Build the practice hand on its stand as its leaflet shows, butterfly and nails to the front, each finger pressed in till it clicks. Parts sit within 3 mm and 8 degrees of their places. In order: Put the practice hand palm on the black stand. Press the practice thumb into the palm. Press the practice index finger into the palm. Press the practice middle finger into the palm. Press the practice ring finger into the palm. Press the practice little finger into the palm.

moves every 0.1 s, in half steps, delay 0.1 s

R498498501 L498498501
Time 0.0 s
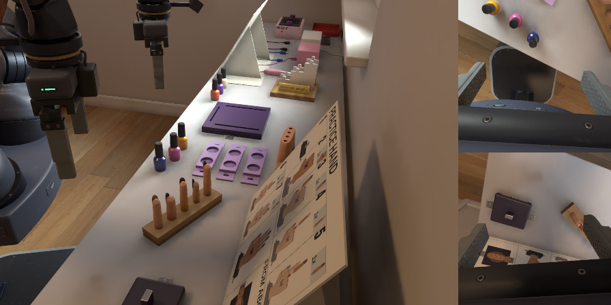C531 R444572365500600500483500599110e366508370 L460578455500600500517500401110e396513499

B502502505
B505507518
L499500504 B510513534
R498498507 B515519549
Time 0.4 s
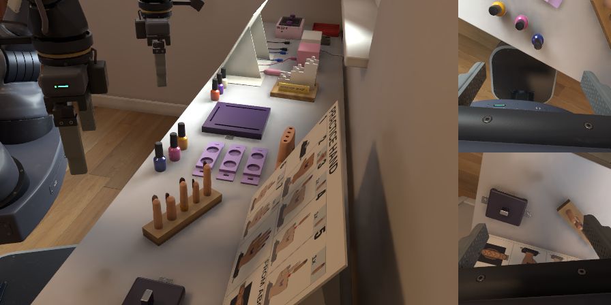C531 R448572370500600501480499598110e369508372 L461578460500600500520501402110e395513501

B519523561
B520526567
B520527570
B519526566
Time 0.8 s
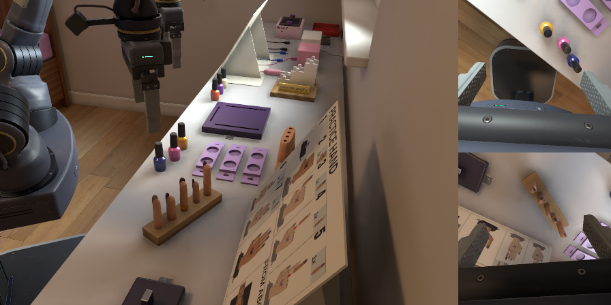C531 R466573401500600500463500593110e386508387 L462578492500600500537500407110e391513519

B517522556
B513516543
B508509526
B503504512
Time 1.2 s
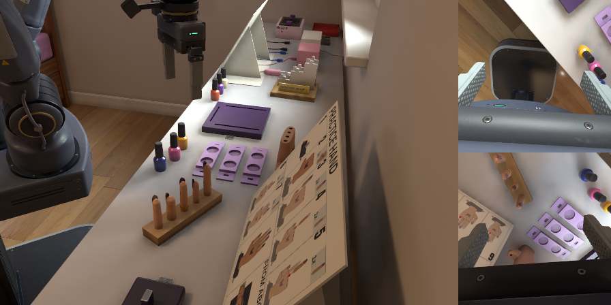C531 R477572430500600500449500586110e402508406 L459578519500600500551500414110e383513537

hold
hold
hold
hold
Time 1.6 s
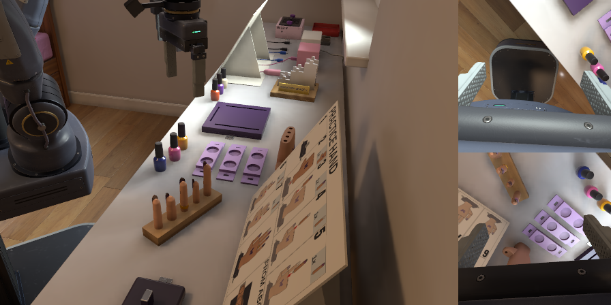C531 R477572430500600500448500586110e402508406 L458578519500600500552500414110e382513537

hold
hold
R512506504500518500460
R530514511500538500460
R542520515500554500460
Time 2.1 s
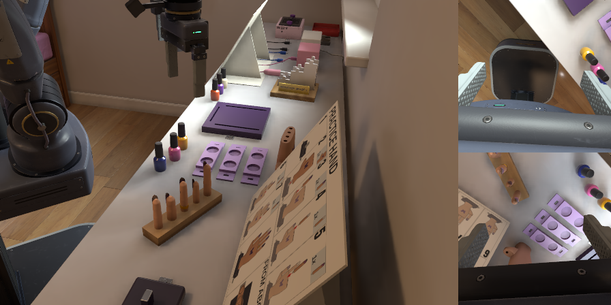C531 R478573430500600500453500588110e403508407 L458578519500600500552500414110e382513537

R548522515500562500461
R550524516500564498500
R551524518500566498500
R551524518500566498500
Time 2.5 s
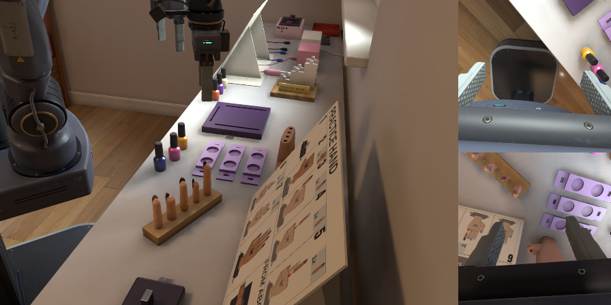C531 R488578433499600500494500600070e414508412 L459578519500600500552500414110e382513537

R551524518500566500500
R551524518500564500500
R551524518500564498500
R549524518500566498500
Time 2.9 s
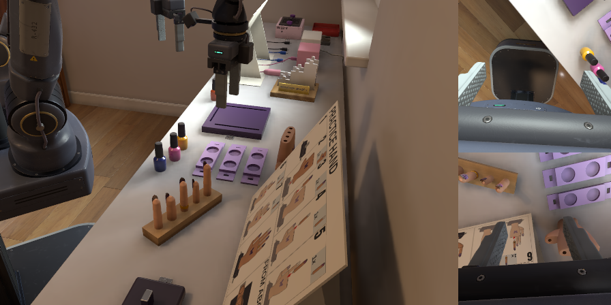C531 R500584437499600500542500591064e425509418 L459578519500600500552500414110e382513537

R549524518500568500500
R551524518500566500500
R551526518500566498500
R551524518500564498500
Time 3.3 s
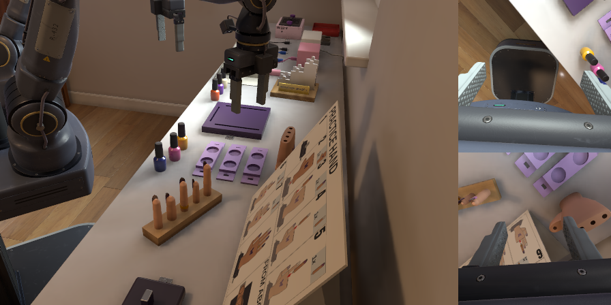C531 R513590441499600500583501555064e439514427 L459578519500600500552500414110e382513537

R550522516498564498500
R552524516500566500500
R551524518500566498500
R552524516500566498500
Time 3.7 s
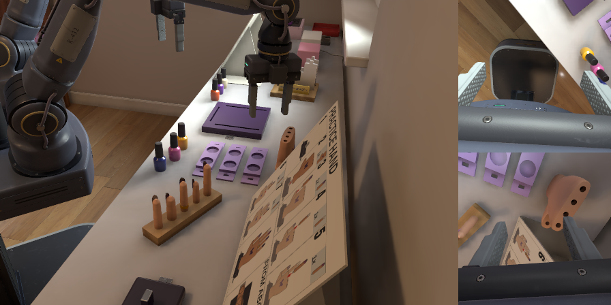C531 R524595444499600500599501510064e450521435 L459578520500600500552500414110e382513537

R547522517500562498500
R538518511500550500500
R526512509500536500500
R512506504500518498500
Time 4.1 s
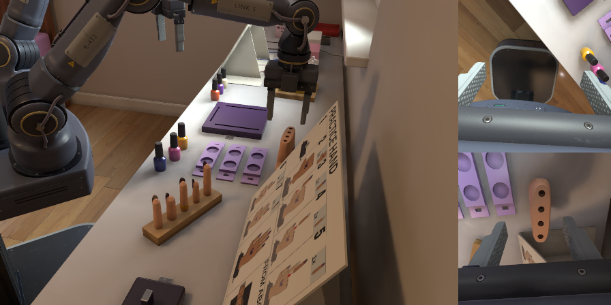C531 R534600447499600500595501469064e458528440 L459578519500600500552500414110e382513537

R502500502
hold
R498498502500500500500
hold
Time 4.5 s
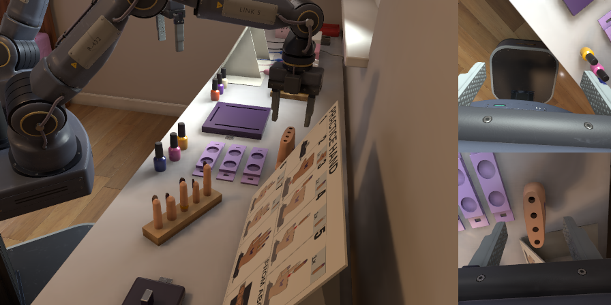C531 R535601448500600500594500465064e458529440 L458578519500600500552500414110e382513537

R496498500
R496502498
R492524492500496498500
R490552486500494498500
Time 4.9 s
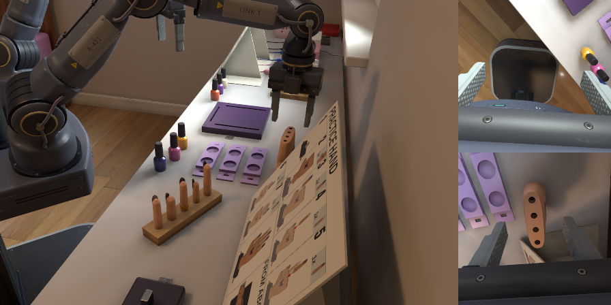C531 R535601448500600500594500465064e458529440 L459578519500600500552500414110e382513537

R492566490
R496568498
R498556502
R498538500
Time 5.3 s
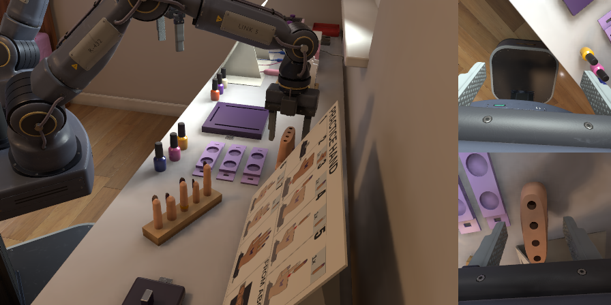C531 R534614446500600500594500467064e460530440 L459578519500600500552500414110e382513537

R496520500
hold
hold
hold
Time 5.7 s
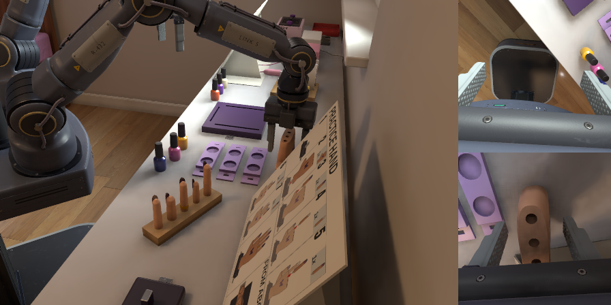C531 R534620445500600500594500467064e461532440 L459578519500600500552500414110e382513537

R498498500
hold
hold
R496496502
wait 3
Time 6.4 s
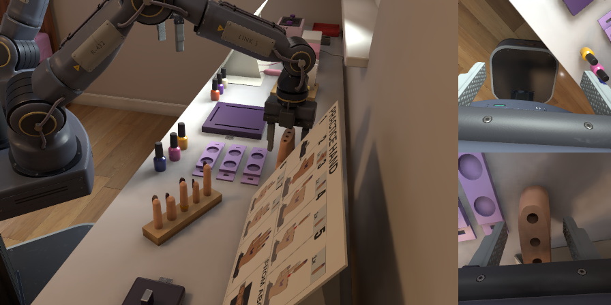C531 R534620446500600500594500467064e461532440 L459578519500600500552500414110e382513537

R498498500498500500460
R498498500498500500460
R498498502500500500460
hold
R498496500500500500460
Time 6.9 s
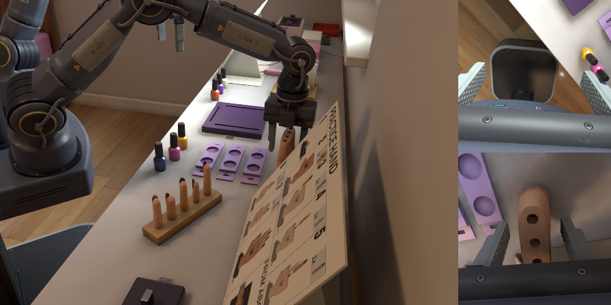C531 R534620446500600500594500467051e461532441 L459578519500600500552500414110e382513537

R498496500500500500463
hold
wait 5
R496496502
hold
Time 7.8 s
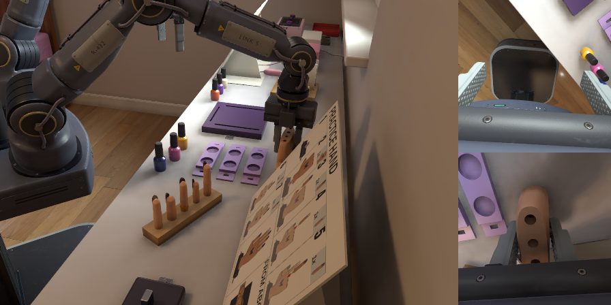C531 R534620446500600500594500467033e461532440 L459578519500600500552500414110e382513537

hold
hold
R498472500
R498448500
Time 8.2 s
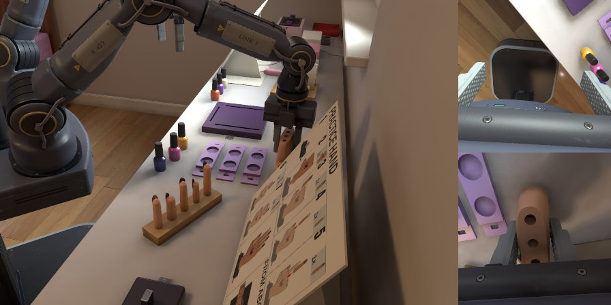C531 R534620446500600500594500467033e461532440 L459578519500600500552500414110e382513537

R498420500
R494404498500496500500
R480398489500484500500
R463404477500468500500
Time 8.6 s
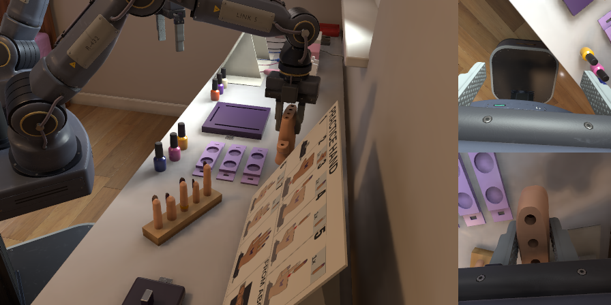C531 R533602445500600500595500469033e457528439 L459578519500600500552500414110e382513537

R443428464500452500500
R431450456500440500500
R425462452500436500500
R424462448498434502500
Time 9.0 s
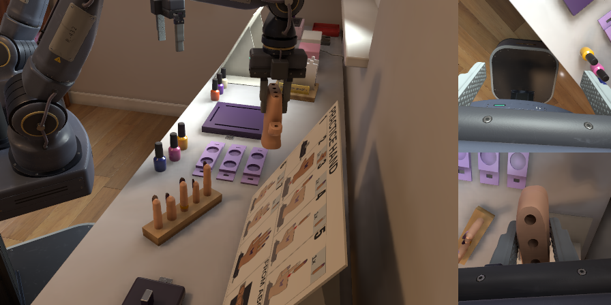C531 R521589437501600500600499506033e445518432 L459578519500600500552500414110e382513537

R426466446498434502500
R430470444500434500500
R432474440500432500500
R436478438500432502500
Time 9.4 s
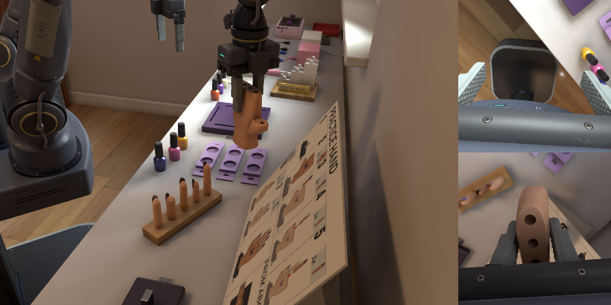C531 R506582425501600500585499553033e430511421 L459578519500600500552500414110e382513537

R440482432500434502500
R444486426500434500500
R446492420498432500500
R450496420498434500500
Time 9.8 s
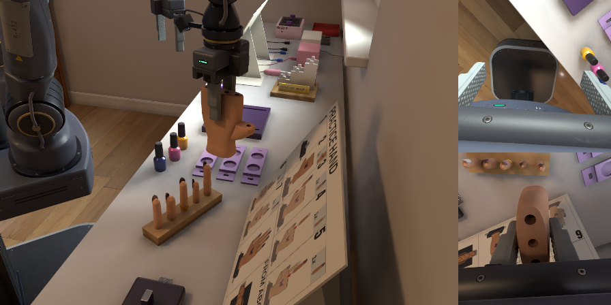C531 R493580408500600500544500590033e415508412 L458578519500600500552500414110e382513537

R453496418500434500500
R453498416500432500500
R457502417498432500500
R463506417498434500500
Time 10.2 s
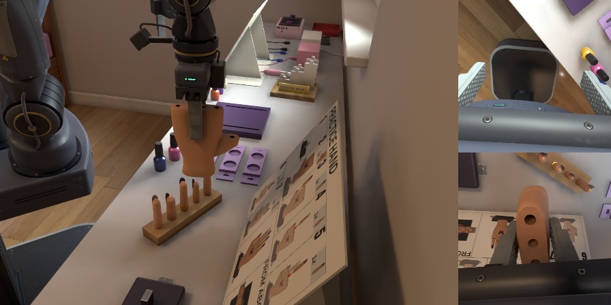C531 R483580390500600500497500600033e408507410 L458578519500600500552500414110e382513537

R469512415500432500500
R475518417500432500500
R481524413498432500500
R487528416498434500500
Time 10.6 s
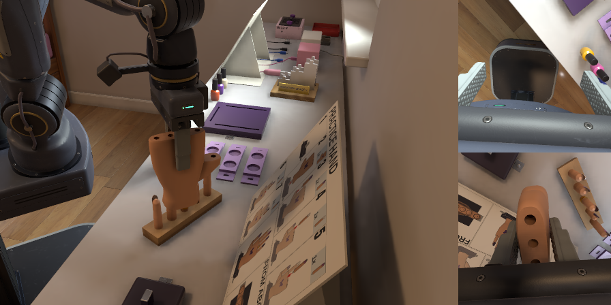C531 R478584372500600501450500586033e412508411 L459578519500600500552500414110e382513537

R489532414500432500500
R493534414500432500500
R493536412498432498500
R495534418498436498500
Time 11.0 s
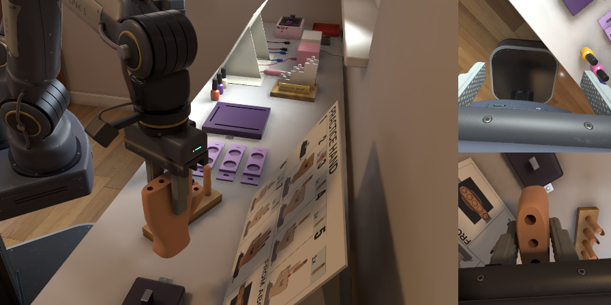C531 R477592353500600501415499552033e427512410 L459578519500600500552500414110e382513537

R494526436500448500500
R495518454500462500500
R495508476500478500500
hold
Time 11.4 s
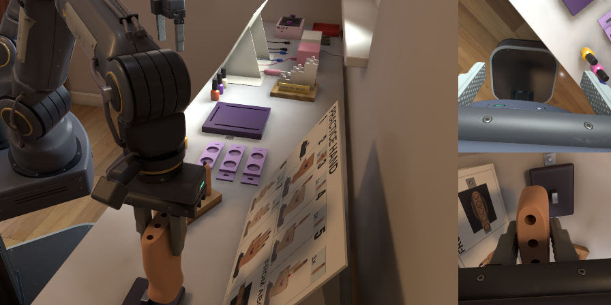C531 R476597343499600501403499525033e434518405 L459578519500600500552500414110e382513537

R498496502
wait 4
R498498502
hold
hold
R498496500
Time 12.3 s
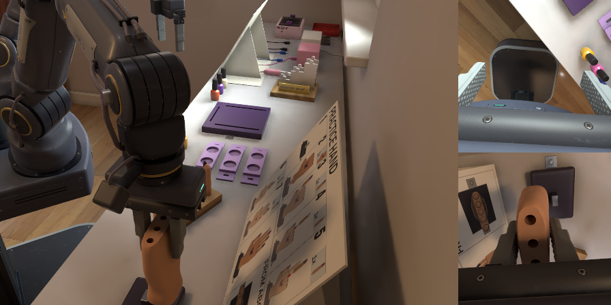C531 R476597343499600501403499525033e435518405 L459578519500600500552500414110e382513537

hold
R488504508498500498500
R469514519
R457522525
R457526525
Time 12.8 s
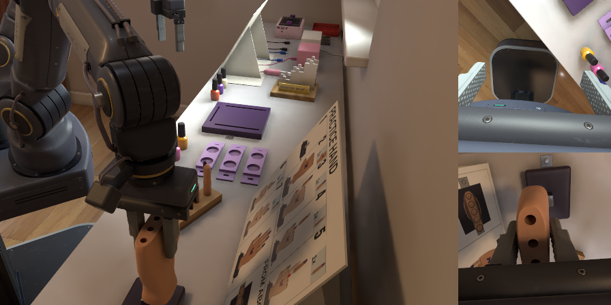C531 R472600345500600500403500525033e432516406 L459578519500600500552500414110e382513537

R469526519
R482526511
R492522504
R496516502
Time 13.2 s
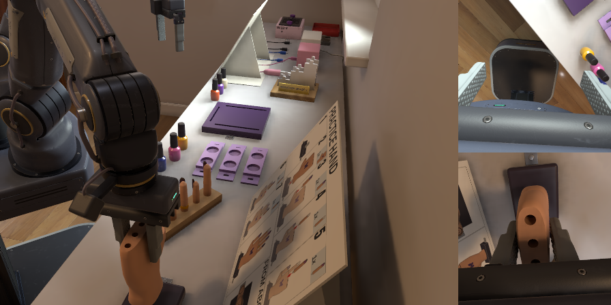C531 R467606348500600500403500525033e428514408 L459578519500600500552500414110e382513537

R498512502
R498512500
R498518500
R498522500
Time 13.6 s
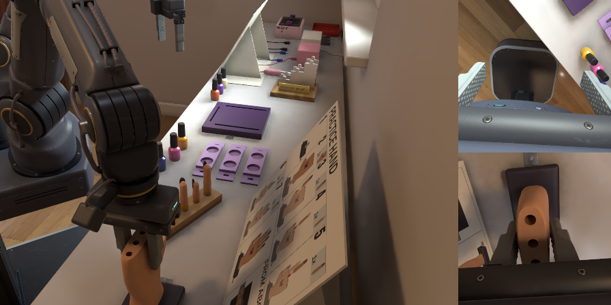C531 R467610348500600500403500525033e430515407 L459578519500600500552500414110e382513537

R498522500
R498518500
R496510502
hold
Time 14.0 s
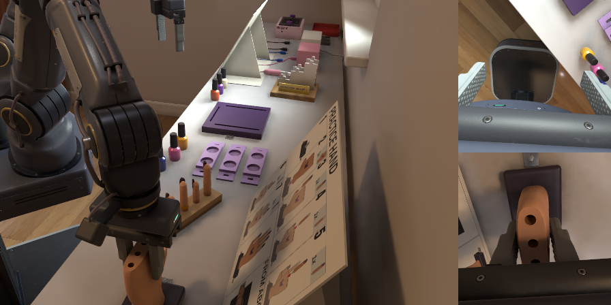C531 R467614348500600500403500525033e432516406 L459578519500600500552500414110e382513537

hold
hold
R498502500500500500517
hold
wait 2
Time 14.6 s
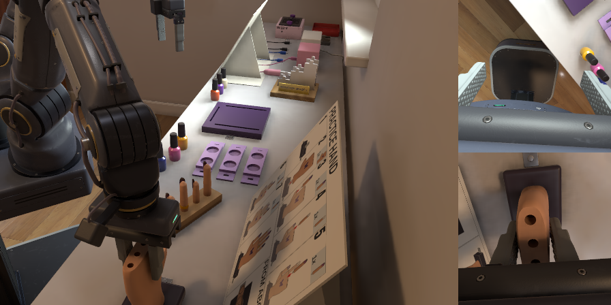C531 R467614348500600500403500525033e432516406 L458578520500600500552500414110e382513537

hold
hold
hold
hold
R498466502
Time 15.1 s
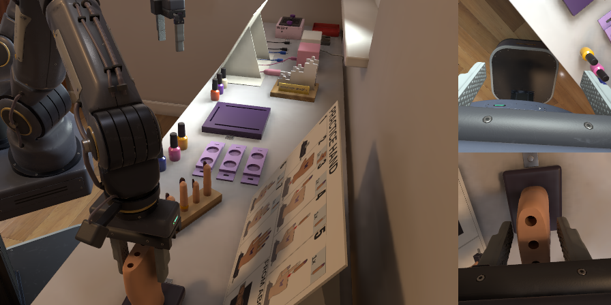C531 R467615348500600500403500525050e432516406 L459578519500600500552500414110e382513537

R498434504
R497418518500504500500
R499426540500510500500
R502454570500516500500
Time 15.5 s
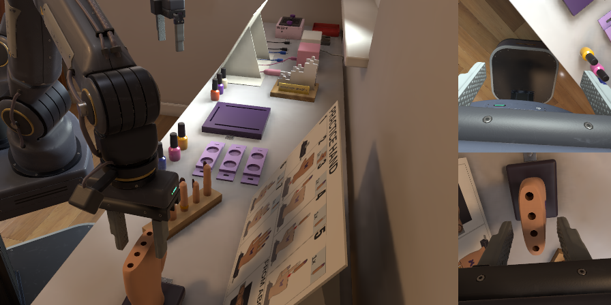C531 R467601352500600500404500528050e423511409 L458578519500600500552500414110e382513537

R503484594500522500500
R505506602500524500500
R505516602500524500500
R505522602500526500500
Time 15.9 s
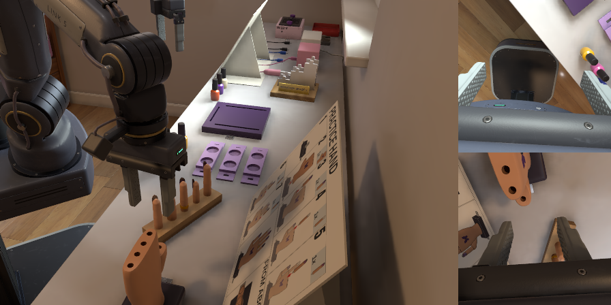C531 R469600370500600499409501542050e412507411 L458578520500600500552500414110e382513537

R503528600500526500500
R503532602502526500500
R503530598502524500500
R502524580500520498500
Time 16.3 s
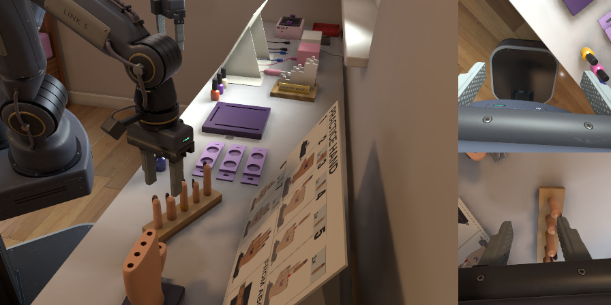C531 R470607394500600499419500559050e405507410 L459578519500600500552500414110e383513537

R500518558500514498500
R499508532502508500500
hold
hold
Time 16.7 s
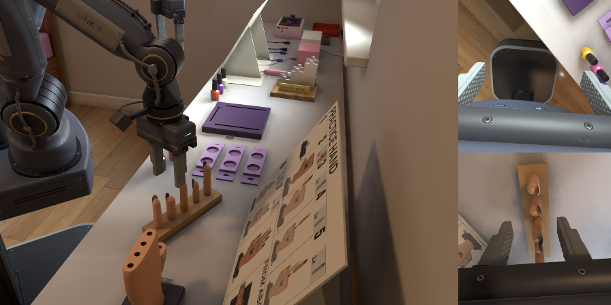C531 R471610402500600499424500565050e406507410 L459578519500600500552500414110e382513537

hold
hold
hold
R498502500500488500490
R498504500500476500500
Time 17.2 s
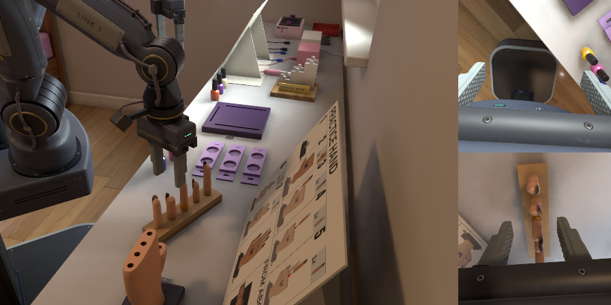C531 R471610402500600500424500565050e406507410 L459578519500600500552500414110e382513537

R498506502500468500500
R496508502500466500500
R496526500500468500500
R498546500500476498500
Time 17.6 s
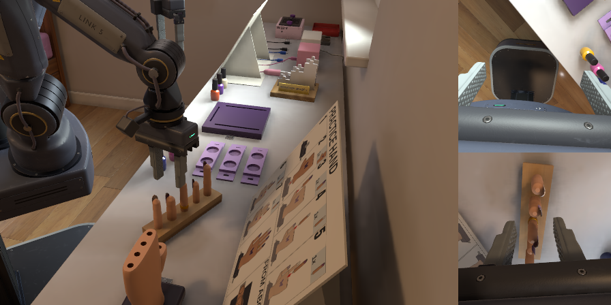C531 R470611402500600500412500547040e407507410 L459578519500600500552500414110e382513537

R498568500500486500500
R498578500
R498568500
R496550500
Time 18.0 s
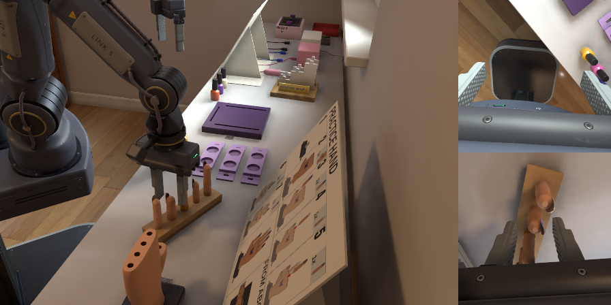C531 R471624402500600500407500537040e418509412 L459578519500600500552500414110e382513537

R496524500
hold
R498498502
hold
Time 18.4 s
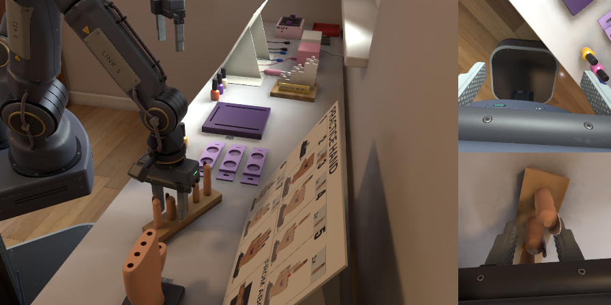C531 R470632402500600500407500537040e424510412 L458578519500600500552500414110e382513537

R498498500500500498460
R498498500
R498498500500500500500
hold
hold
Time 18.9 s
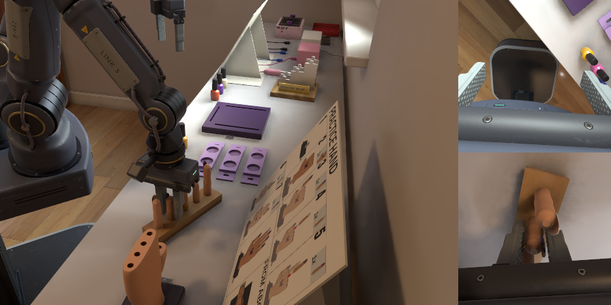C531 R470632402500600500407500537020e424510412 L458578519500600500552500414110e382513537

hold
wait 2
R498476500
R498450500
R498422502
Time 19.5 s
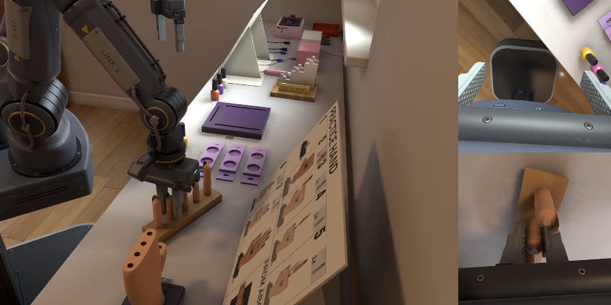C531 R470630402500600500407500537019e422510412 L459578519500600500552500414110e382513537

R498404500
R498400484500498500500
R499408462500496500500
R500440432500492500500
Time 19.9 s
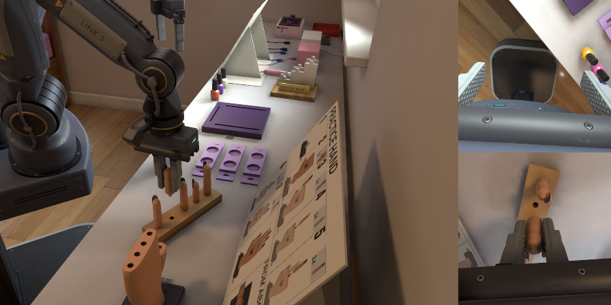C531 R470612400501600500407501536019e407507410 L458578520500600500552500414110e382513537

R499476406500488500500
R499496390500488500500
R499500396498488498500
R499502410498492498500
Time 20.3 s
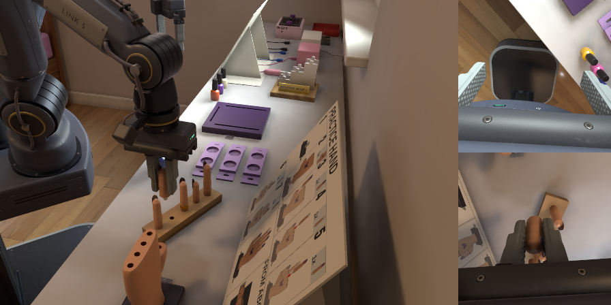C531 R471604379501600500404501528019e411507411 L459578519500600500552500414110e382513537

R498504430498496498500
R498504444498498500500
R497504454
R497502472
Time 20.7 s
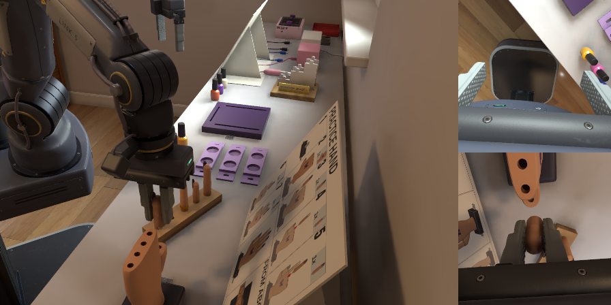C531 R471605365501600500403501525019e419509411 L459578519500600500552500414110e382513537

R498500490
hold
hold
R496512502
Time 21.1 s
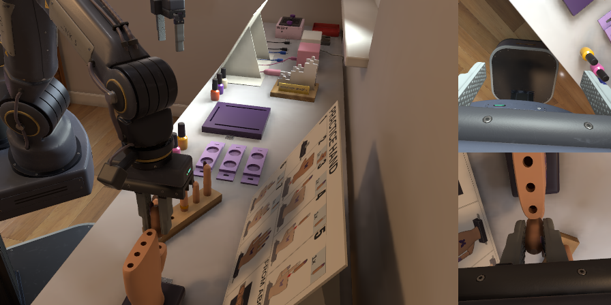C531 R471606362501600499403501525019e420510411 L458578519500600500552500414110e382513537

R494526502
R496526500
R498516500
R498512500
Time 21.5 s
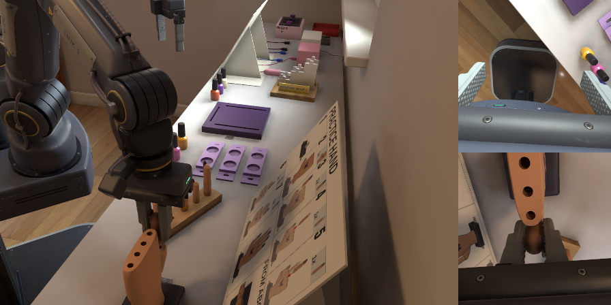C531 R471610362501600499403501525019e423511410 L459578519500600500552500414110e382513537

R496514502
R498514502
R498514500
R498516498
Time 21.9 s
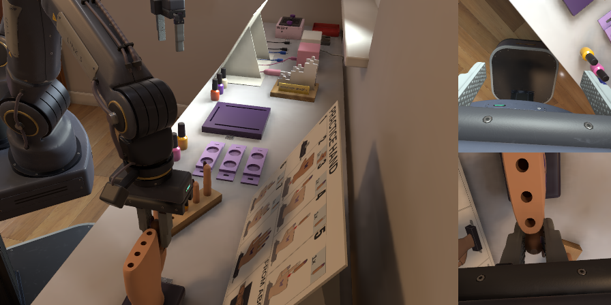C531 R471613363501600499403501525019e424511410 L459578519500600500552500414110e382513537

R496520498
R496520498
hold
hold
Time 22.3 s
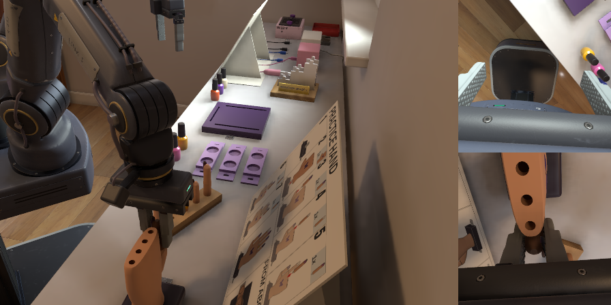C531 R471613363502600499403502525018e425511410 L458578520500600500552500414110e382513537

R496512496
R496502496
R496494496
R496488498
R498488500
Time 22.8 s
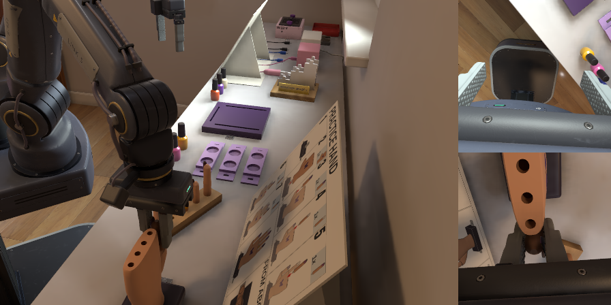C531 R471613362501600500403501525018e424511410 L459578519500600500552500414110e382513537

R498490500
hold
hold
R498504500
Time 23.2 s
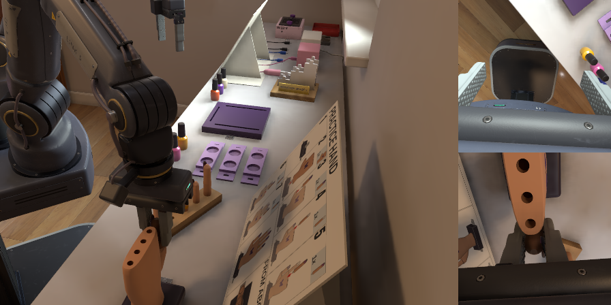C531 R471612362501600500403501525018e424511410 L459578519500600500552500414110e382513537

R498508500
R498506500
hold
hold
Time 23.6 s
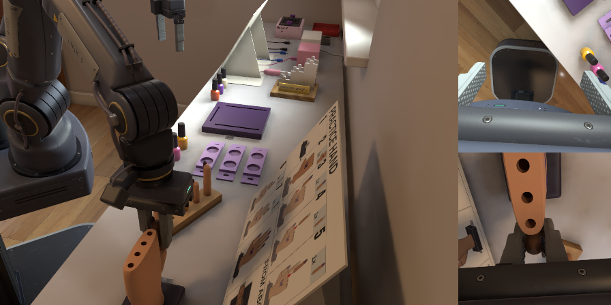C531 R471613362501600500403501525018e425511410 L458578520500600500552500414110e382513537

R498500500500498500521
hold
hold
hold
hold
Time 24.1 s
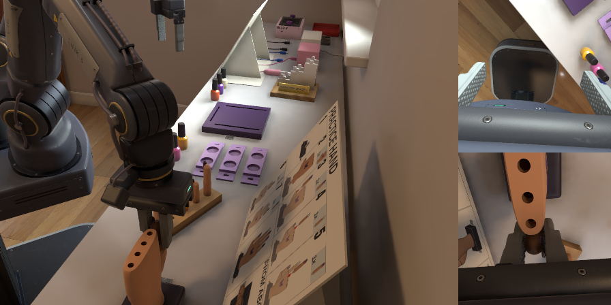C531 R471613362501600500403501524018e425511410 L459578519500600500552500414110e382513537

hold
hold
hold
R496498502
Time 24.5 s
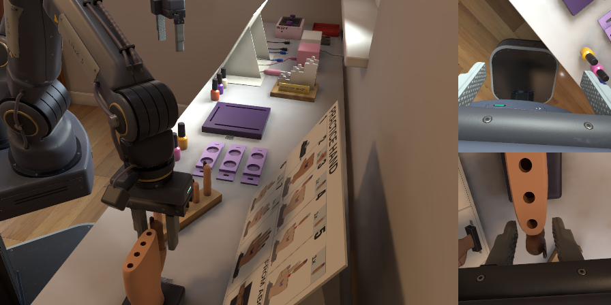C531 R471613362501600500403501524039e425512410 L459578519500600500552500414110e382513537

hold
hold
hold
R498464500
R498430504500502500500
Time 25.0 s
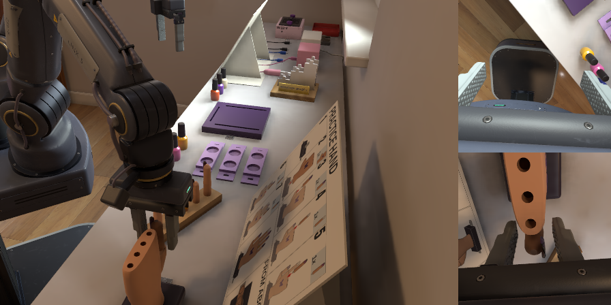C531 R471613363501600500403501524039e423511410 L459578519500600500552500414110e382513537

R493416522500512500500
R489432546502524502500
R484470576502542502500
R479510595500556500500
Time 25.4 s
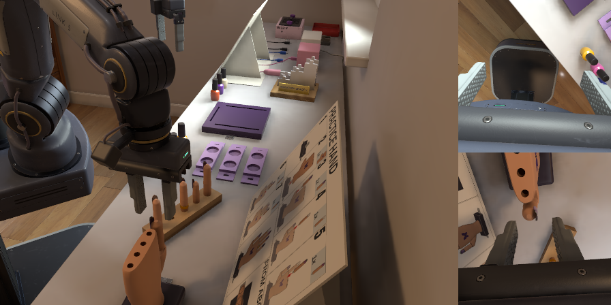C531 R470599367501600500406501533039e413508411 L458578519500600500552500414110e382513537

R479538603500564500500
R479548595502562500500
R484546580502552500500
R486534558500540500500
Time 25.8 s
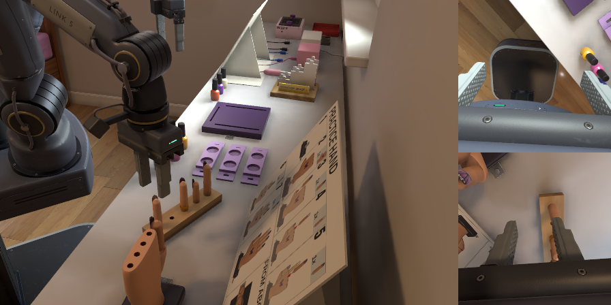C531 R466606389500600500431500572039e402506410 L459578519500600500552500414110e383513537

R491518532500522500500
R496504512
hold
hold
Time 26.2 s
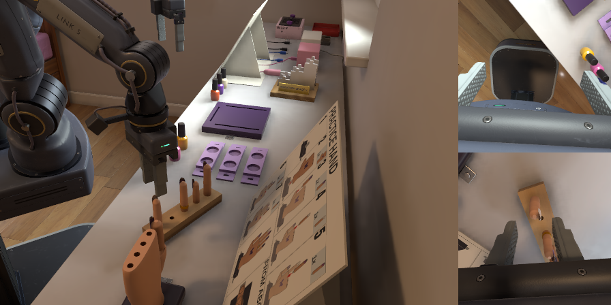C531 R464610395500600500442500581039e401506410 L459578519500600500552500414110e382513537

R498526500500502500500
R498554498
R498570498
R498568500502500500500
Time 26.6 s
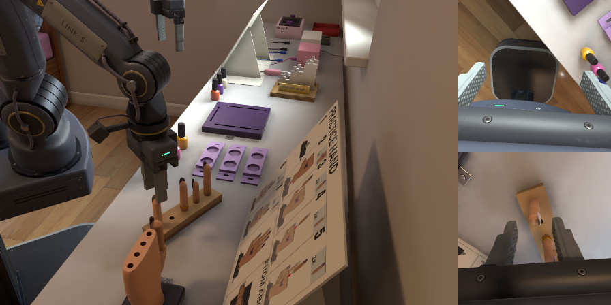C531 R465617395500600500442500582039e409507411 L459578519500600500552500414110e382513537

R496558500
R496540500
R496518500
hold
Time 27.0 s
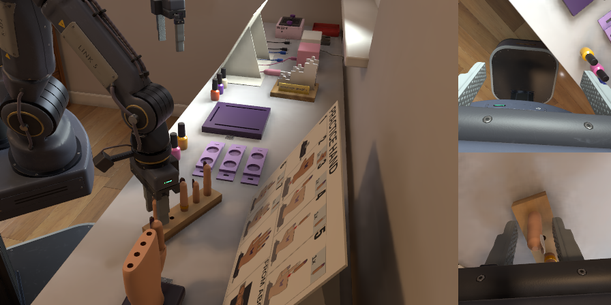C531 R464628395499600501442499582039e418509411 L459578519500600500552500414110e382513537

hold
hold
R498498500500500500460
hold
hold
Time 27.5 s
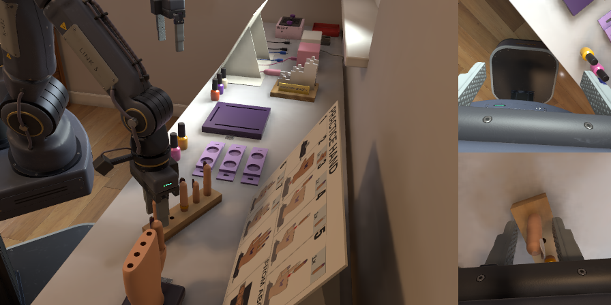C531 R464629395500600501442499582038e418509411 L459578519500600500552500414110e382513537

hold
hold
hold
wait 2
R498476502
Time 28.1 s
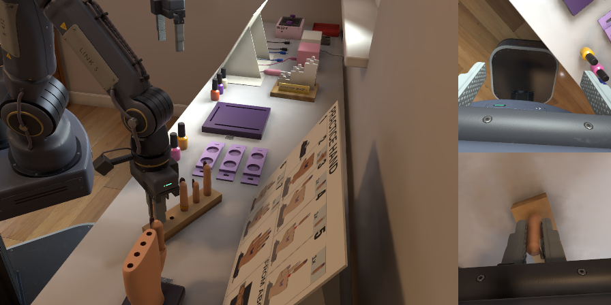C531 R464629395500600501442499582016e418509411 L459578519500600500552500414110e382513537

R498450502
R500422500
R498406498
R494398490500492500500
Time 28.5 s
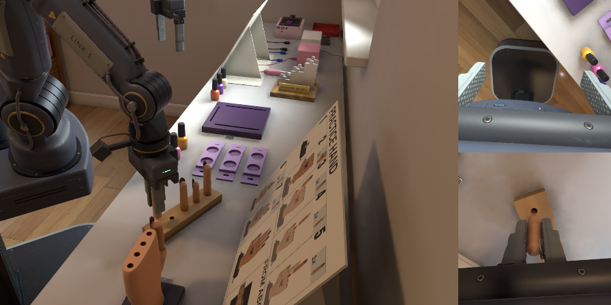C531 R465619395500600501442500582016e409507411 L459578519500600500552500414110e382513537

R491402478500484500500
R485424462500476500500
R482448449498468500500
R480462441498464500500
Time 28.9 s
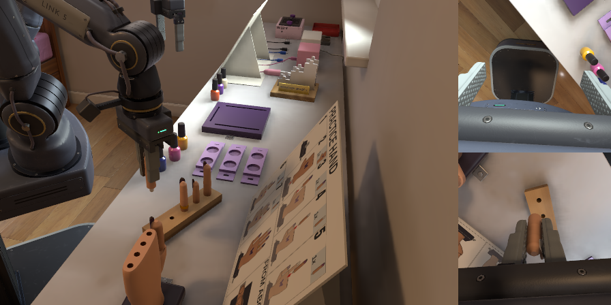C531 R463599389500600500432500573016e394507410 L459578519500600500552500414110e383513537

R480470441498462500500
R480472441498462500500
R480472441498462500500
R480472441500464498500
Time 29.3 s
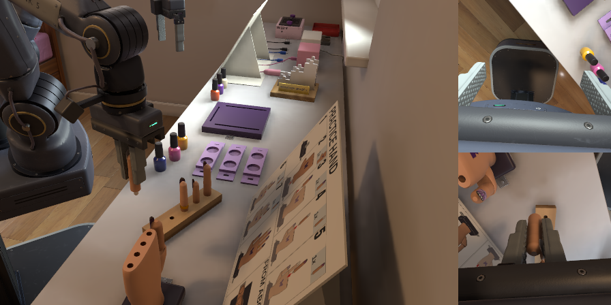C531 R459593377500600500416501554016e393507410 L459578519500600500552500414110e383513537

R482470437500464498500
R496472430498468500500
R514478424498472500500
R534488441498482500500
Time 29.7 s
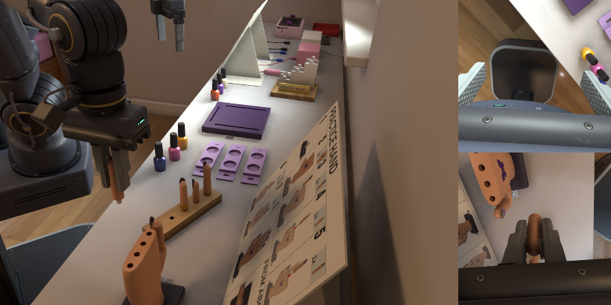C531 R457587364501600500405501531016e396507409 L458578519500600500552500414110e382513537

R547498465
R550504488
R544506501
R524502505
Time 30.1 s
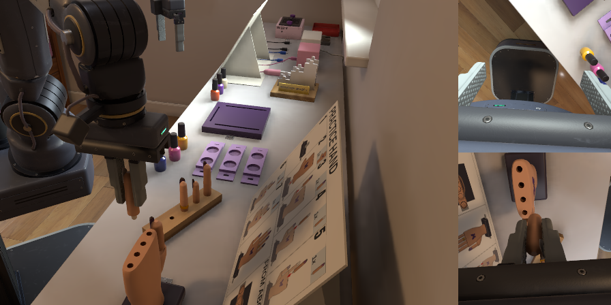C531 R467587355501600499403501523016e416508412 L459578519500600500552500414110e382513537

R506500504
R498498502
hold
R498502500
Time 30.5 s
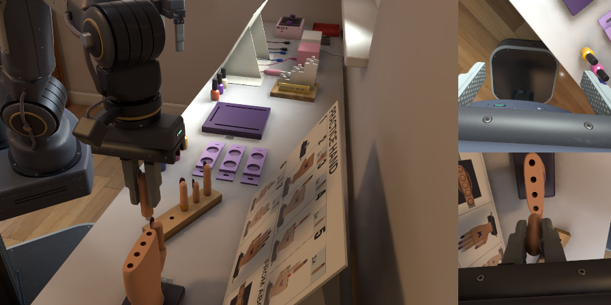C531 R469587356501600499403502524016e416508412 L458578519500600500552500414110e382513537

R496516500
R494532500
R494532502502502500500
R498524502
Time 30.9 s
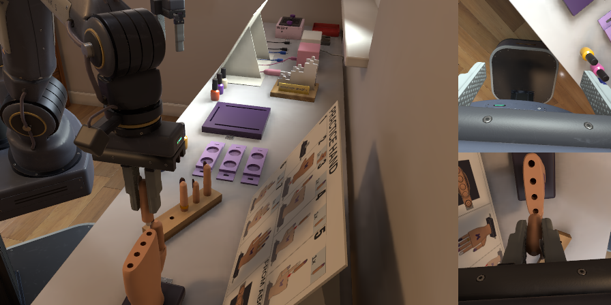C531 R469591356501600499403501524016e418509412 L459578519500600500552500414110e382513537

R498516500500500500500
R498514500
R496514500
R498516502
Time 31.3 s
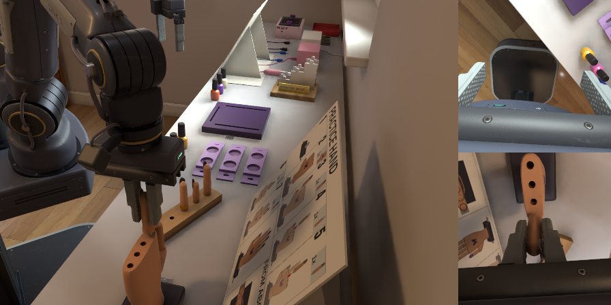C531 R469595356501600500403501524016e421509412 L459578519500600500552500414110e382513537

R498516502
R498520500
R498520500
hold
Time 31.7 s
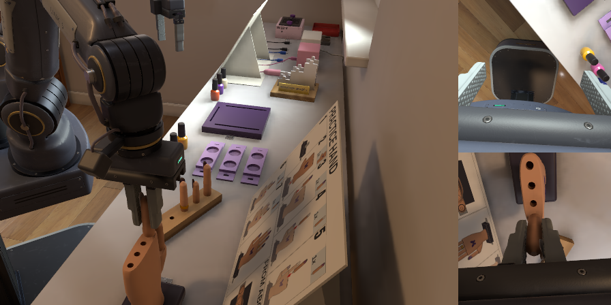C531 R469597356502600500403502524016e422510412 L458578520500600500552500414110e383513537

hold
R498512500
R498504500
R498494500
R496488500
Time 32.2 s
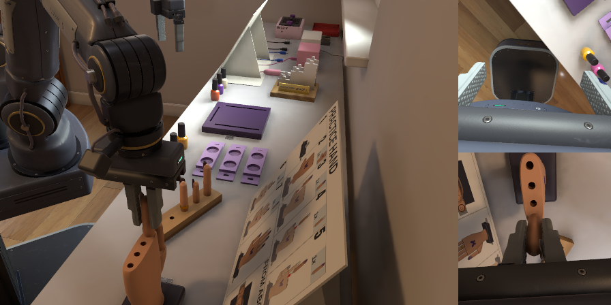C531 R469597356501600500403501524016e422510412 L458578520500600500552500414110e383513537

R496486500
hold
hold
hold
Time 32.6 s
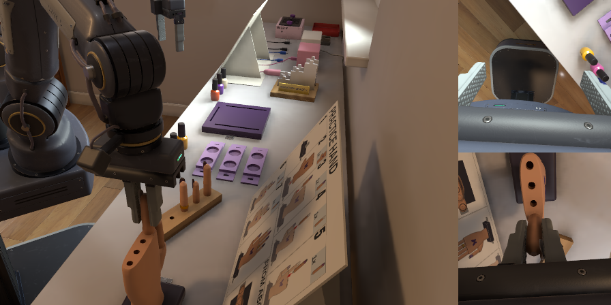C531 R469595356501600500403501524016e421510412 L459578519500600500552500414110e382513537

R498504502
R498510502
hold
hold
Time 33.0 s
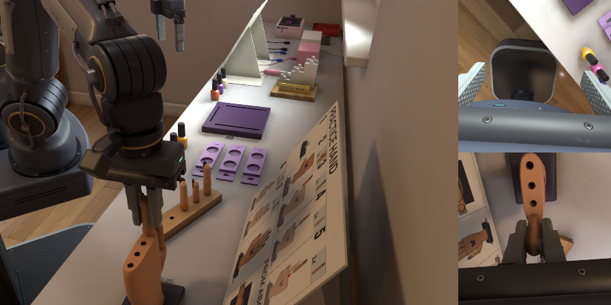C531 R469597356501600500403501524016e421510412 L459578519500600500552500414110e382513537

hold
hold
R496500500500500500524
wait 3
R498498500
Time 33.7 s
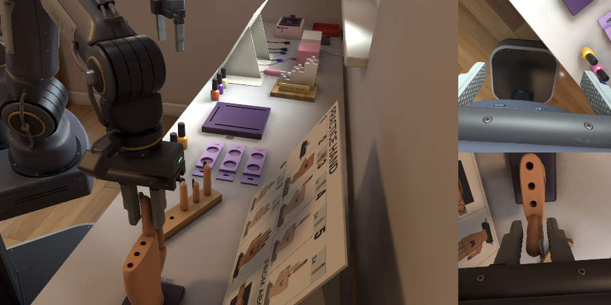C531 R469597356501600500403501524040e421510412 L459578519500600500552500414110e382513537

hold
hold
hold
R498468502
R498436504
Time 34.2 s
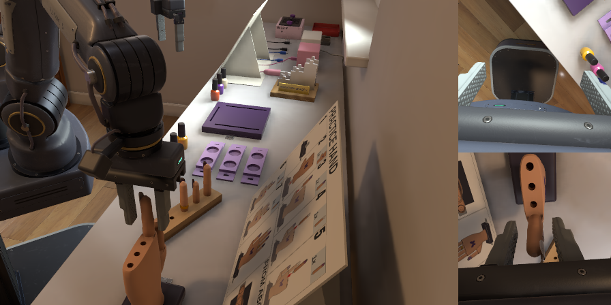C531 R469597356501600500403501524040e422510412 L459578519500600500552500414110e382513537

R502422516500502500500
R507434534500504500500
R516476561500508500500
R520518581500510500500
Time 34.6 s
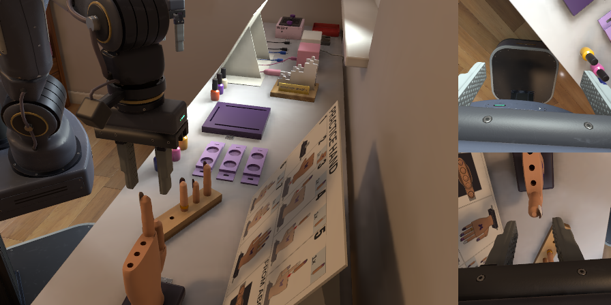C531 R470582360501600499403501526040e413508411 L458578519500600500552500414110e382513537

R523540595500512500500
R525540595500512500500
R525540593502512500500
R523540591502512500500
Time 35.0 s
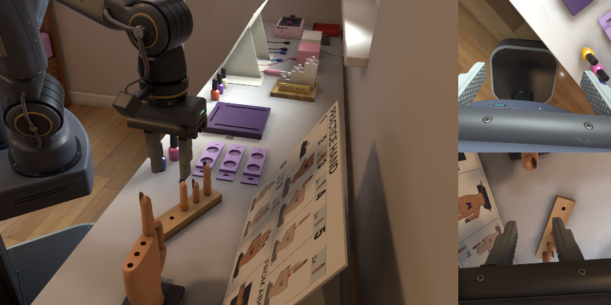C531 R477592382501600499407501535040e407507410 L459578519500600500552500414110e382513537

R523540595502514500500
R523538593500514500500
R523538593500512500500
R523540593502512500500
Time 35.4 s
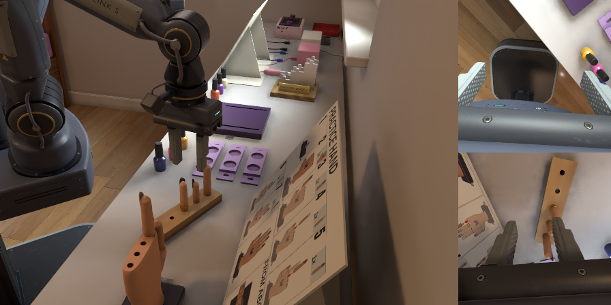C531 R482601402500600499410500544040e412508411 L459578519500600500552500414110e382513537

R523538589502512500500
R521536587500512500500
R516528569500508498500
R509518546502506498500
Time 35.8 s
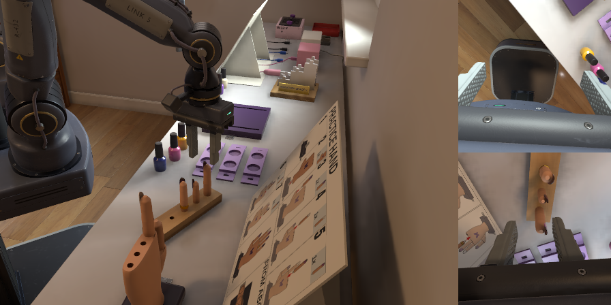C531 R487608418500600499414500551040e419508415 L459578520500600500552500414110e382513537

R503508524
hold
hold
hold
hold
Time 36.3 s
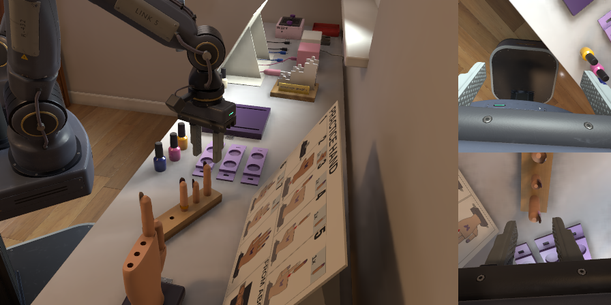C531 R488610422500600501415500553040e422509416 L458578519500600500552500414110e382513537

R498522500498496500500
R498548500498494500500
R498560500500494500500
R498556500500494500500
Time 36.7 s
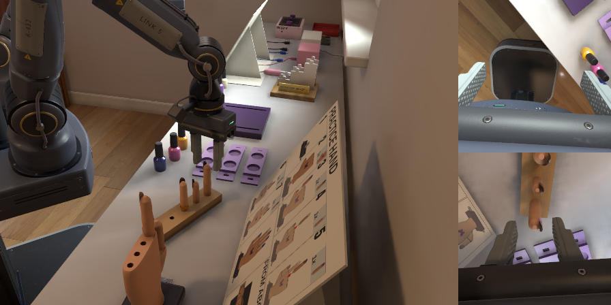C531 R488617422500600500414500550040e425509418 L459578520500600500552500414110e382513537

R498548500500494500500
R498534500
R498516500
hold
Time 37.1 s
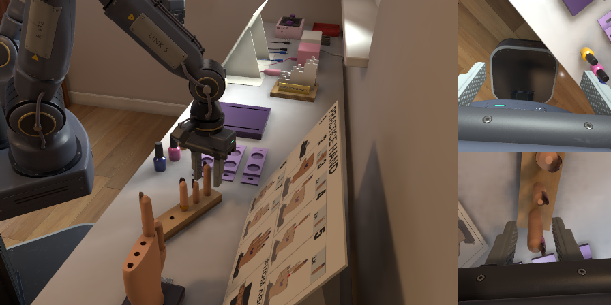C531 R488626422500600500412500547040e432512421 L459578519500600500552500414110e382513537

hold
hold
R498498500498500500460
hold
R498498500500500500500
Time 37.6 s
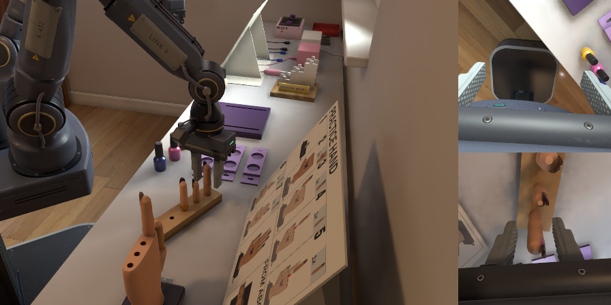C531 R488626422500600499412500547040e433512421 L459578519500600500552500414110e382513537

hold
hold
hold
hold
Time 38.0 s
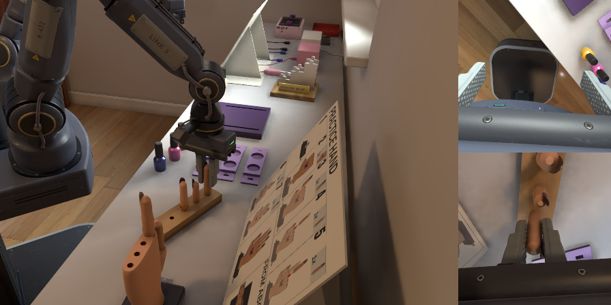C531 R488626422500600500412500547016e433512421 L459578519500600500552500414110e382513537

hold
R498474502
R498448502
R498418500
R496402496
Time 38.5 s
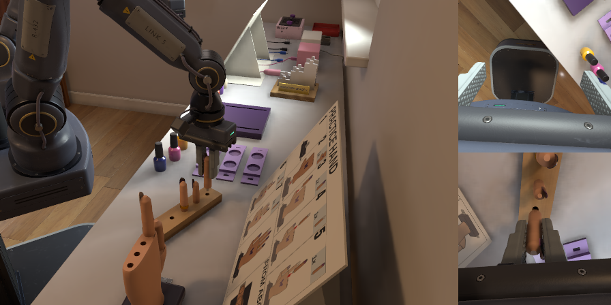C531 R488616422500600500412500547016e426510418 L459578519500600500552500414110e382513537

R497400476500498500500
R495410452500494500500
R492436422500492500500
R491458400498488500500
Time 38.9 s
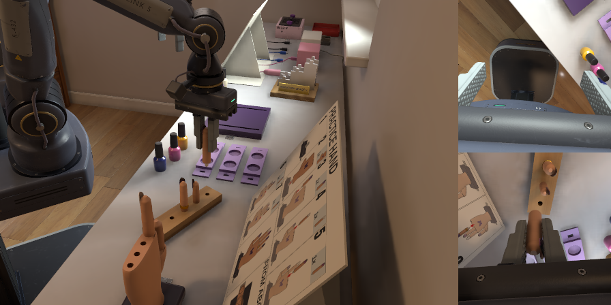C531 R488598412500600500410501544016e415508413 L458578519500600500552500414110e382513537

R491472392498488500500
R491472388498488500500
R491472388498488500500
R491472390498486498500
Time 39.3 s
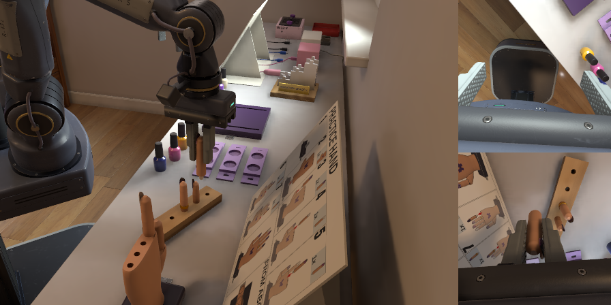C531 R486593392500600499407501537016e414508412 L459578519500600500552500414110e382513537

R491474390498486498500
R491474388498488498500
R491472390498488500500
R489472392498488500500
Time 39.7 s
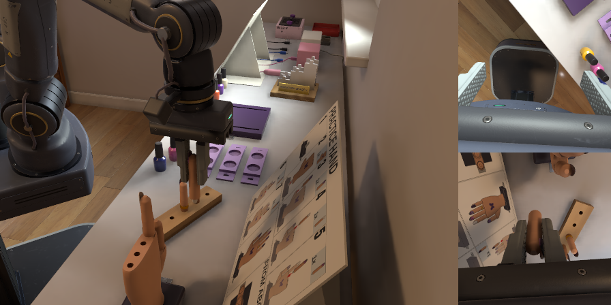C531 R485588368501600499404502528016e420509413 L459578519500600500552500414110e382513537

R473476397500488498500
R455480411500492498500
R440488446
R436496486498498500500
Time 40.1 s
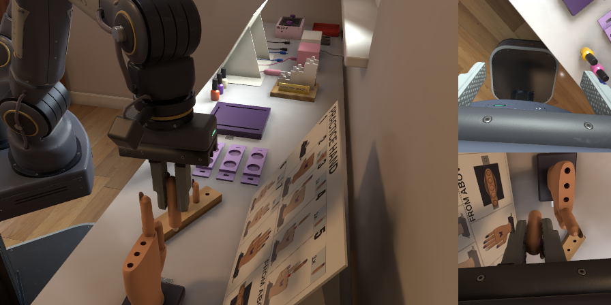C531 R478583348502600499402502521016e429513410 L459578519500600500552500414110e382513537

R444502514
R455506525
R475504519
hold
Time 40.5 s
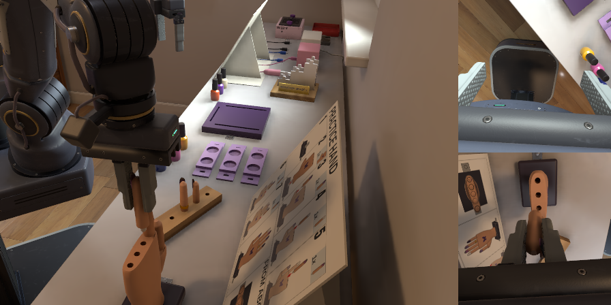C531 R468584351502600498402502521016e418509411 L458578520500600500552500414110e382513537

hold
hold
R496516502
R496534502502500500500
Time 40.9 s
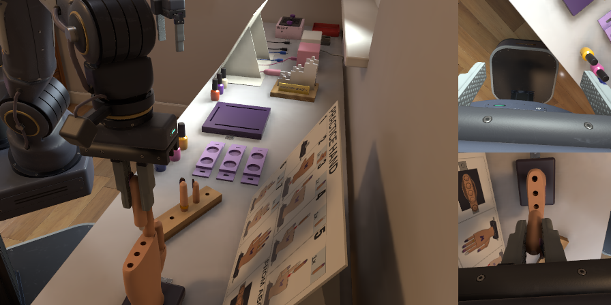C531 R468585351502600498402502521016e418509411 L459578519500600500552500414110e382513537

R496534502
R498524500
R496518502
R496516500
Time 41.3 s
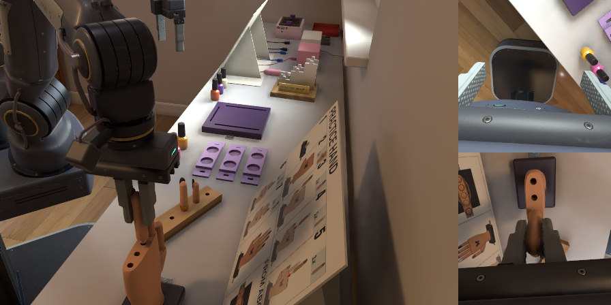C531 R468592351502600499402502521016e420510410 L459578519500600500552500414110e382513537

R498514500
R498514500
R498516500
R498520502
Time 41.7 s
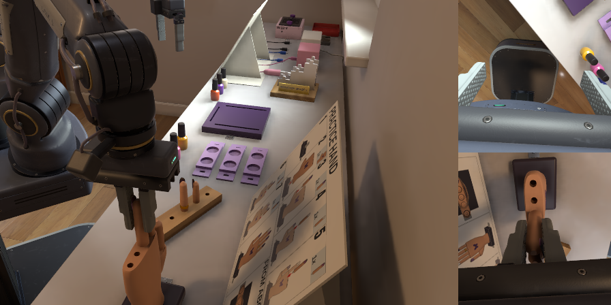C531 R468594351502600499402502521016e422510410 L458578520500600500552500414110e382513537

R498520500
hold
hold
R498512500
R498504500
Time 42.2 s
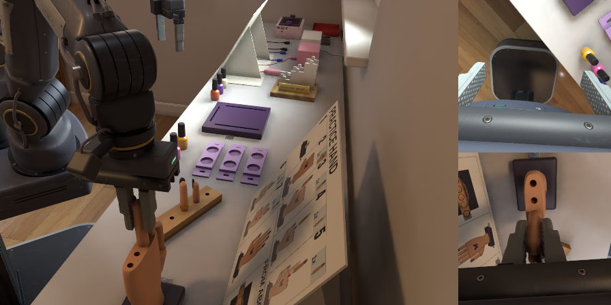C531 R468594351502600499402502521016e422510410 L458578520500600500552500414110e383513537

R496494500
R496488500
R496486502
hold
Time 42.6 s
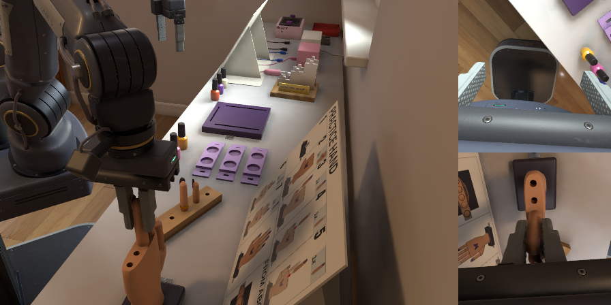C531 R468593351502600499402502521016e421510410 L459578519500600500552500414110e382513537

hold
hold
R498504500
R498508500
R498506500
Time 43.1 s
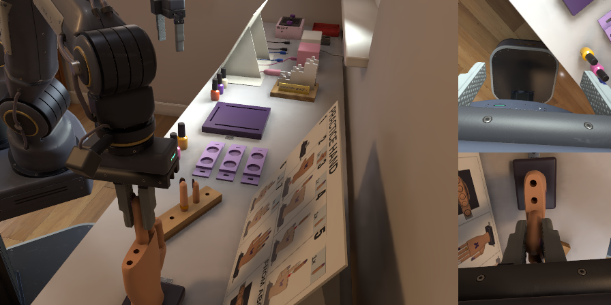C531 R468593351502600499402502521016e421510410 L459578519500600500552500414110e382513537

hold
hold
R496500502500500500524
hold
hold
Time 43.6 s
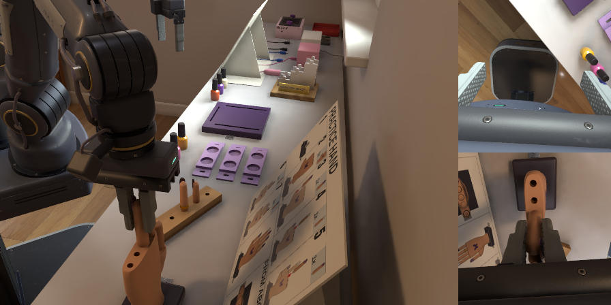C531 R468594351502600499402502521016e421510410 L459578519500600500552500414110e382513537

hold
R498498500
hold
hold
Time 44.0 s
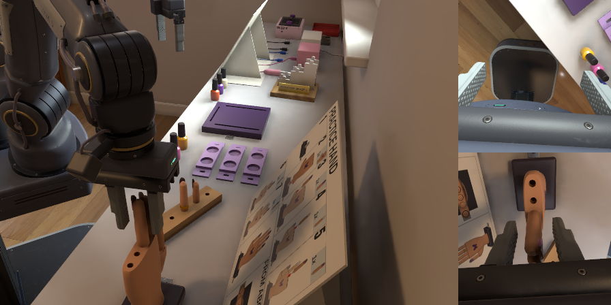C531 R468594351502600499402502521040e421510410 L459578519500600500552500414110e382513537

hold
R498466500
R498436504
R500424516500506500500
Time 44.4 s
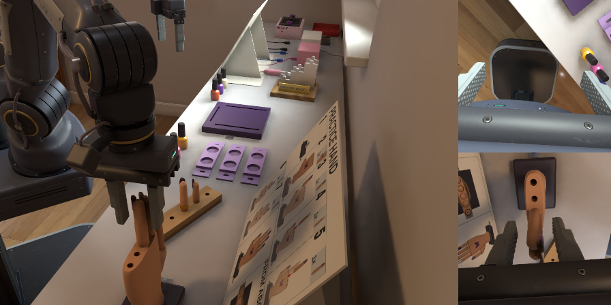C531 R468590351502600499402502521040e421510410 L459578519500600500552500414110e382513537

R503434534500514500500
R506472556502524500500
R508514574502532502500
R509536584502536502500
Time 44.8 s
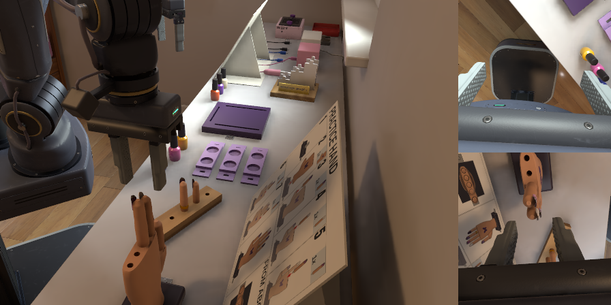C531 R469581359501600499406501533040e412508411 L458578520500600500552500414110e382513537

R509540584502536500500
R508542580502536500500
R510544580500536500500
R510546578500536500500
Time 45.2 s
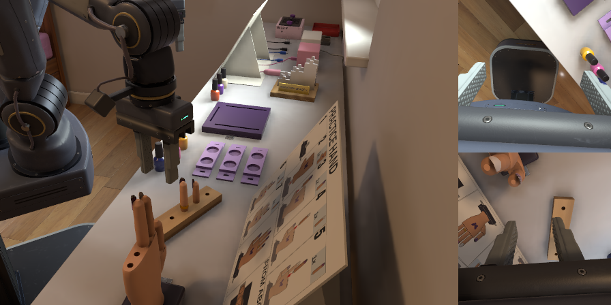C531 R472591379500600500420500559040e404507410 L459578519500600500552500414110e382513537

R508548578500538500500
R508548574502536500500
R508550576502536500500
R508550576500536500500
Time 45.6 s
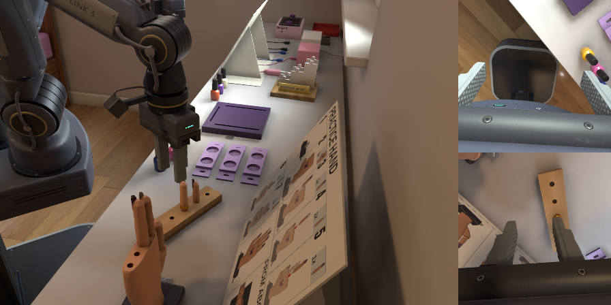C531 R474602395500600500438500579040e406507410 L459578519500600500552500414110e383513537

R508548572500534498500
R506538558500528498500
R503528542500520500500
R501512522502510500500
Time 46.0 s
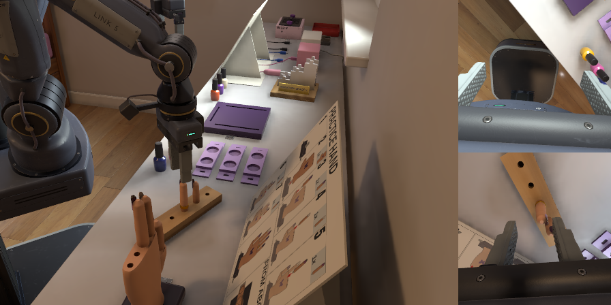C531 R476611408500600499456501590040e411507411 L459578519500600500552500414110e382513537

hold
R498498500
hold
R498502502
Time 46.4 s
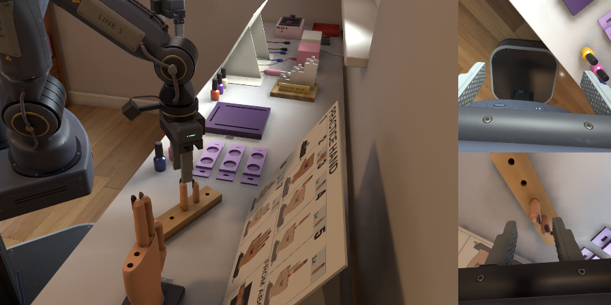C531 R476612409500600500457500590040e412508411 L458578519500600500552500414110e382513537

R498522502
R498544500
R498556500498498500500
R498558500
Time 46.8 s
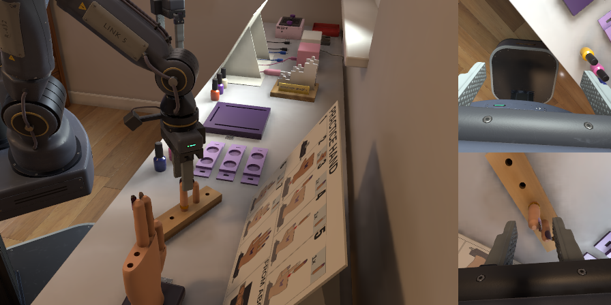C531 R476620409500600500456500590040e418509412 L459578519500600500552500414110e382513537

R498548500
R496534500
R498516500
hold
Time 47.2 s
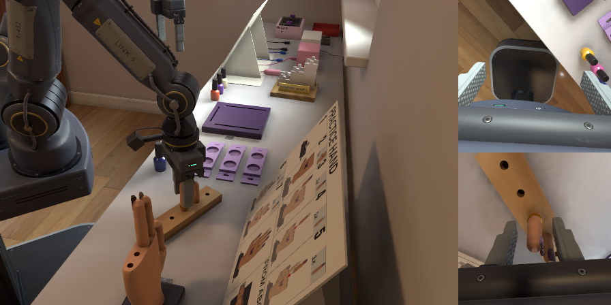C531 R476628409500600500456500590040e424510413 L459578519500600500552500414110e382513537

hold
hold
R498498502500500500460
hold
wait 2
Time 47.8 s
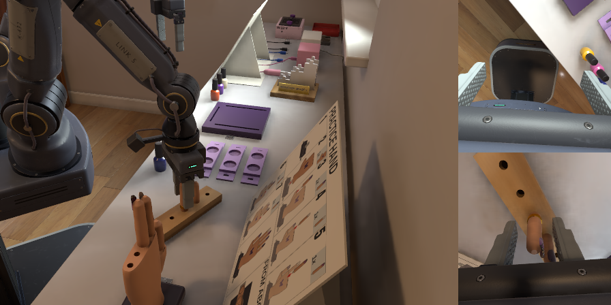C531 R476628409500600500456500590033e424510413 L459578519500600500552500414110e382513537

hold
hold
hold
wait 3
R498476500
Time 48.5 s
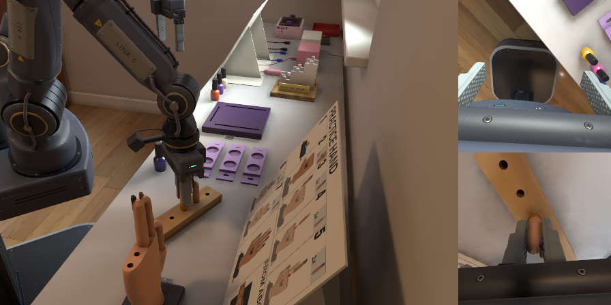C531 R476628409500600500456500590015e424510413 L459578519500600500552500414110e382513537

R496450500
R496424498500498498500
R494408492500496500500
R485412472500486500500
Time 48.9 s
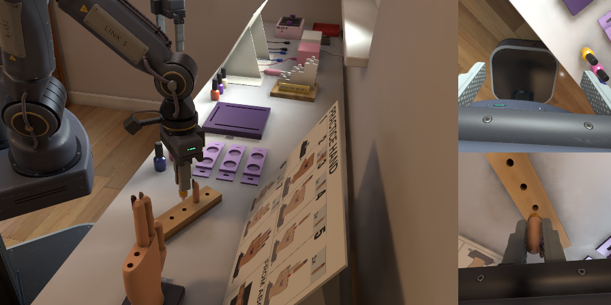C531 R476616408501600500455501589015e416508412 L458578519500600500552500414110e382513537

R474422447500474500500
R466442427500468500500
R464460421498464500500
R462468419498464500500
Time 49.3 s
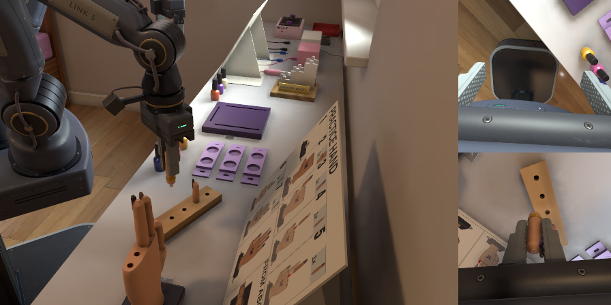C531 R470601394501600500436501577015e401507410 L458578519500600500552500414110e382513537

R462468421498464500500
R462468421498464500500
R462468419498462500500e480502493
R462468419498462500500
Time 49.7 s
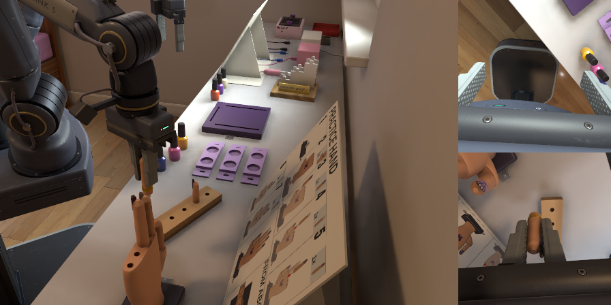C531 R462594377501600500418501557015e396507409 L459578519500600500552500414110e383513537

R462466419498462500500
R462468421498462500500
R466468419500462500500
R483472413500468500500
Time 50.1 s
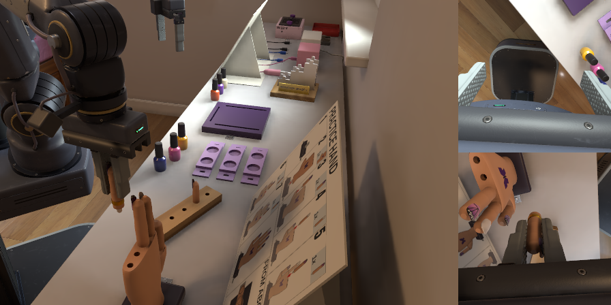C531 R456589362502600500407502536015e395507409 L459578519500600500552500414110e382513537

R505476412498476500500
R530488435498486500500
R545496463
R548504487498498498500
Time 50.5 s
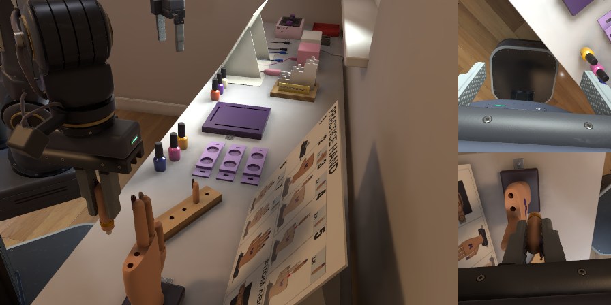C531 R459585346501600500402501522015e416508412 L459578519500600500552500414110e382513537

R542506503
R524502505
hold
R498498502
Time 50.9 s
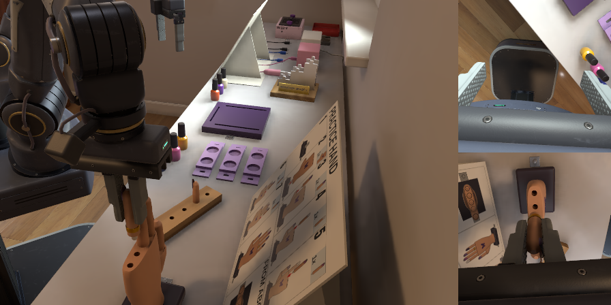C531 R467586346502600499402502521015e427511413 L459578519500600500552500414110e382513537

hold
R498502502
R498518500500500502500
R498534500
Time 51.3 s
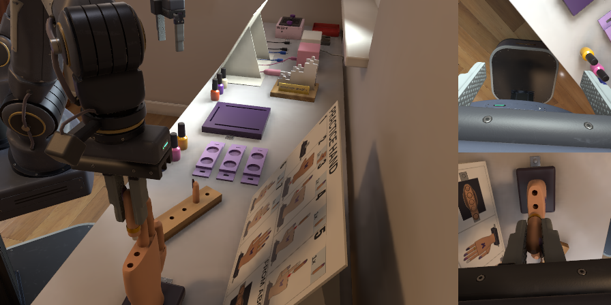C531 R467588346502600499402502521015e428512413 L458578519500600500552500414110e382513537

R498532500
R496524500
R496516500
R496514502
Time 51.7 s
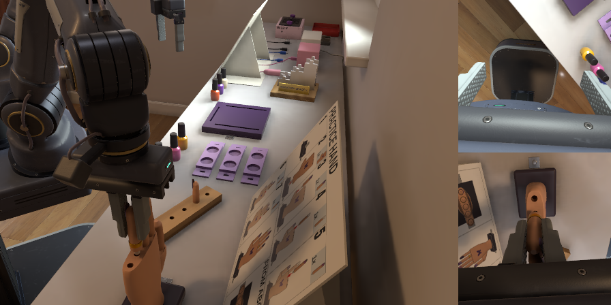C531 R467593346501600499402502521015e430513413 L459578519500600500552500414110e382513537

R498514502
R498516500
R498516500
R498522502
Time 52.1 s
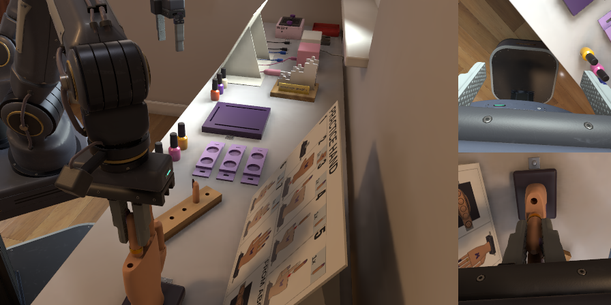C531 R467596346502600499402502521015e431513412 L458578520500600500552500414110e382513537

hold
hold
R498512502
R498504502
R498496502
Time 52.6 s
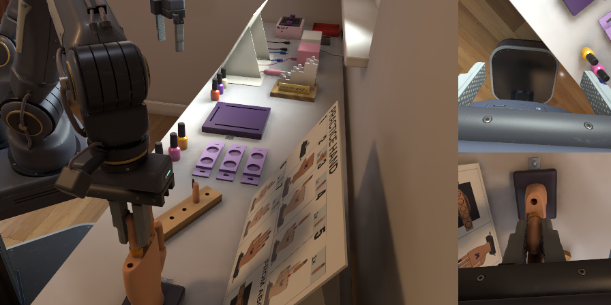C531 R467596346502600499402502521015e431513412 L458578520500600500552500414110e383513537

R498488502
R496486502
hold
hold
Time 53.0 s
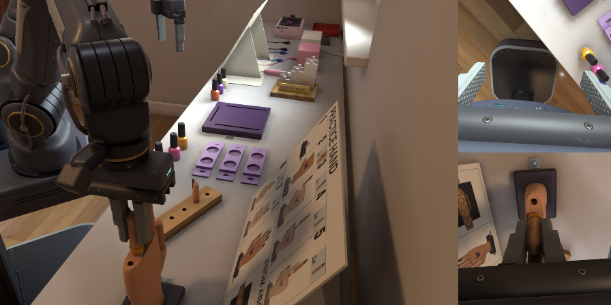C531 R467595346501600499402502521015e430513413 L459578519500600500552500414110e382513537

R498496500
R498498500
R498504500
R498508502
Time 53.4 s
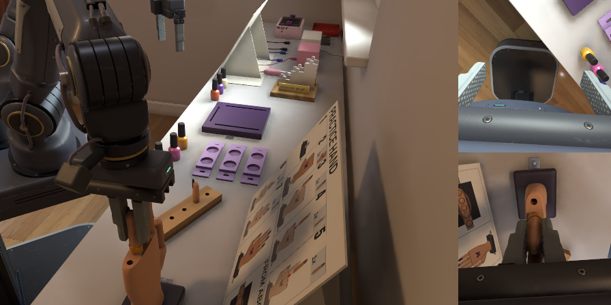C531 R467595346501600499402502521015e431513412 L459578519500600500552500414110e382513537

hold
R496500502
hold
hold
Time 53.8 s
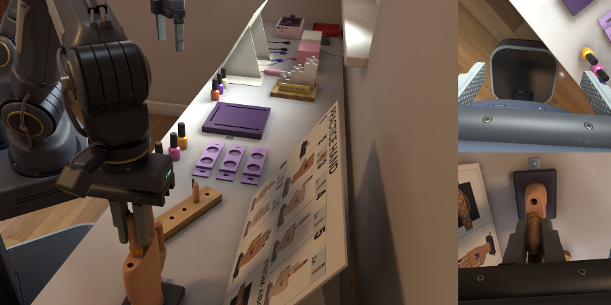C531 R467596346502600499402502521015e431513412 L458578519500600500552500414110e382513537

R498500502500500500525
hold
hold
hold
hold
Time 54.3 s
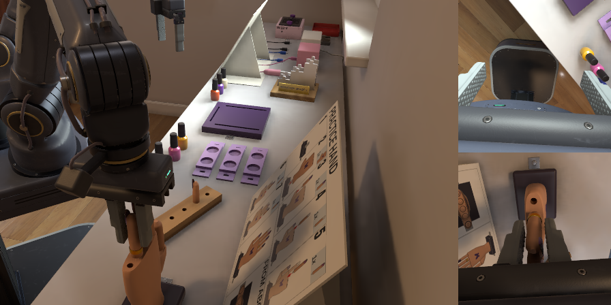C531 R467596346502600499402502521029e431513412 L459578519500600500552500414110e382513537

hold
hold
hold
R498464500
R498430502
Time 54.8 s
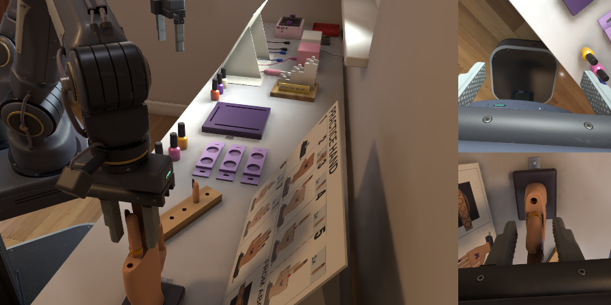C531 R467594346501600499402502521040e430513413 L459578519500600500552500414110e382513537

R500416516500500500500
R505430536
R512472564
R515518587502498502500
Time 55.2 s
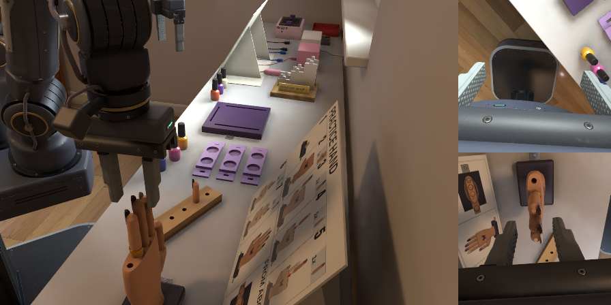C531 R468581353501600499402502521040e417508412 L458578520500600500552500414110e382513537

R519542599502496502500
R521544599
R519544601500498500500
R519544601502496500500
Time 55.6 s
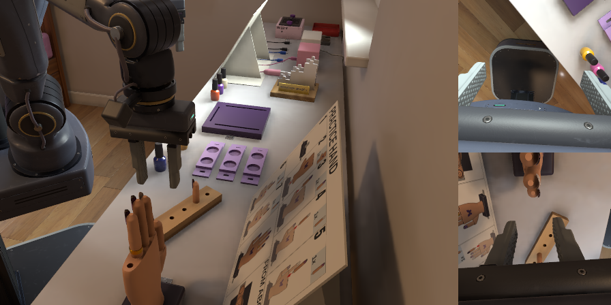C531 R473590374500600499402500519040e406507409 L459578519500600500552500414110e382513537

R519546599
R519548597500498500500
R517552595500498500500
R519556597502496500500
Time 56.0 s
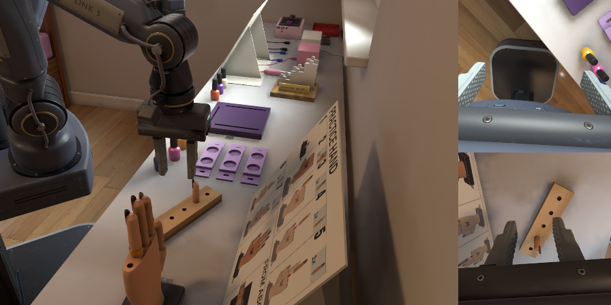C531 R477601394500600499401500517040e409508409 L459578519500600500552500414110e382513537

R517560593
R515560587
R512550570500498500500
R508536550
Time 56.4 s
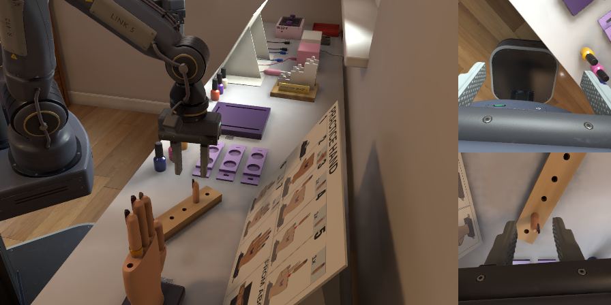C531 R481614412499600500401499516040e419508416 L459578520500600500552500414110e382513537

R503520528
hold
hold
hold
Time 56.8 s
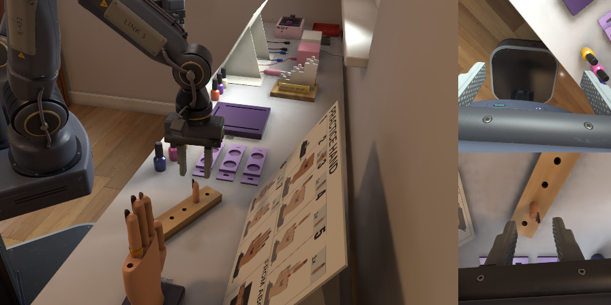C531 R482616416499600500401499515040e421508417 L458578519500600500552500414110e382513537

hold
hold
R498520500500500498500
R500542500
R498552500e543510529
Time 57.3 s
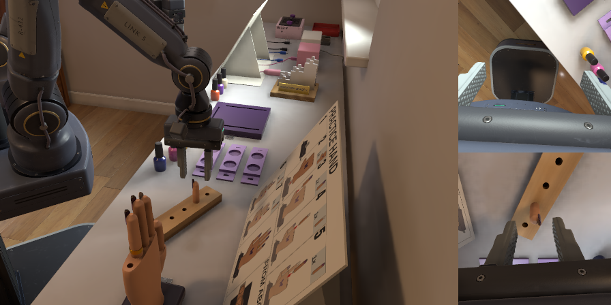C531 R482619415500600500401500515040e422508418 L458578519500600500552500414110e382513537

R498548500500498498500
R498540502
R496530500
R496514500
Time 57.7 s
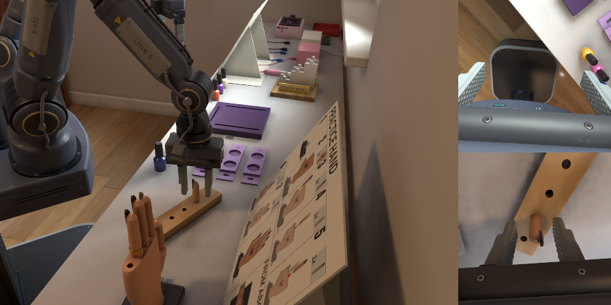C531 R482629416501600500401501514040e431511423 L459578519500600500552500414110e382513537

R498504500
hold
hold
R498498502500500500460
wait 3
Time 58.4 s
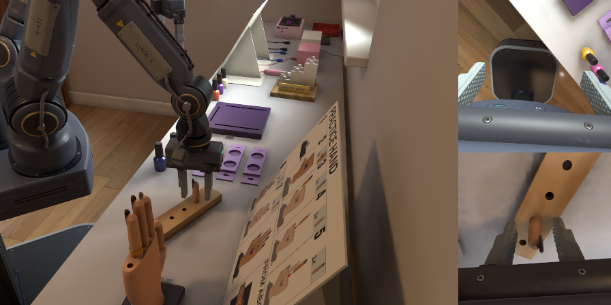C531 R482631415501600500401501514040e432511423 L459578519500600500552500414110e382513537

hold
hold
hold
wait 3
R498474500
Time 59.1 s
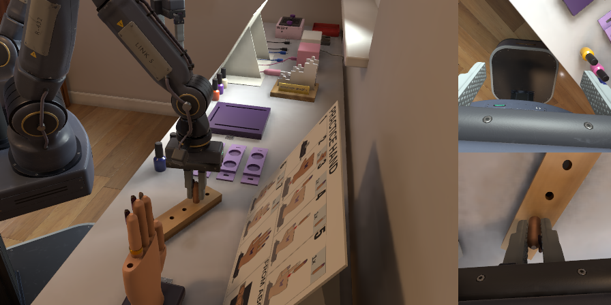C531 R482631416501600500401501514014e432511423 L459578519500600500552500414110e382513537

R498448500
R496420498
R492406490
R481410461500502500500
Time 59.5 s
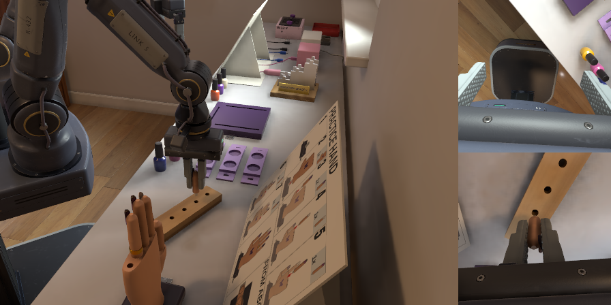C531 R482618415501600500401501514014e420508417 L459578519500600500552500414110e382513537

R466432433
R459450415500502500500
R453460405498502500500
R451466402498504500500
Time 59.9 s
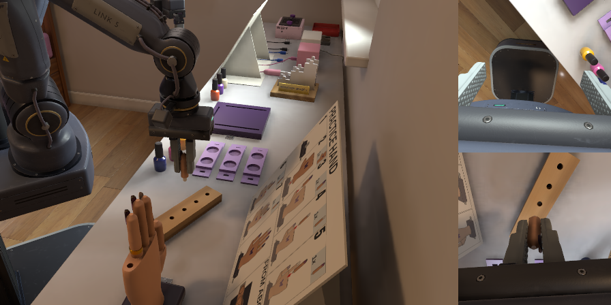C531 R476606403501600501401501515014e408508409 L458578519500600500552500414110e382513537

R451468402
R453468402
R453466400498502500500
R453466402498504500500e472506487
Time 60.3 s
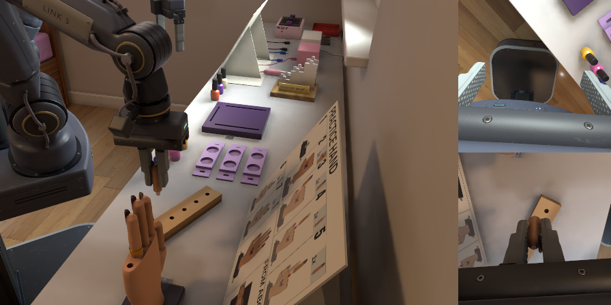C531 R467599382501600500401501517014e397509404 L459578519500600500552500414110e382513537

R453468404500504500500
R453468402
R457468405498502500500
R473472411498502500500e518506487
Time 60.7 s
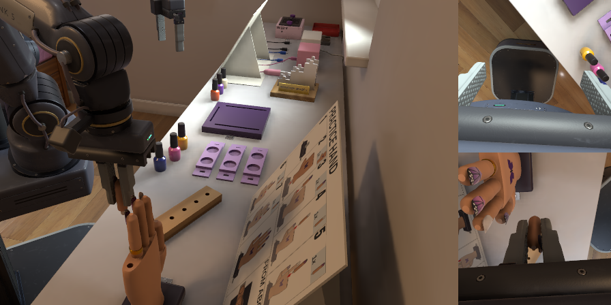C531 R456592358502600500402501520014e394510401 L459578519500600500552500414110e382513537

R492478420498502500500e515518460
R512484430e512528444
R532494451
R547502473
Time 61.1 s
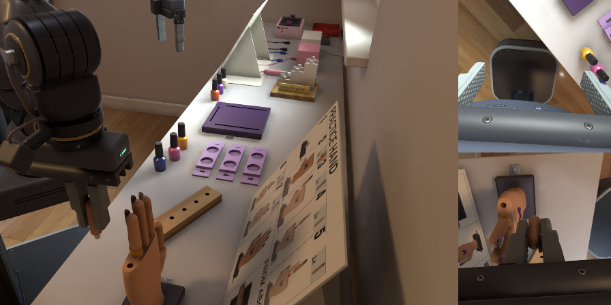C531 R455588343501600500402501520014e396513394 L459578519500600500552500414110e382513537

R550506496
R540504505
R518502505
R504498502
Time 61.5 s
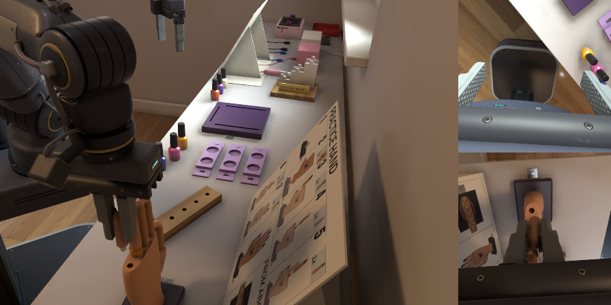C531 R465589341501600499402501520014e400519386 L459578519500600500552500414110e382513537

hold
hold
R496518500
R496534500502502498500
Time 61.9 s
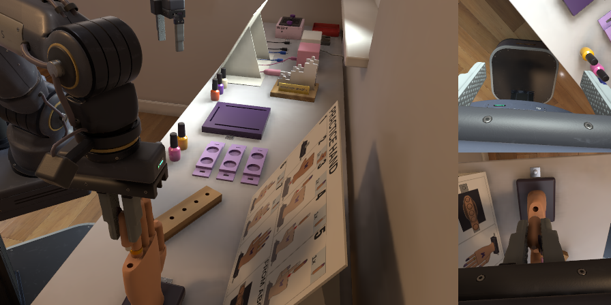C531 R465590341501600499402502521014e400520385 L458578520500600500552500414110e382513537

R496534500
R496524500
R498516500
R498514502
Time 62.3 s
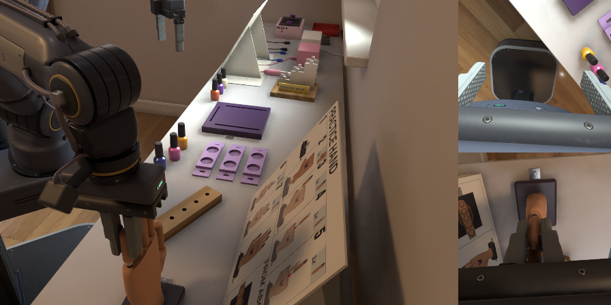C531 R465596340502600500402502522014e400521383 L459578519500600500552500414110e382513537

R498516502
R498516500
R498516500
R498520500
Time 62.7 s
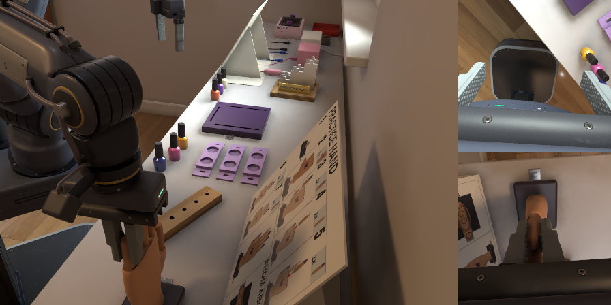C531 R465599340502600500402502521014e400522382 L458578520500600500552500414110e382513537

R498520500
R498520502500500500500
hold
hold
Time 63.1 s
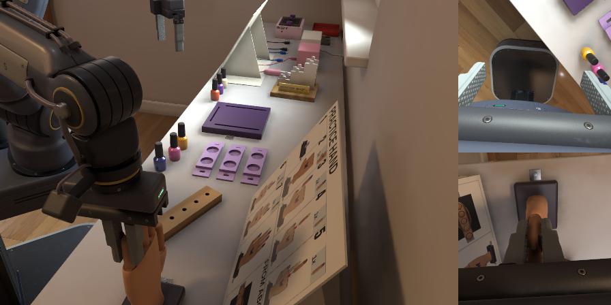C531 R465599340502600499402502521014e400522381 L458578520500600500552500414110e383513537

R498512500
R498504500
R498494500e504494508
R498488502
R498486502
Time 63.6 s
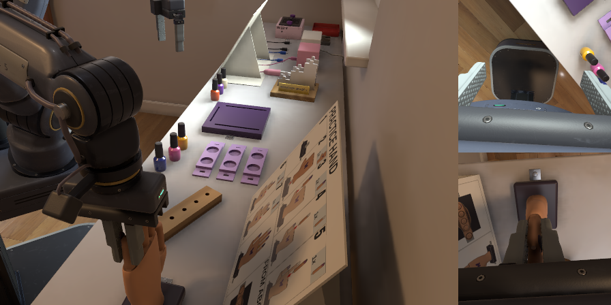C531 R465599340502600500402502521014e400522382 L459578519500600500552500414110e382513537

hold
hold
hold
R498502500
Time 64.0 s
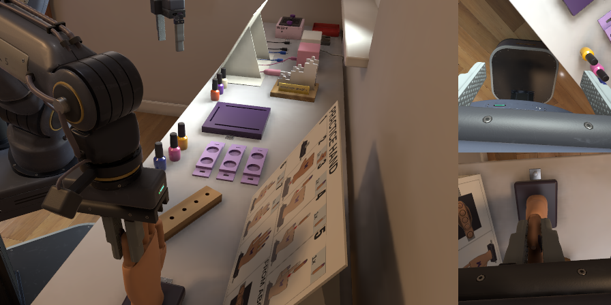C531 R465598341502600500402502521014e400521383 L459578519500600500552500414110e382513537

R496508500
R496508500
hold
hold
R498500502500500500526
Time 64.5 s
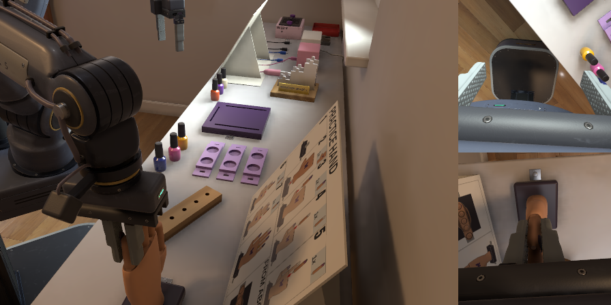C531 R465599340502600500402502521014e400522382 L458578519500600500552500414110e382513537

hold
hold
hold
hold
hold
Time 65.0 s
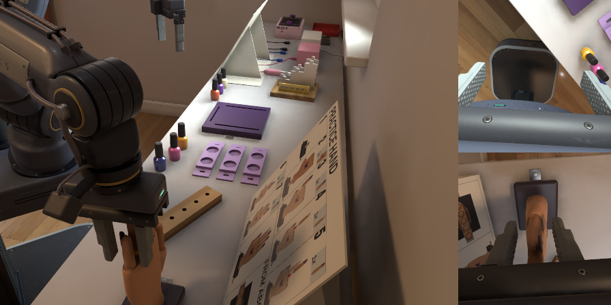C531 R465599341502600500402502521040e400522382 L459578519500600500552500414110e382513537

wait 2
R498468500500500500540
R498438500500500500540
R498416500500500500540
R496410502500504500540
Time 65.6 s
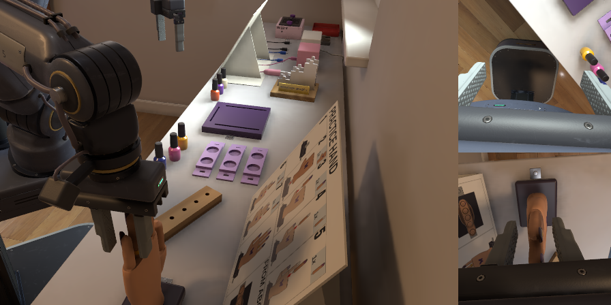C531 R465591340502600500402502521040e400520385 L458578519500600500552500414110e382513537

R492418506500524500540
R488436510500546502540e515476536
R486458510502558502540e517478537
R486470510502560502540
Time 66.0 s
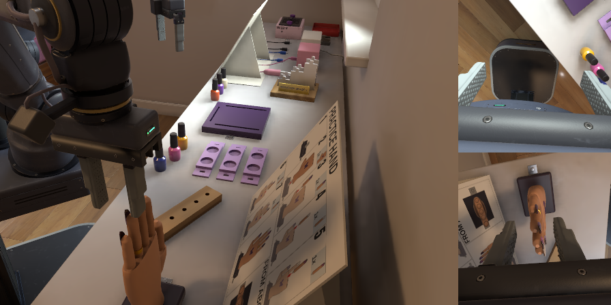C531 R464576341502600499407502537049e402516390 L458578519500600500552500414110e382513537

R486476510502560500500
R486478510500556500500
R488482510500546502500
R492486508500534502500
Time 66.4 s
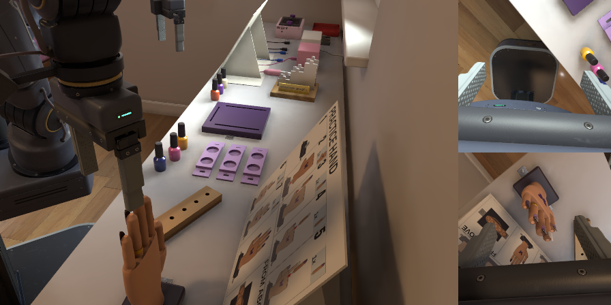C531 R462570343501600500435501576089e405511399 L458578519500600500552500414110e382513537

R494492504500518500500
hold
hold
hold
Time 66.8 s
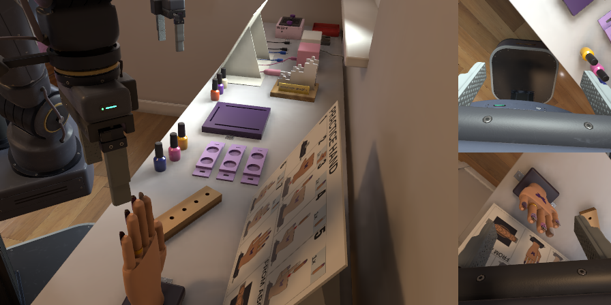C531 R461569344500600500445501583089e406511400 L459578519500600500552500414110e382513537

hold
hold
hold
hold
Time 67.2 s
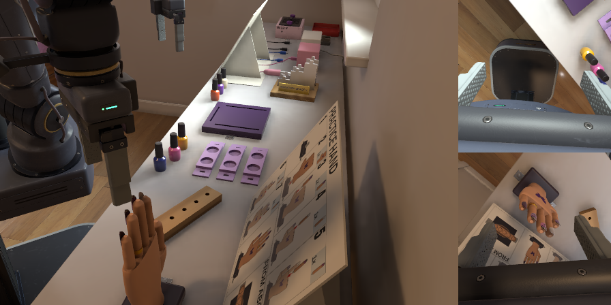C531 R461569344500600500445500583089e406511400 L459578519500600500552500414110e382513537

hold
hold
hold
hold
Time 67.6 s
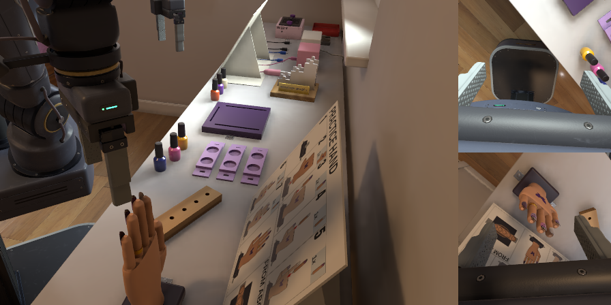C531 R461569344500600500445500583089e406511400 L459578519500600500552500414110e382513537

done
